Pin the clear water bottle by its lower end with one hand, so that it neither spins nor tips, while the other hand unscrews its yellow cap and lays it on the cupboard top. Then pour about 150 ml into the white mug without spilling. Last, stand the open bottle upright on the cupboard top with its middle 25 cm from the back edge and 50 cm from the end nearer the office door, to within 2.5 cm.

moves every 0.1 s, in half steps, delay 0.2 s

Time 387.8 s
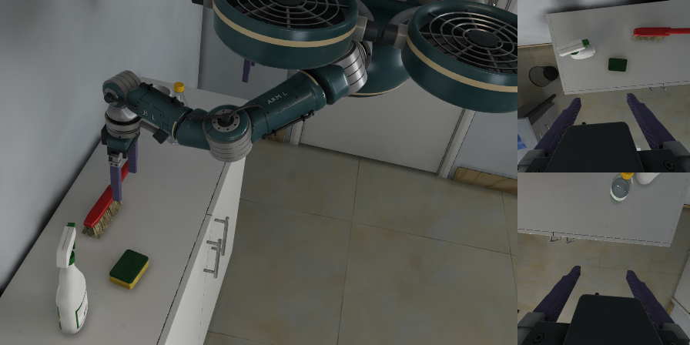C542 R520746631500600500519500598080e572678648 L456733491500600500520500598080e505672465

hold
R493502502502502504500 L500498506500506500500
R483506504505504512500 L501494514500514500494
R471510509509506524500 L500490524500526500500
R460514513512508532500 L501488533500534500491
R456514514514510536500 L501486538500540500500
R453514515512512537500 L503486540500540500497
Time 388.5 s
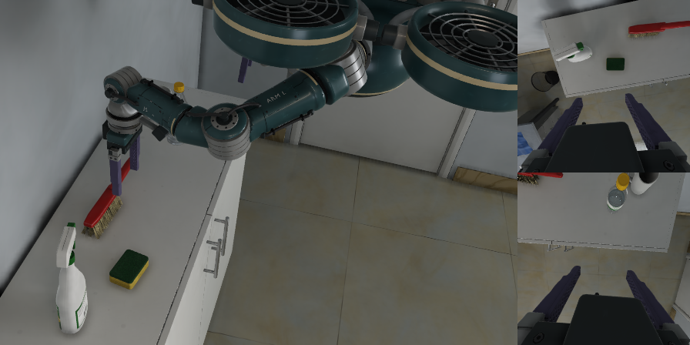C542 R516747632490599504522498597080e573678648 L456732494500600500530500595070e504672466

R453514515512510537500 L501484538500540500500
R453514515514510539500 L500484540500540500496
R453514515514510539500 L500484540500542500500
R456512514514512539500 L501486541500542500496
R453510515514512539500 L503486540500542500500
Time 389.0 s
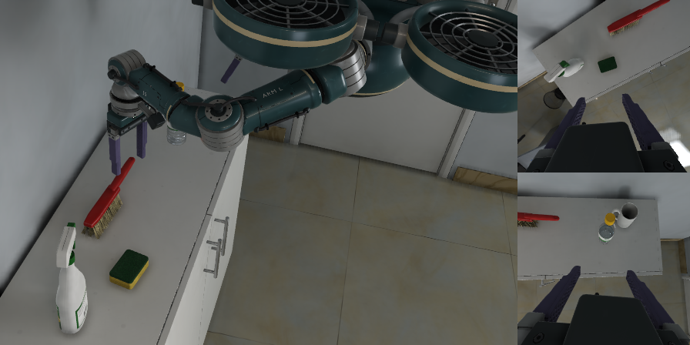C542 R505751636462591517532496595080e577681647 L456728503500600500560500580063e501671471

R454510516515512537500 L503486540500540500497
R454510516515510537500 L501484538500540500500
R457510516515510537500 L500484540501540498496
R457508516514510539500 L500484540501540498500
R458508514515510537500 L501486538500540500500
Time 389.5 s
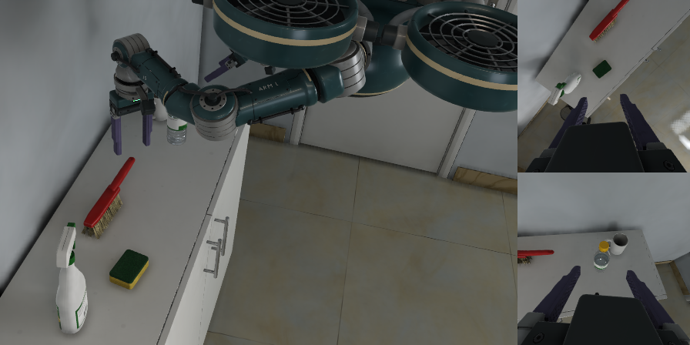C542 R495753639441575529541497591080e581691639 L456725512500600500581501558056e499670476

R464506514512510532500 L501488533500534500500
R474506509510508525500 L502490525500528500500
R483502507505504515500 L500494516500516500500
hold
hold
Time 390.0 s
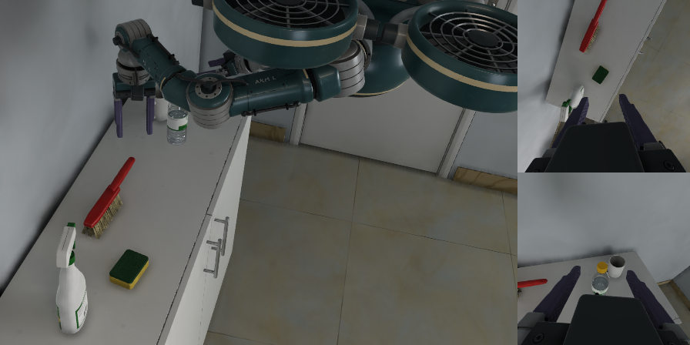C542 R486755642425552542549500587080e582702626 L456721520500600500595500530052e496668482

L500500500
hold
R500500500
R500506500 L500506500
R500514500e499514502 L500514500e500510497
R500526500e499528502 L500526500e500524497
R500538500e499540504 L500536500e500538497
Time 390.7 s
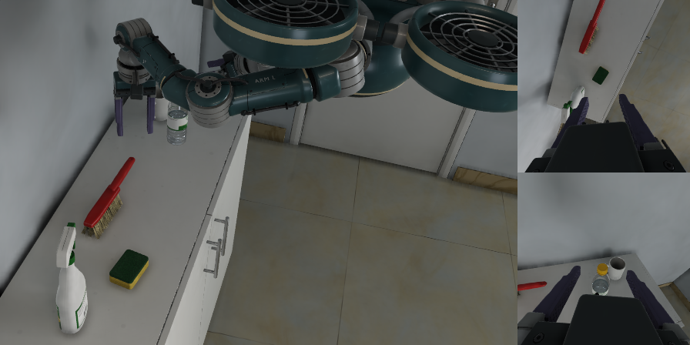C542 R486756642424550542549500587080e581703624 L456722521500600500596500529052e496668483

R500546500e499546502 L500546500e501546498
R500554500e497550497 L500554500e501550498
R500560500e497552492 L500560500e501554498
R500556500e498550493 L500554500e501550498
R500550500e500548497 L500550500e501548498
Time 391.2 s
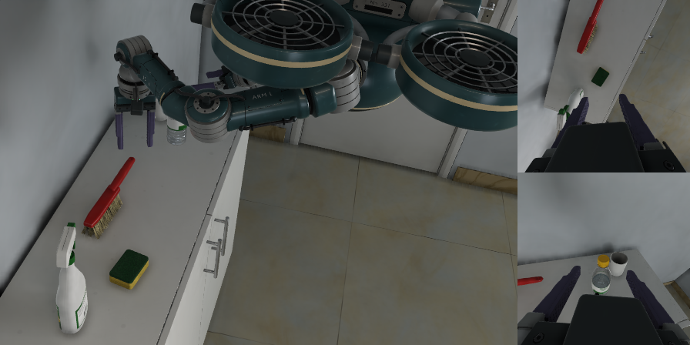C542 R486767642424550542549500587080e581712624 L456732521500600500596500529052e496676483

R500546500e500546500 L500546500e501546498
R500544500e500546503 L500544500e501546498
R500544500e500546503 L500546500e500546500
R500544500e500546503 L500546500e500548500
R500548500e500548500 L500548500e500548500
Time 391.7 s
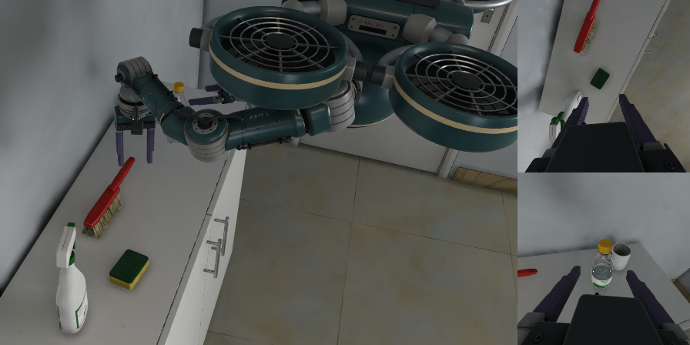C542 R486778642424550542549500587080e581724623 L456743521500600500596500529052e496688483

R500548500e498548499 L500548500e500548500
R500548500e498548499 L500548500e500548500
R500544500e500546500 L500544500e500546500
R500544500e500546500 L500544500e500546500
R500546500e500546500 L500546500e501546498
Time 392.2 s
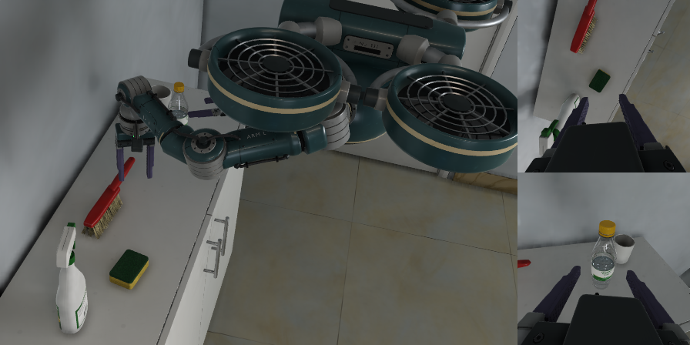C542 R486790642424550542549500587080e581735623 L456756521500600500596500529052e496699483

R500544500e499546502 L500544500e500544500
R500548500e500546500 L500548500e500546500
R500546500e500546500 L500544500e500546500
R500548500e500548500 L500548500e501548498
R500546500e499548502 L500546500e501546498
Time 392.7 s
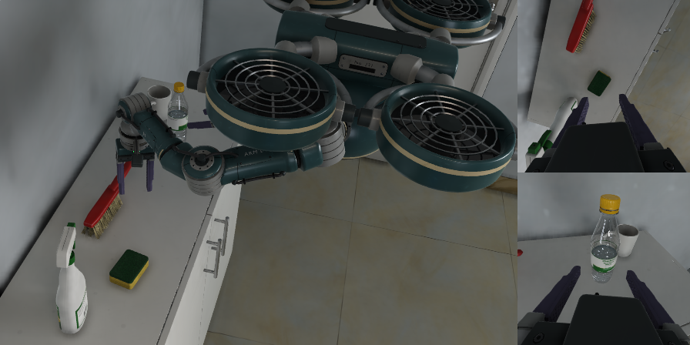C542 R486801642424550542549500587080e581746624 L456767521500600500596500529052e496710483

R500546500e500548500 L500548500e501548498
R500546500e500546500 L500546500e500546500
R500540500e500544503 L500540500e500544500
R500532500e503540508 L500532500e498540499
R500520500e502528507 L500520500e498528499
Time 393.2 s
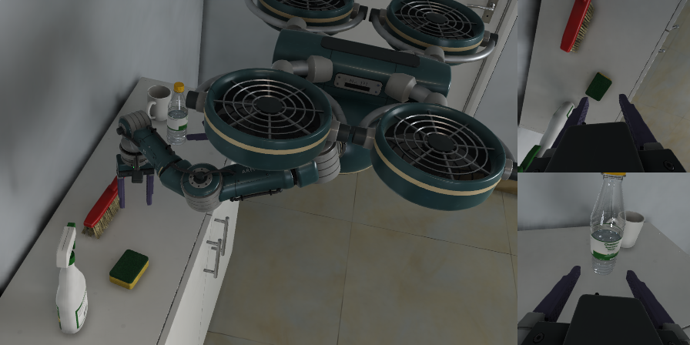C542 R486812642424550542549500587080e581758623 L456778521500600500596500529052e496722483

R500512500e500514503 L500510500
Re500502500
R500502500
hold
hold
R482506511 L500502500500526500500
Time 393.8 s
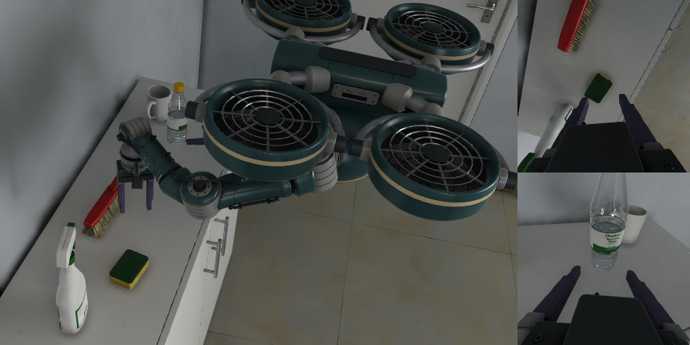C542 R485815642424550542549500587080e581763625 L456781521500600500596500529052e496727482

R462512522 L500502500500554500500
R437518535 L500500500500586500500
R426524542 L500500500500604500500
R429520539 L500500500500614500500
R441514534 L500500500500612500500
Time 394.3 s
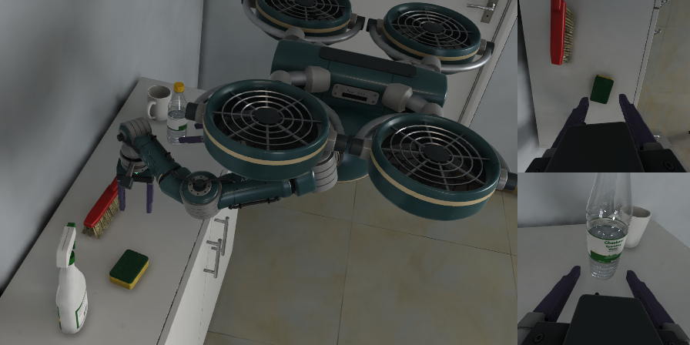C542 R477818647424550542549500587080e575764624 L457781521500600500600500490052e496727482

R458508524 L500500500500600500500
R467506519 L500500500500580500500
R481502510 L500500500500548500500
hold
hold
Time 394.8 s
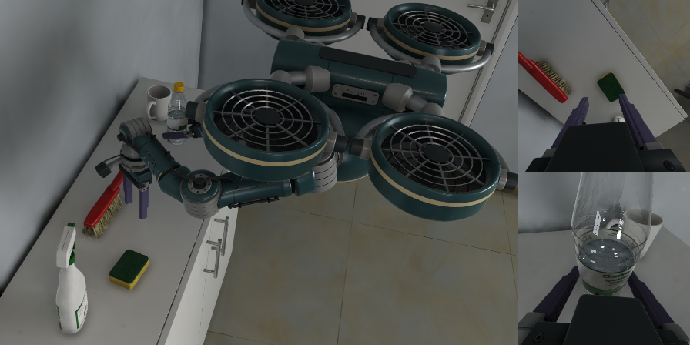C542 R465821654424550542549500587080e560764622 L457781521500600500562500422052e496726482

R500500500500500500495 L500502500
hold
hold
R500500500502500501495
hold
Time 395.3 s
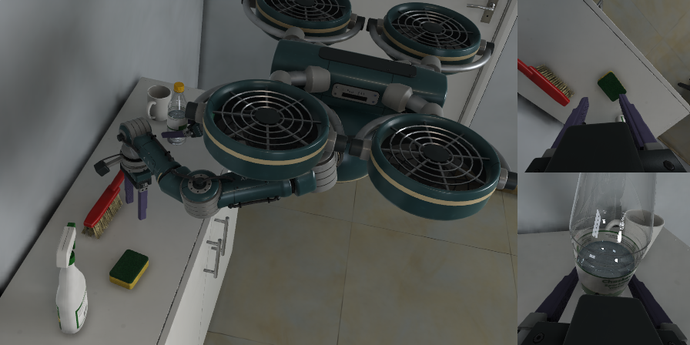C542 R465821654424550542549500587075e559764622 L456781521500600500559500419052e496726482

R501502498500500500495
hold
R500500500500500500495
hold
R502500501500500500495
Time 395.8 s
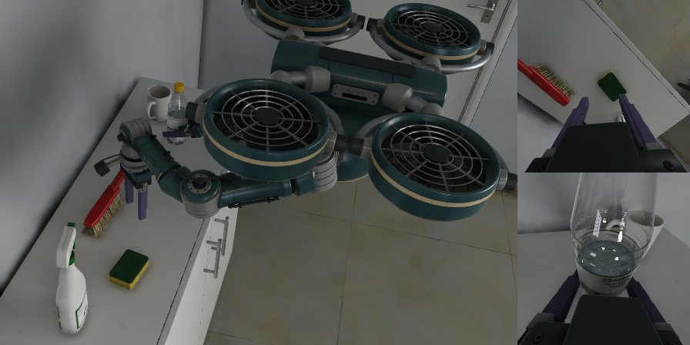C542 R465821654424550542549500587063e559764621 L456781521500600500559500419052e496726482

hold
hold
R500500500500500500495
hold
R500498500
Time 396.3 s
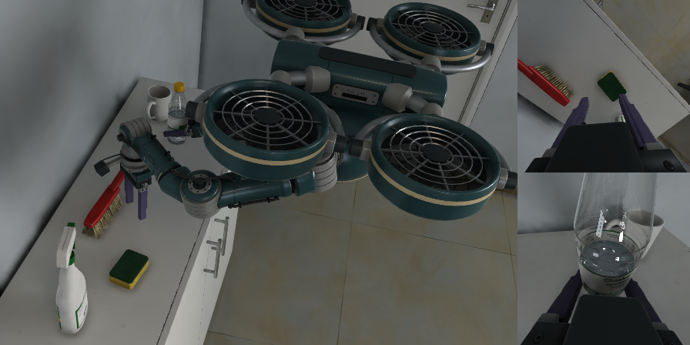C542 R465821654424550542549500587060e559764622 L456781521500600500559500419052e496726482

R499488502
R499478502500500500495
R499472502
R500474500
R500482500500500500505
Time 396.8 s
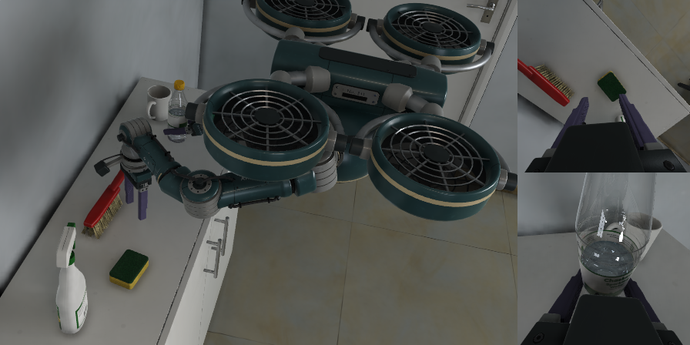C542 R465818654424550542549500587057e560764623 L457781521500600500559500419052e496726482

R500492500
hold
hold
R497498473500494500500e502500501
R492498442500486500500e507502498 L499498502500502500500
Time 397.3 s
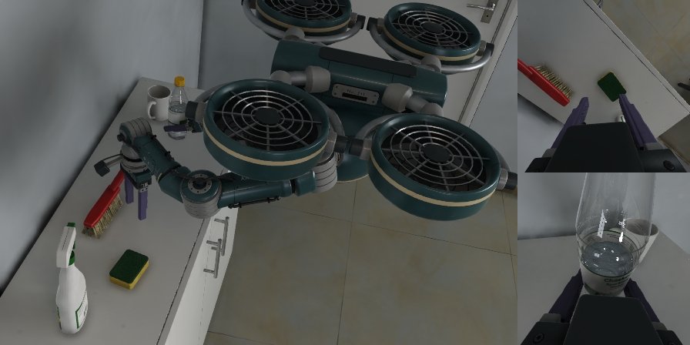C542 R465816654424550542549500587057e561763625 L457781521500600500559500419052e496726482

R489498406500478500500e509506492 L500490503500510500500
R488498389500474500500e509510487 L501482508500518500500
R488498378500470500500e506510484 L504472514500528500500
R487500375500470500500e502510483 L504464520500536500500
R487498375500470500500e495510482 L504460520500540500500
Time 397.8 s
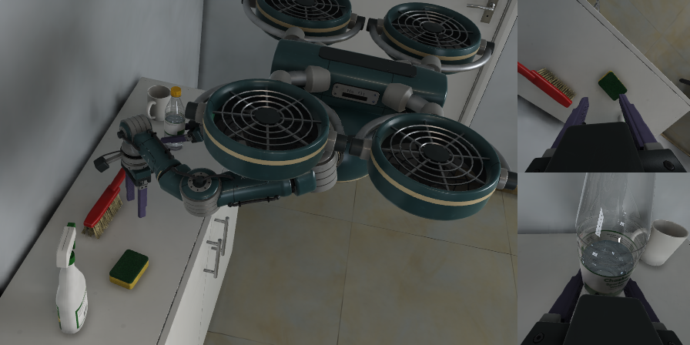C542 R463816636419550531536500593057e563764624 L457779522500600500553500415052e495725482

R487498375500470500500e492510479 L503460518500540500500
R487496375499468502500e487508478 L503460518501540498500
R489498376499468502500e484508476 L503460521501540498500
R489498376500470500500e480506474 L505468525500540500500
R489500376500470500500e474506472 L506476532500540500500
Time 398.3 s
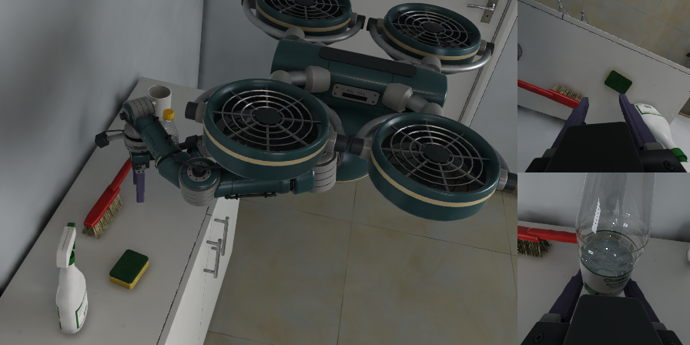C542 R461815606414550510512500599057e561766619 L458770526500600500523500403052e494720485

R489498376500470500500 L507488538500540500500
R492498376500468500500 L507494543500540500500
R492498376500468500500 L510500546500540500500
R490498377500470500500 L509500548500540500500
R490500377498470499500 L509500548500540500500
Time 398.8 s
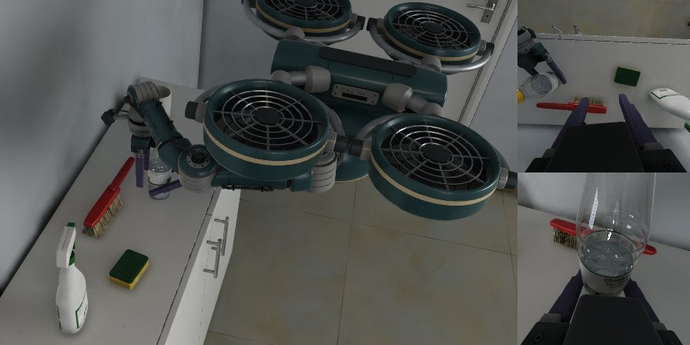C542 R458815576414550488486500599057e556768611 L459766535500600500490500400052e493717491

R494500383498472499500 L507500546500540500500
R494512410500478500500 L509500545502538501500
R496524438500484500500 L509500545502538501500
R498530469 L507500538500530500500
R501524490 L503500527500522500500
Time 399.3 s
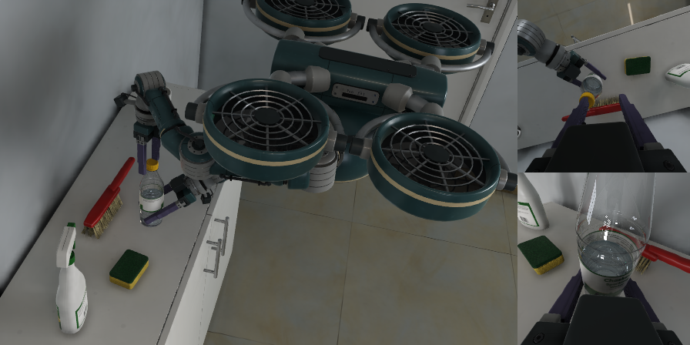C542 R456816552418550471467500594057e547767601 L461766545500600500461500408052e493716500

R501514498 L502500515500512500500
L502500504
hold
hold
L500500500
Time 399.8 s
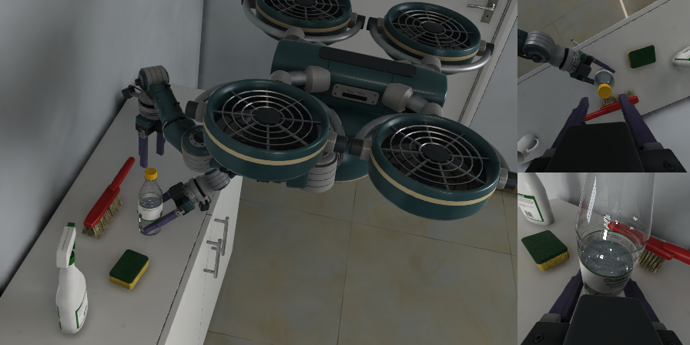C542 R456821548419550468463500593057e546767595 L462766550500600500446500416052e493715506

L500510500
L497528500
L497542500
L497546500
L500540500500500500460
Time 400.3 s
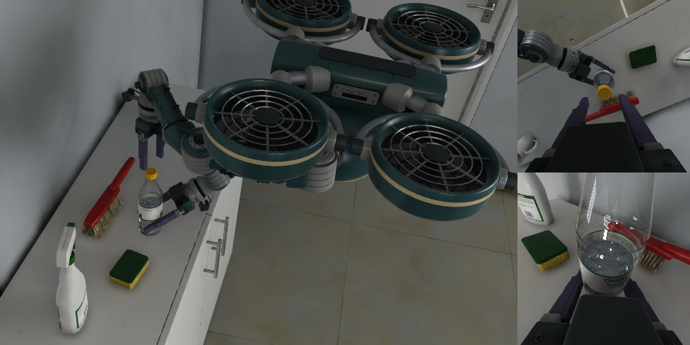C542 R456821548419550468463500593057e546767595 L462769550500600500447500415052e493717505

L500534500500500500460
L500524500500500500460
hold
hold
L500500500500500500460
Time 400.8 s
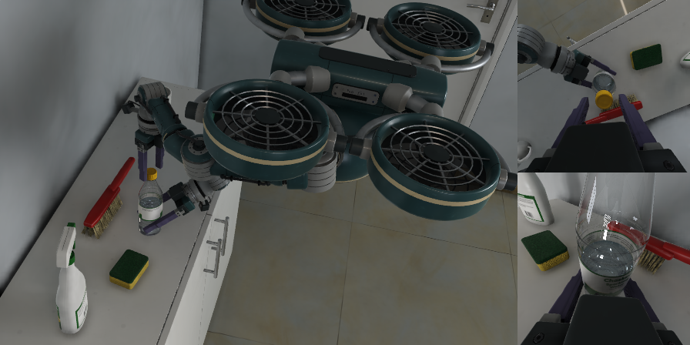C542 R456821548419550468463500593057e546767595 L462777550500600499447500415051e494721505

L500500500500500500466
hold
hold
L500500500500482500500
L500500500500462500500e500494497
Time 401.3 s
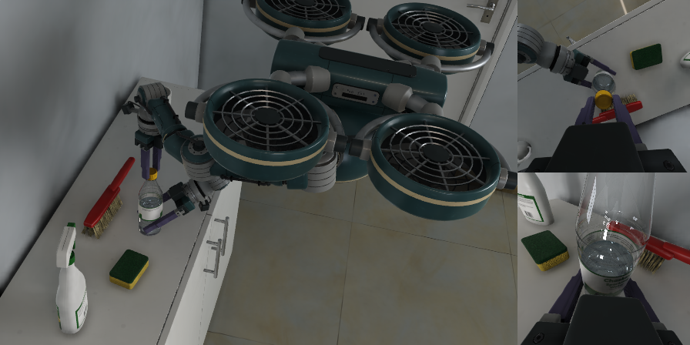C542 R456821548419550468463500593057e546767595 L462777550500600499447500415030e494721505

L500500500500436500500
L500500500500416500500
L500500500502398501500
L500500500500386500500
L500500500500380500500
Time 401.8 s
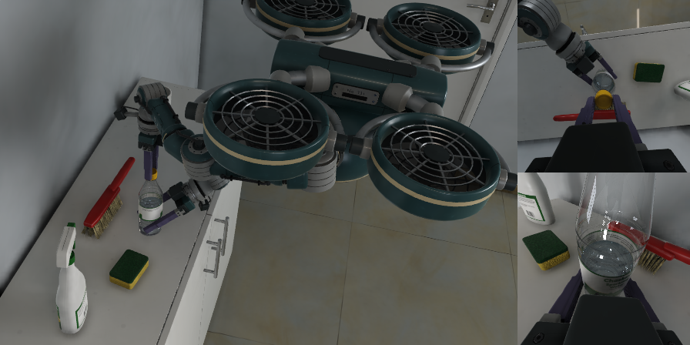C542 R456821548420550467462500593057e546766596 L462777550500600500486500401030e494721505

L499500502500378500500
L500500500500378500500
L500500500500380500500
L500500500500378500500e500502500
L500500500500378500500
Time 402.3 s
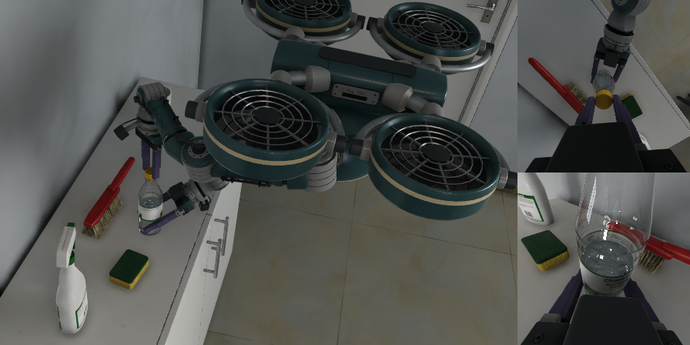C542 R456821548419550468463500593057e546767595 L462777550500600500574500433030e494723506

L500500500500378500500
L500500500500380500500
L500500500500378500500
L500500500500378500500
L500500500500378500500
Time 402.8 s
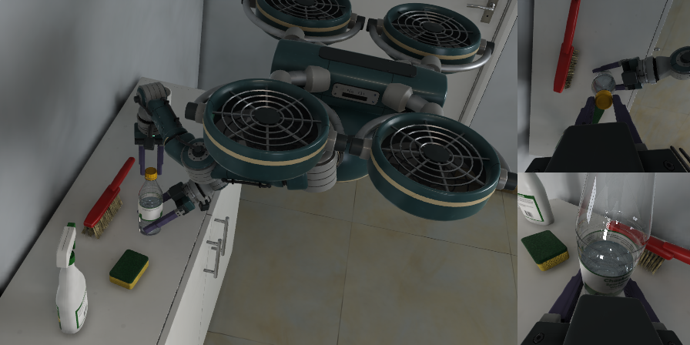C542 R456821548419550468463500593057e546767595 L462777550500600500597500525030e494724506

L500500500500380500500
L500500500500378500500
L500500500500380500500e500504503
L500500500500378500500
L500500500500378500500
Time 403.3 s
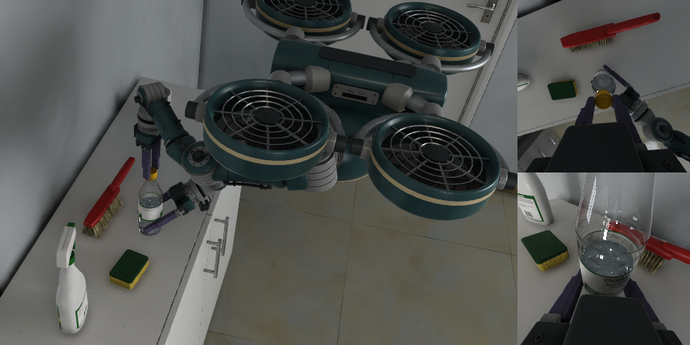C542 R456821548419550468463500593057e546767595 L462777550500600500541500591030e495727507

L500500500500378500500
L500500500500380500500
L500500500500380500500
L500500500500380500500
L500500500500380500500
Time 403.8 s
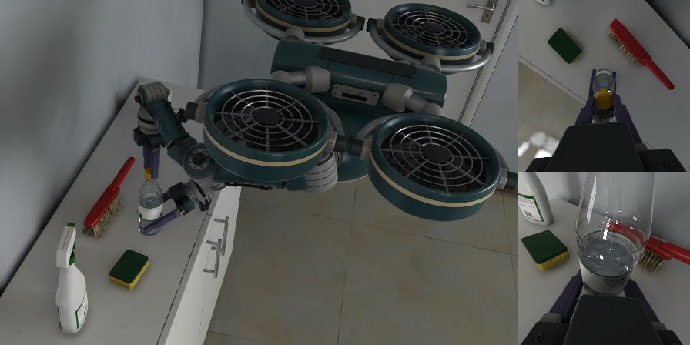C542 R456821548419550468463500593057e546767595 L462777550500600500438500578030e496729508

L500500500500382500500e503506505
L500498500500406500500
L500496500500436500500
L502496501500468500500
hold
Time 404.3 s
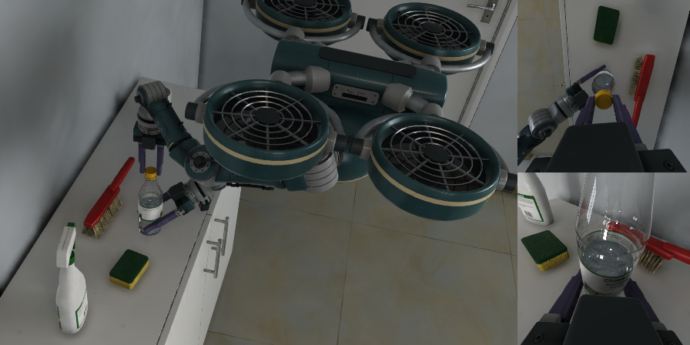C542 R456821548419550468463500593057e546767595 L462776550500600500400500502030e497731510

hold
L500500500
hold
L501486496500504500500
L508464488500508500500
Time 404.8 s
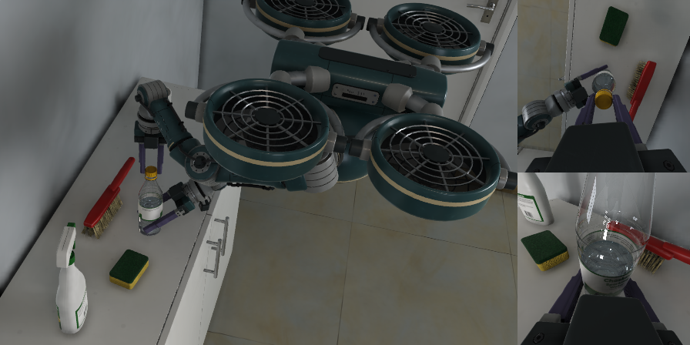C542 R456821548419550468463500593057e546767595 L462776550500600500400500492030e497731510

L519456466500518500500e489490455
L538470432500528500500e488498407
L551502409498536499500e496508377
L555536404500538497500e508510372
L548566417498540496500e518506385
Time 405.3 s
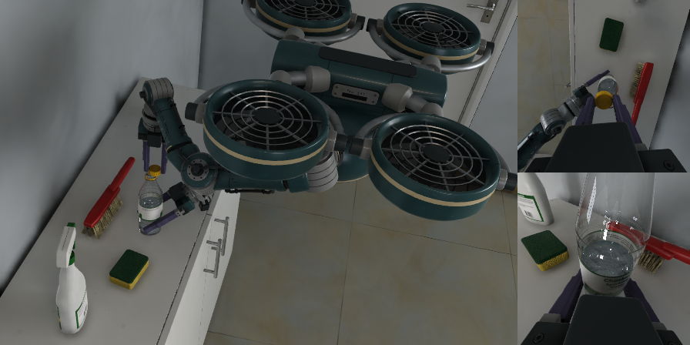C542 R456821548419550468463500593057e546767595 L466769542498600500400498506030e495730502

L542590431498538496500e525506402
L535606445500536497500e529518427
R500502500 L530612454501534498500e533530444
L520616465500532500500e533542465
L511618481500528500500e528548490
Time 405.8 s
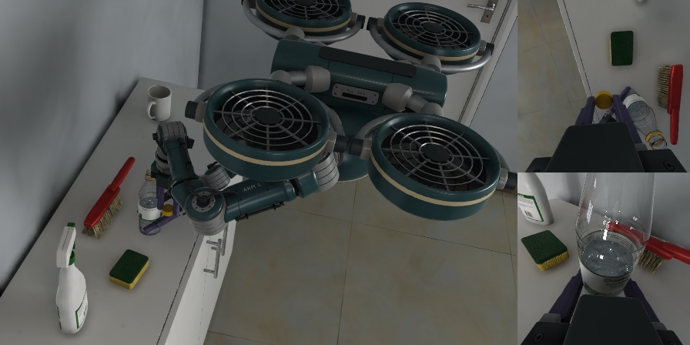C542 R456821548419550468463500593057e546767595 L476787525500600500407500536030e499732477

L504620493500524500500
L501618498500522500500
L500608500500518503500
L500590500500512503500
L500564500
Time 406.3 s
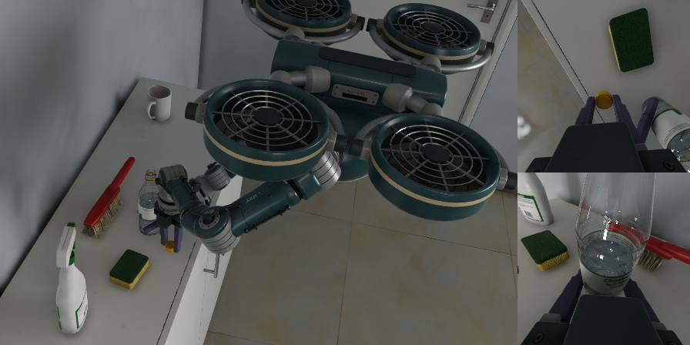C542 R456821548419550468463500593057e546767595 L478816521501600500417501555030e506743474

L500542500500502500500
L500524500
hold
L500504500500500500514
hold
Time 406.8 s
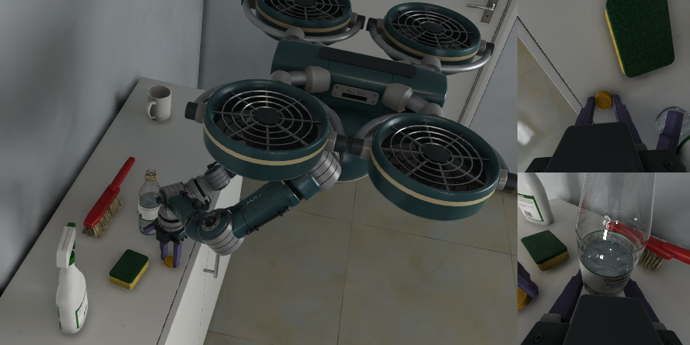C542 R456821548419550468463500593057e546767595 L479828521500600500419500559030e508749478

hold
hold
hold
hold
hold
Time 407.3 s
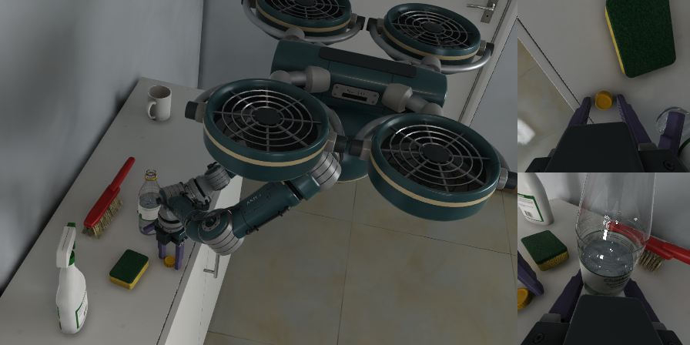C542 R456821548419550468463500593057e546767595 L479828521500600500419500559044e508749479

hold
L498472499
L500442494
L504410480
L512398462
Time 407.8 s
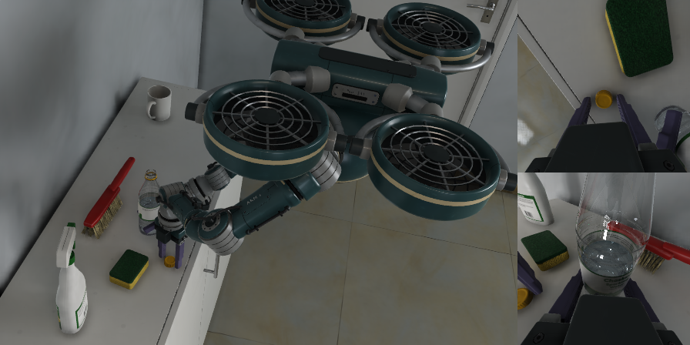C542 R456821548419550468463500593057e546767595 L479827521500600500419500558044e508749478

L515394447e505446430
L517396438e511442430
L518398436e517440432
L520396435
L520396435
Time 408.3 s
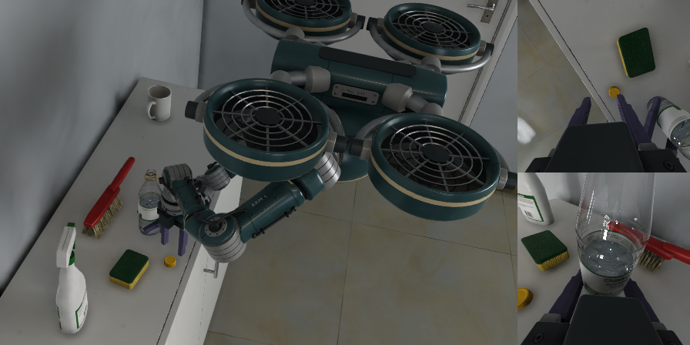C542 R456821548419550468463500593057e546767595 L481801511499600500419500558044e508738464

R500500500 L518398434
R499490502 L518396434
R500480500 L517400438
R498472499 L515418449
R498474499 L512440462
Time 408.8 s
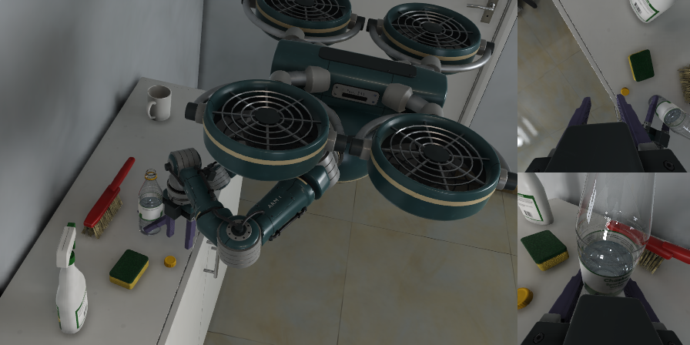C542 R456820548419550469464500593057e546767596 L486777495499600500419500558044e515724450

R500482500 L507468480
L501486493
L498498499
R498498499
hold
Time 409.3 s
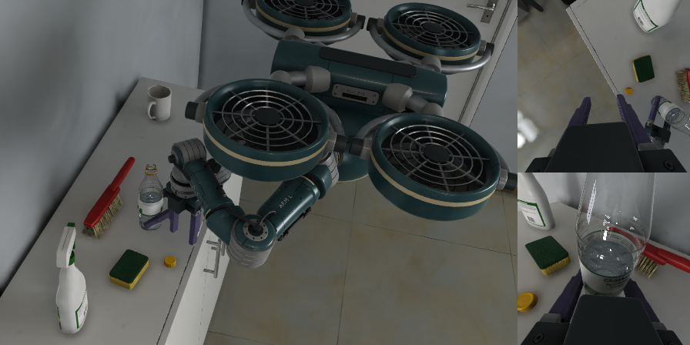C542 R456816548420550468464500593057e546766599 L487766489500600500419500558044e520718446

R502498513e498498517
R507498538e505496539
R513500570e514496563
R519500594e524492579
R519500594
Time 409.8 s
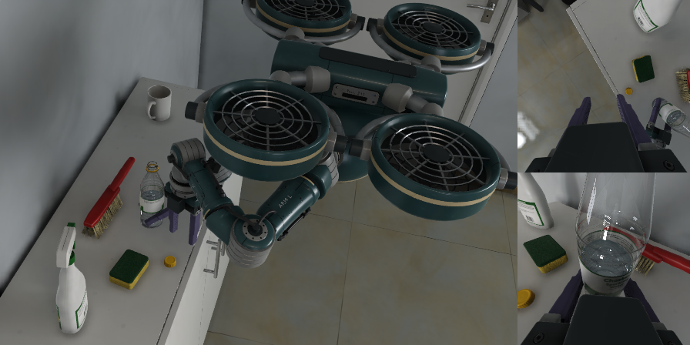C542 R457816552419550468464500593057e546766602 L487766489500600500419500558044e520718446

R517498578
R508498549
R503500524
hold
hold
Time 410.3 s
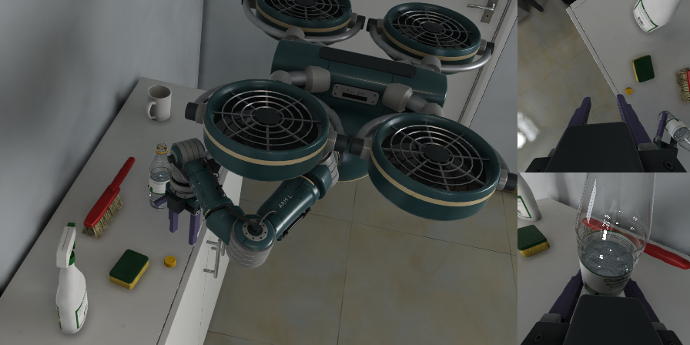C542 R461816570420550468463500593057e551764617 L487766489500600500419500558044e520718446

hold
R500498500
L500502500
Re499504507 L500506500e501504498
L500512500e501510498
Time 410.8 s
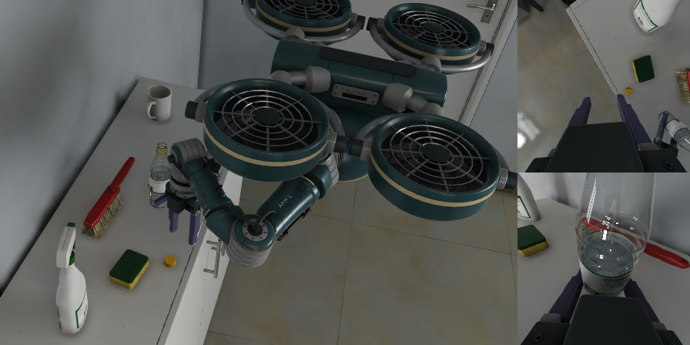C542 R461816570419550468463500593057e551764618 L487766489500600500419500558044e520718446

R500498500e497512513 L500518500e501518498
Re497514516 L500522500e501522498
Re495516517 L500528500e501528498
Re494518519 L500530500e501532498
Re496522520 L500536500e500536500
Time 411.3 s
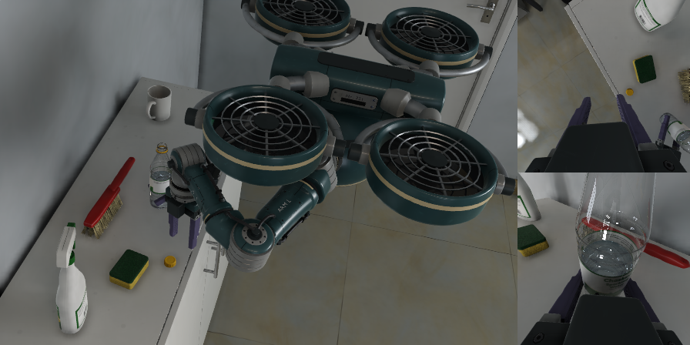C542 R461816570419550468464500593057e551766620 L487770489500600500419500558044e520721446

Re494526522 L500540500e500540500
Re492526522 L500542500e500544500
Re492526522 L500544500e500546500
Re491528519 L500546500e501546498
Re491528519 L500550500e501548498
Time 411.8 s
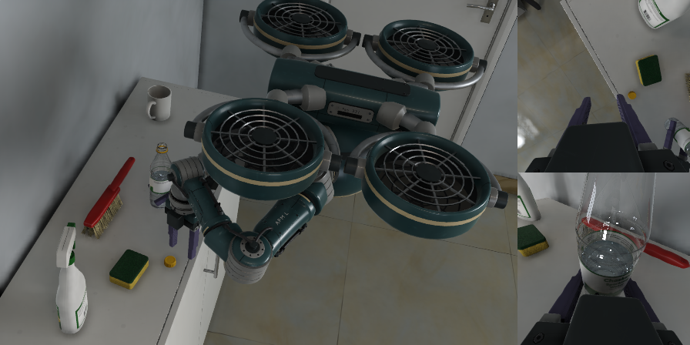C542 R461816570420550468464500593057e549771624 L487779489500600500419500558044e520730446

Re491528516 L498550499e501548498
Re491528516 L499550502e501548498
Re490528515 L499550502e500548500
Re490530515 L500550500e501548498
Re489530512 L500548500e501548498
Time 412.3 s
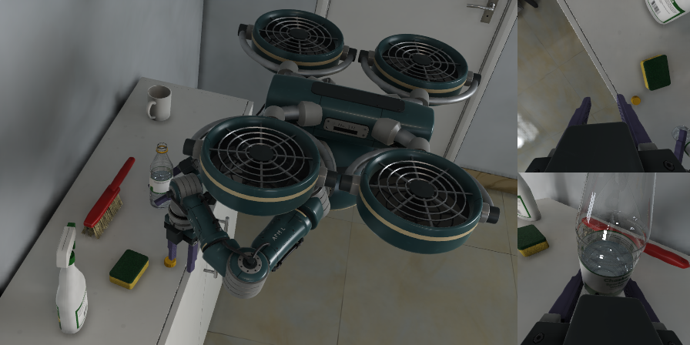C542 R461816570420550468463500593057e547778629 L487790489500600500419500558044e520741446

Re489530512 L500546500e501546498
Re488528511 L499544502e500548500
Re488528511 L499540502e500546500
Re489526509 L500536500e500544500
Re491522508 L500534500e500538500
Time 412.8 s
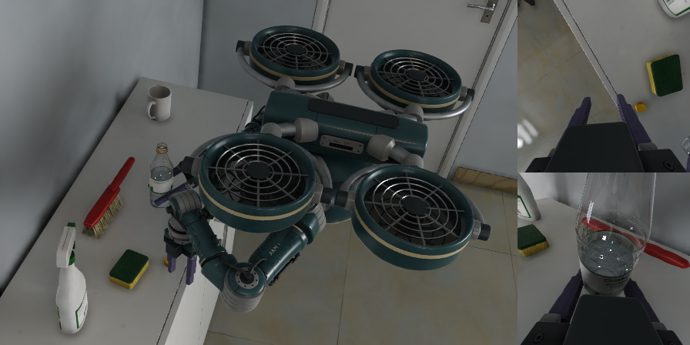C542 R461816570420550469463500593057e545785632 L487803489500600500419500558044e520752446

Re492518506 L500530500e501532498
Re493514505 L500526500e501524498
Re495512503 L498520499e501520498
R498500499 L498514499e501514498
Le500508500
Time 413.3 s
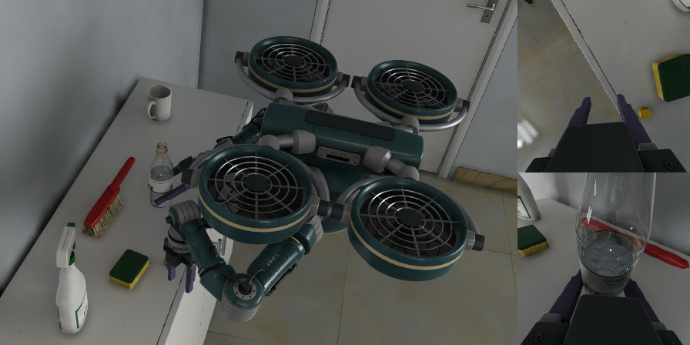C542 R461816570420550468463500593057e543790633 L488810489500600500419500558044e520761446

R500500500
hold
hold
hold
R503500527506508500500
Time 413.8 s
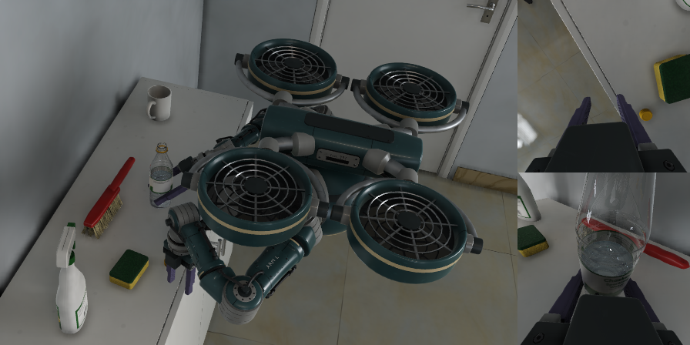C542 R461816570419550468463500593057e542791634 L487811489500600500419500558044e520763446

R507502556511514496500
R513502588518522495500
R514500608522528493500
R518500619524532491500
R518500622525534490500
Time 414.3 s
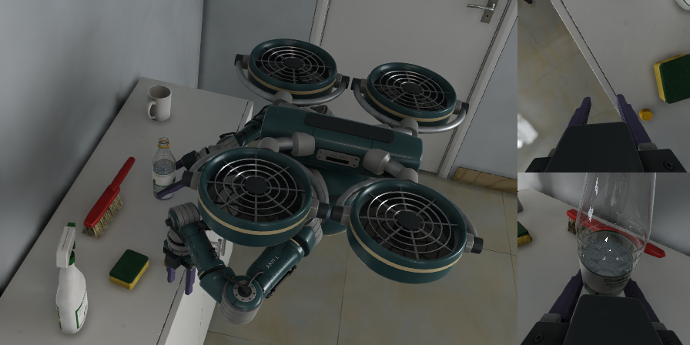C542 R462816581418554481473493596057e544789636 L487811489500600500419500558044e520763446

R520498623525534490500e519472527
R519498621526532491500e517474523
R521498619525532493500e518476521
R521498619525532493500e517478517
R521498619524534491500
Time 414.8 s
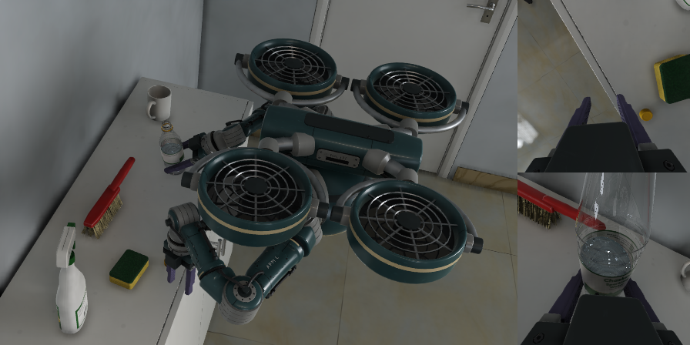C542 R466816607421560511495477597057e550784643 L487811489500600500419500558044e520763446

R521498622525534490500
R522496620526532491500
R525494620526532491500
R526494619526532491500
R525494620526534491500
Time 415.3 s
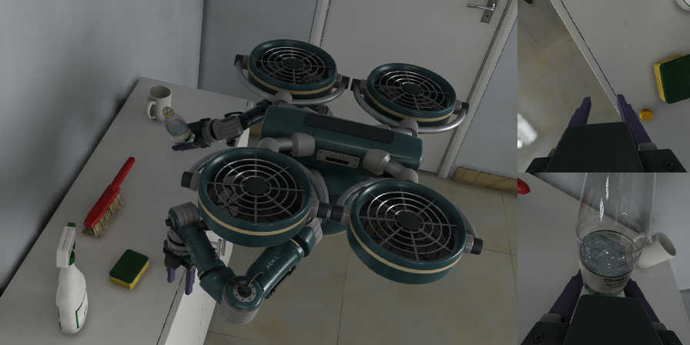C542 R472816638434560546519455587057e554779647 L487811489500600500419500558044e520763446

R524494619525534493500
R523494616524532491500
R526492616524532491500
R526492616525532493500e490494499
R525492615525532493500
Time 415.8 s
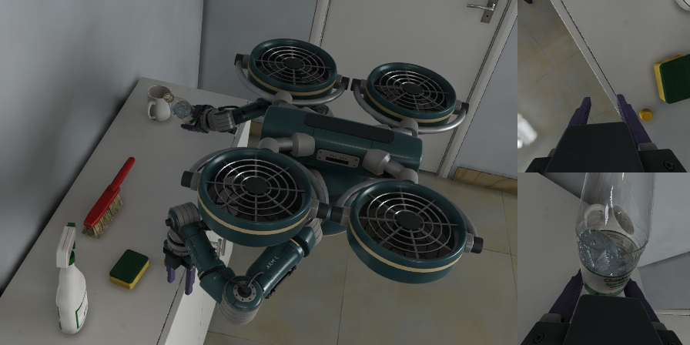C542 R477815664452553570535438570057e555778648 L487811489500600500419500558044e520763446

R524492612525532493500
R526492613525532490500
R526492610525530490500
R525490602526526488500
R524488585524522484500
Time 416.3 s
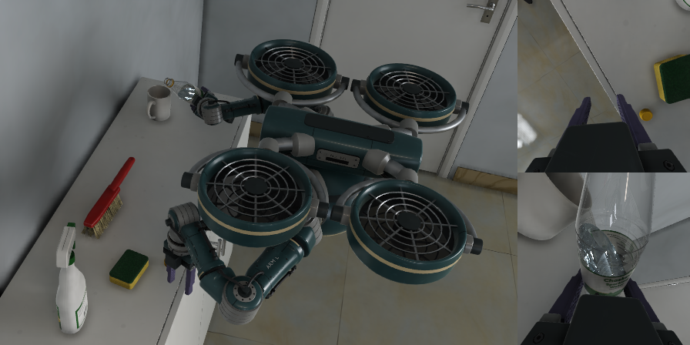C542 R485813694480537591546422542057e551778646 L487811489500600500419500558044e520763446

R519484554524514479500
R513484527520506475500
R506486508514500478500
R505490504509500484500
R502496501505500491500
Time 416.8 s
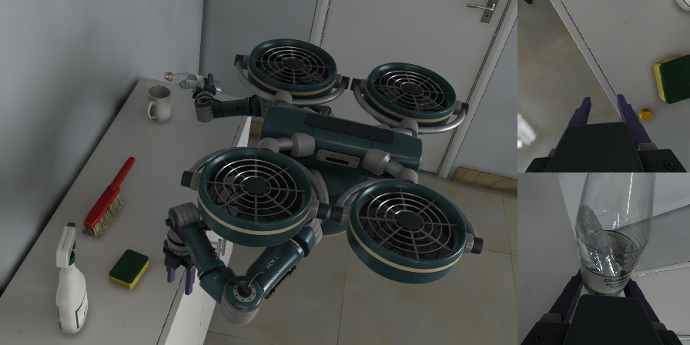C542 R489811709496522597539411522057e544780642 L487811489500600500419500558044e520763446

R500498500
hold
hold
hold
R503492503502500494500
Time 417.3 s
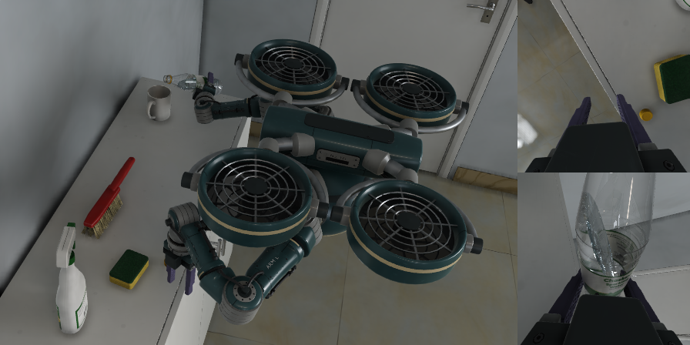C542 R490810709498518598532407518057e543781641 L487811489500600500419500558044e520763446

R505486504506500487500
R505478504511500481500
R503476503514500478500
R502474501514500478500
R503476503513500479500
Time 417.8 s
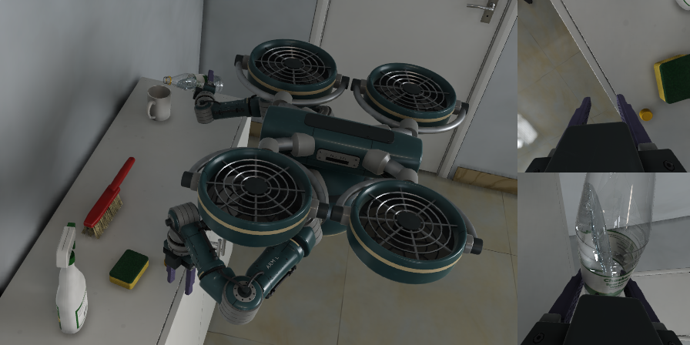C542 R491807710499514599523404513057e543780641 L487811489500600500419500558044e520763446

R502478501510500482500
R502480501509500484500
R502484501506500490500
R502488501504500493500
R499490502502500494500
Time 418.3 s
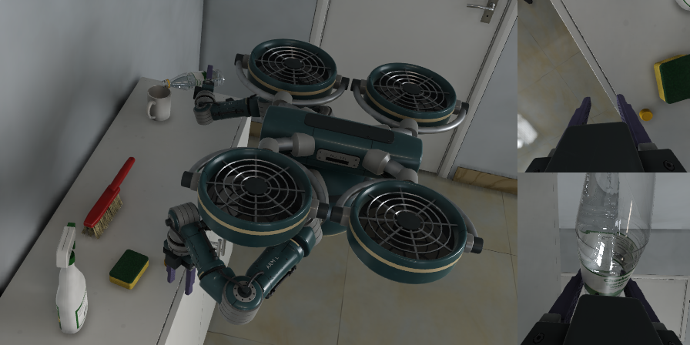C542 R491802710501504600508400504057e542780641 L487811489500600500419500558044e520763446

R499490502502500494500
R499490502504500495500
R500490500504500495500
R500490500504500495500
R498492499
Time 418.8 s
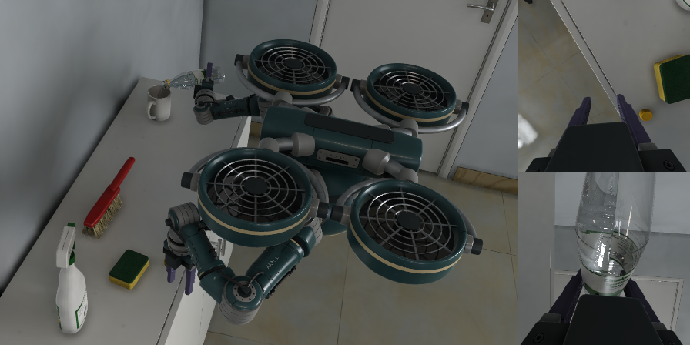C542 R491800710501501600502400501057e542779641 L487811489500600500419500558044e520763446

R499492502503500497500
R499492502503500497500
R499492502
R500494500500500497500
R500494500500500497500
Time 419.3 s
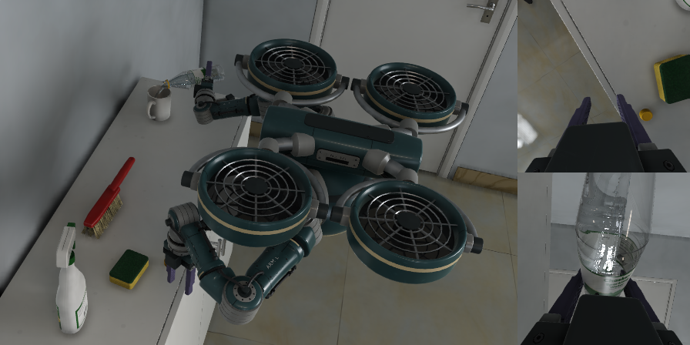C542 R491798710501499600499400499057e542779641 L487811489500600500419500558044e520763446

hold
R498494499501500498500
R498494499503500497500
R497494500
R499496502501500498500
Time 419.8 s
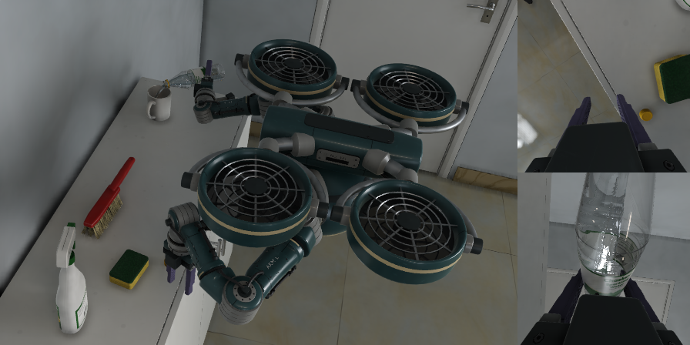C542 R491797710501498600497400498057e542779641 L487811489500600500419500558044e520763446

R499494502501500498500
R500494500503500497500
R500494500
R500494500501500498500
R499494502501500498500
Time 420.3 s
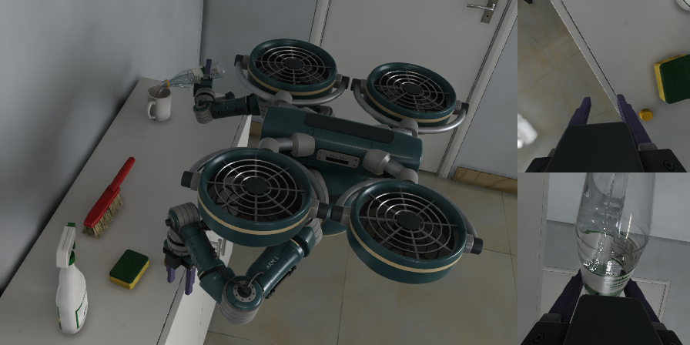C542 R491796710501496600494400496057e542779641 L487811489500600500419500558044e520763446

R497494500500500497500
R498496499501500496500
R498494499
R500494500503500497500
R499494502
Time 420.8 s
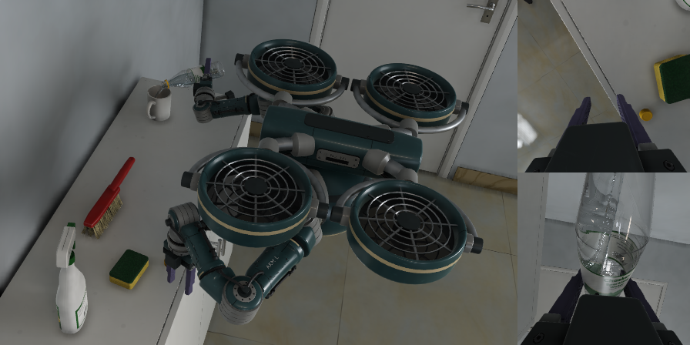C542 R491795710500495600491400495057e542778641 L487811489500600500419500558044e520763446

R500494500501500498500
hold
R502508501498500506500
R503524503492500515500
R503540503486500525500
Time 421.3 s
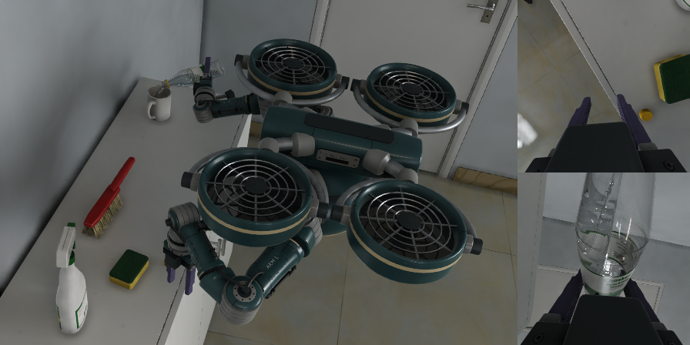C542 R491794709500494600490401494057e542778642 L487811489500600500419500558044e520763446

R502548501481500531500e500504497
R500548500478500537500e500502500
R498542499480500535500
R496532499482500530500
R496524499486500522500
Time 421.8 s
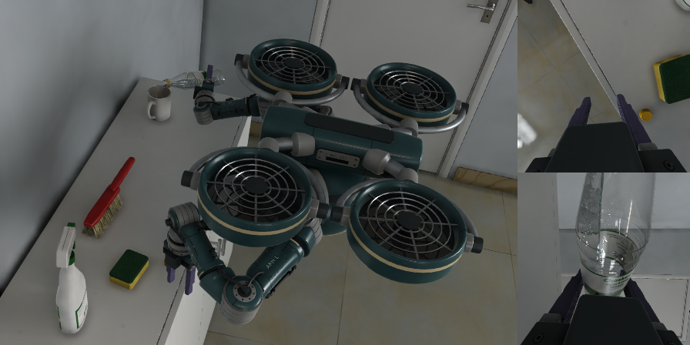C542 R491803710500507600513401507057e542779641 L487811489500600500419500558044e520763446

R497512500
hold
R500500500
hold
hold
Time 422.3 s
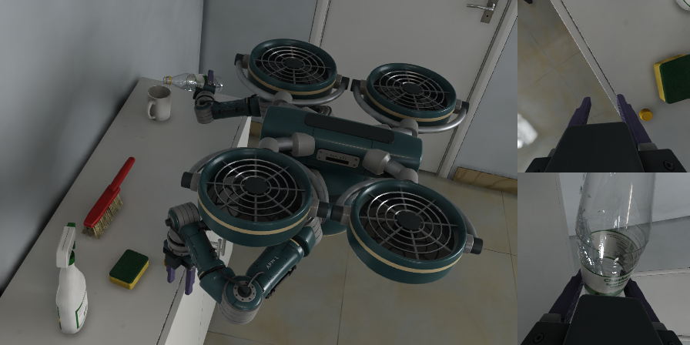C542 R491808710499515599525404515057e543780641 L487811489500600500419500558044e520763446

hold
R497506497495500509500
R494514495490500518500
R488522487483498528500
R483524477479492530500
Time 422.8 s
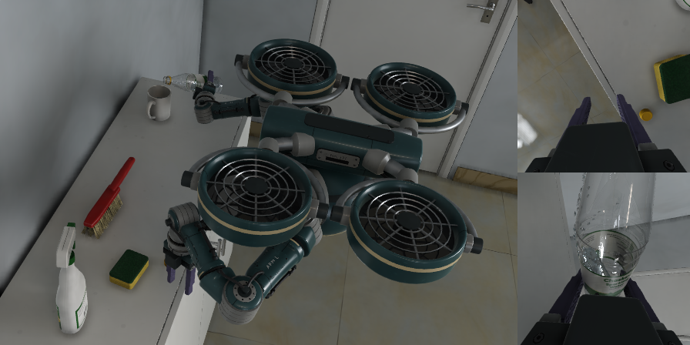C542 R490808709498516599528405516057e543780641 L487811489500600500419500558044e520763446

R479520455475484523500
R476512434473474513500
R475506417472468510500
R473504413474466509500
R474504411472468508500
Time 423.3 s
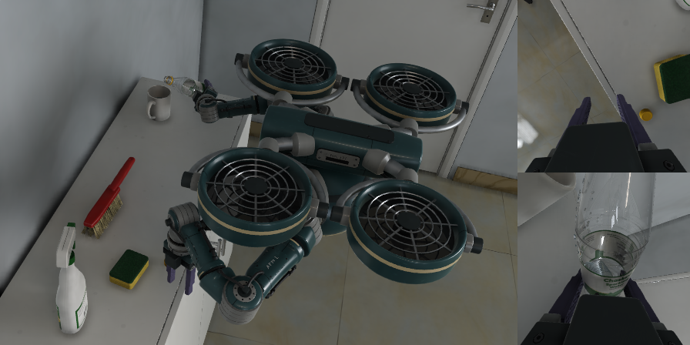C542 R486813699483533593541417538057e549779645 L487811489500600500419500558044e520763446

R473504413473468506500
R473504410472466508500e527478515
R473504410472466508500
R474502411472466508500
R476502410472466508500
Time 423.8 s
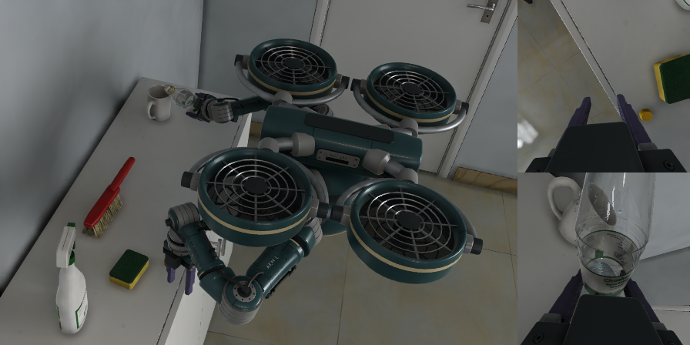C542 R479814678457550575532431565057e557775649 L487811489500600500419500558044e520763446

R476502410474466509500
R474502408474468509500
R474502408472468508500
R475500407472466508500
R478500407472466508500
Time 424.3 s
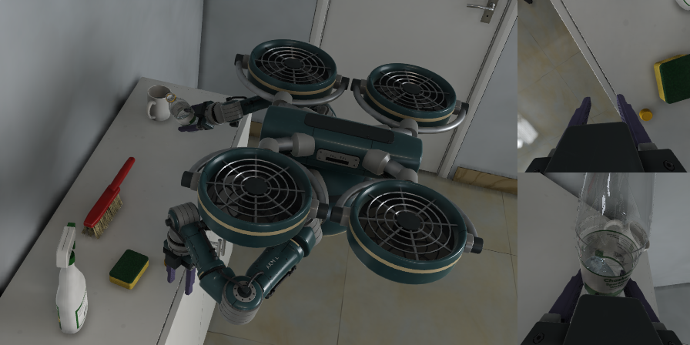C542 R474814656436560548515449585057e562772651 L487811489500600500419500558044e520763446

R478498407474466509500
R478498407474466509500
R478498407474466509500
R480498408472466508500
R480498408472468508500
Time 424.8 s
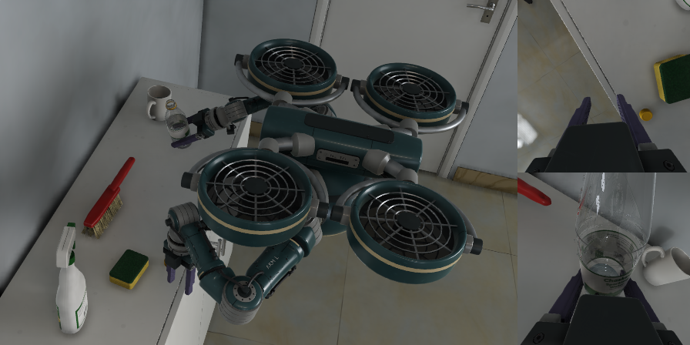C542 R468814634423563514493470595057e563772651 L487811489500600500419500558044e520763446

R481496406472468508500e487504497
R482496405474466509500
R482496408474466509500
R483500413475468507500
R488518434479476506500
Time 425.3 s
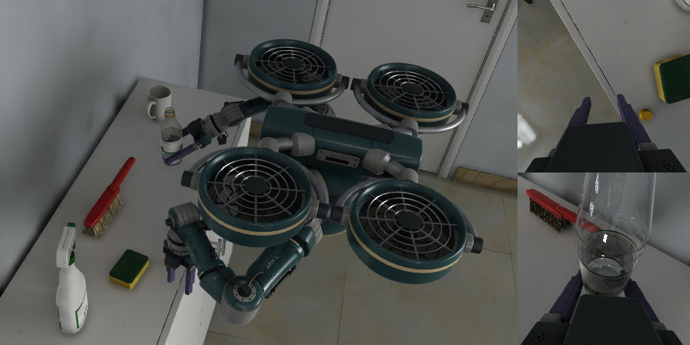C542 R464814612420557479468490594057e561773651 L487811489500600500419500558044e520763446

R493534457488484505500
R499538480
R501530493
R500516500498500499500
R499508502498500499523
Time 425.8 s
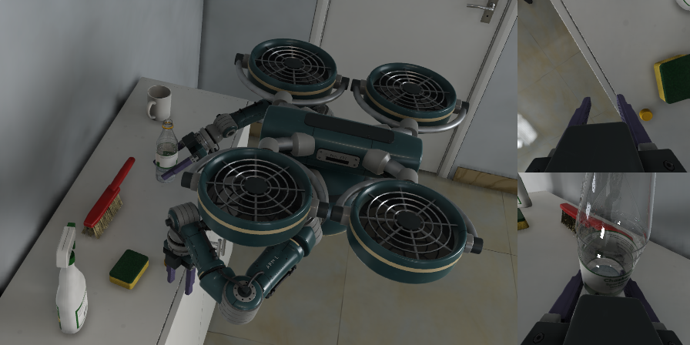C542 R461819599423550460454499589057e556778648 L487811489500600500419500558044e520763446

hold
hold
hold
hold
hold
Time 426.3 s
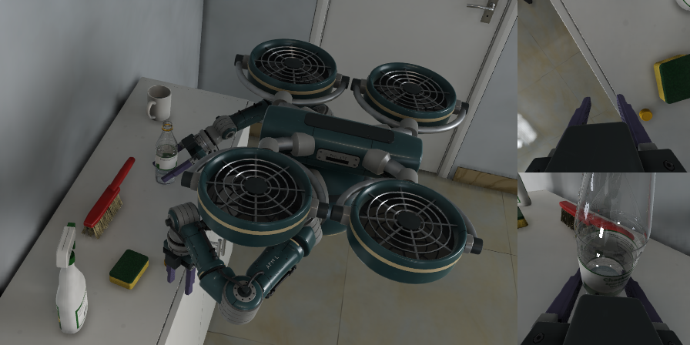C542 R461821599423550460454500589066e556779648 L487811489500600500419500558044e520763446

hold
hold
hold
hold
R518496507
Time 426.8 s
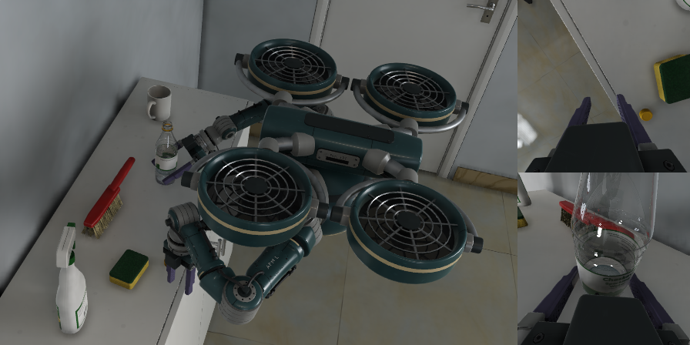C542 R461821599423550460454500589080e556779648 L487811489500600500419500558044e520763446

R537492519
R562486533
R575478539
R582466543
R581458541
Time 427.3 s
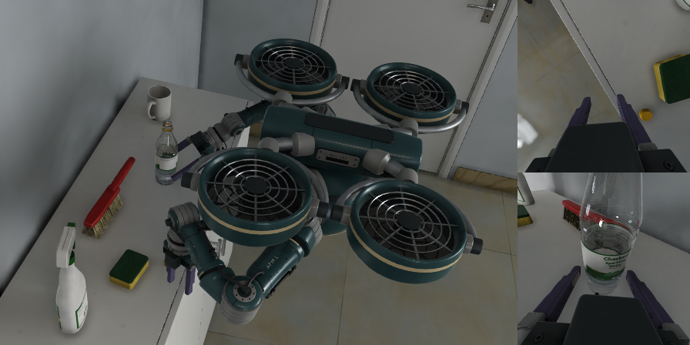C542 R467820603423550460454500589080e562775650 L487811489500600500419500558044e520763446

R570458535
R561464527
R551468524
R541474520
R529480515
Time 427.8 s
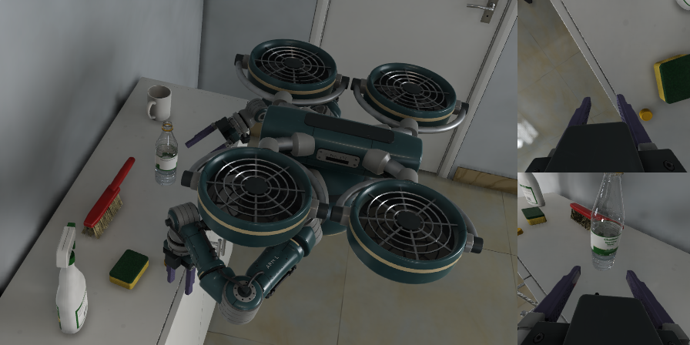C542 R486810612423550461454500589080e579759653 L487811489500600500419500558044e520763446

R516490506
hold
R500500500
hold
hold
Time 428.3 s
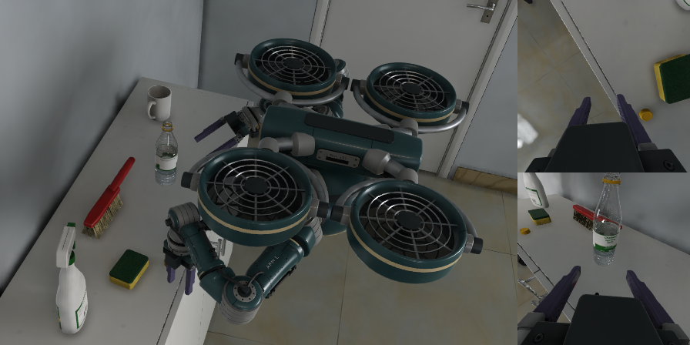C542 R492807615423550460454500589080e586753652 L487811489500600500419500558044e520763446

hold
hold
hold
hold
hold
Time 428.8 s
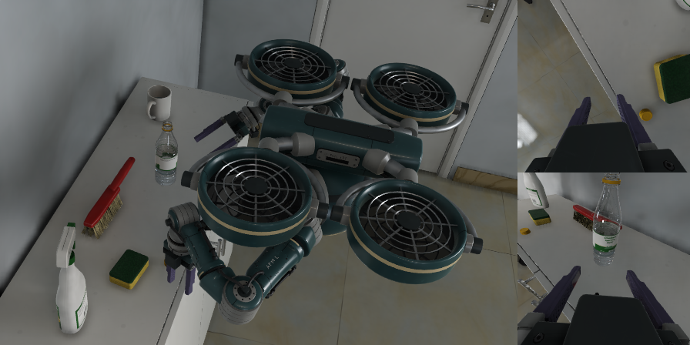C542 R491807615423550460454500589080e586754652 L487811489500600500419500558044e520763446

hold
hold
hold
hold
hold
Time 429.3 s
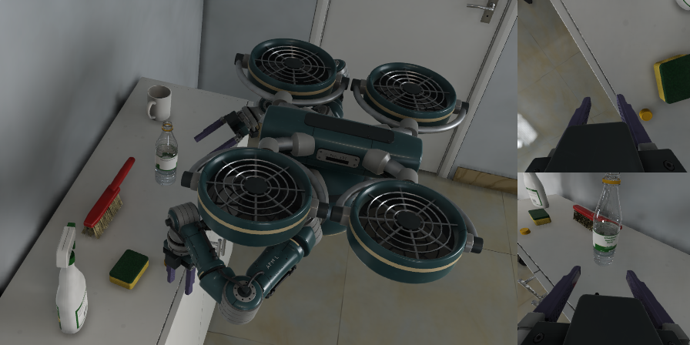C542 R491807615423550460454500589080e586754652 L487811489500600500419500558044e520763446

hold
hold
hold
hold
hold
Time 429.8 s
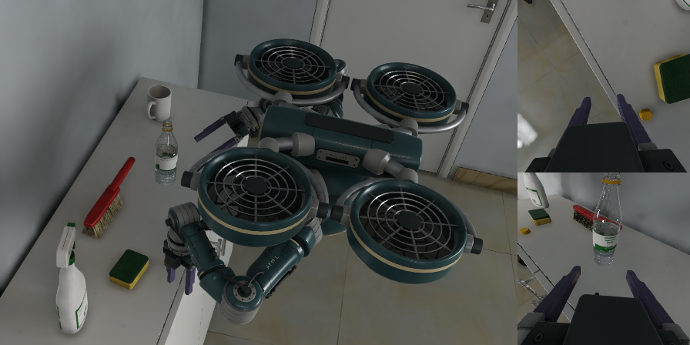C542 R491807615423550460454500589080e586754652 L487811489500600500419500558044e520763446

done
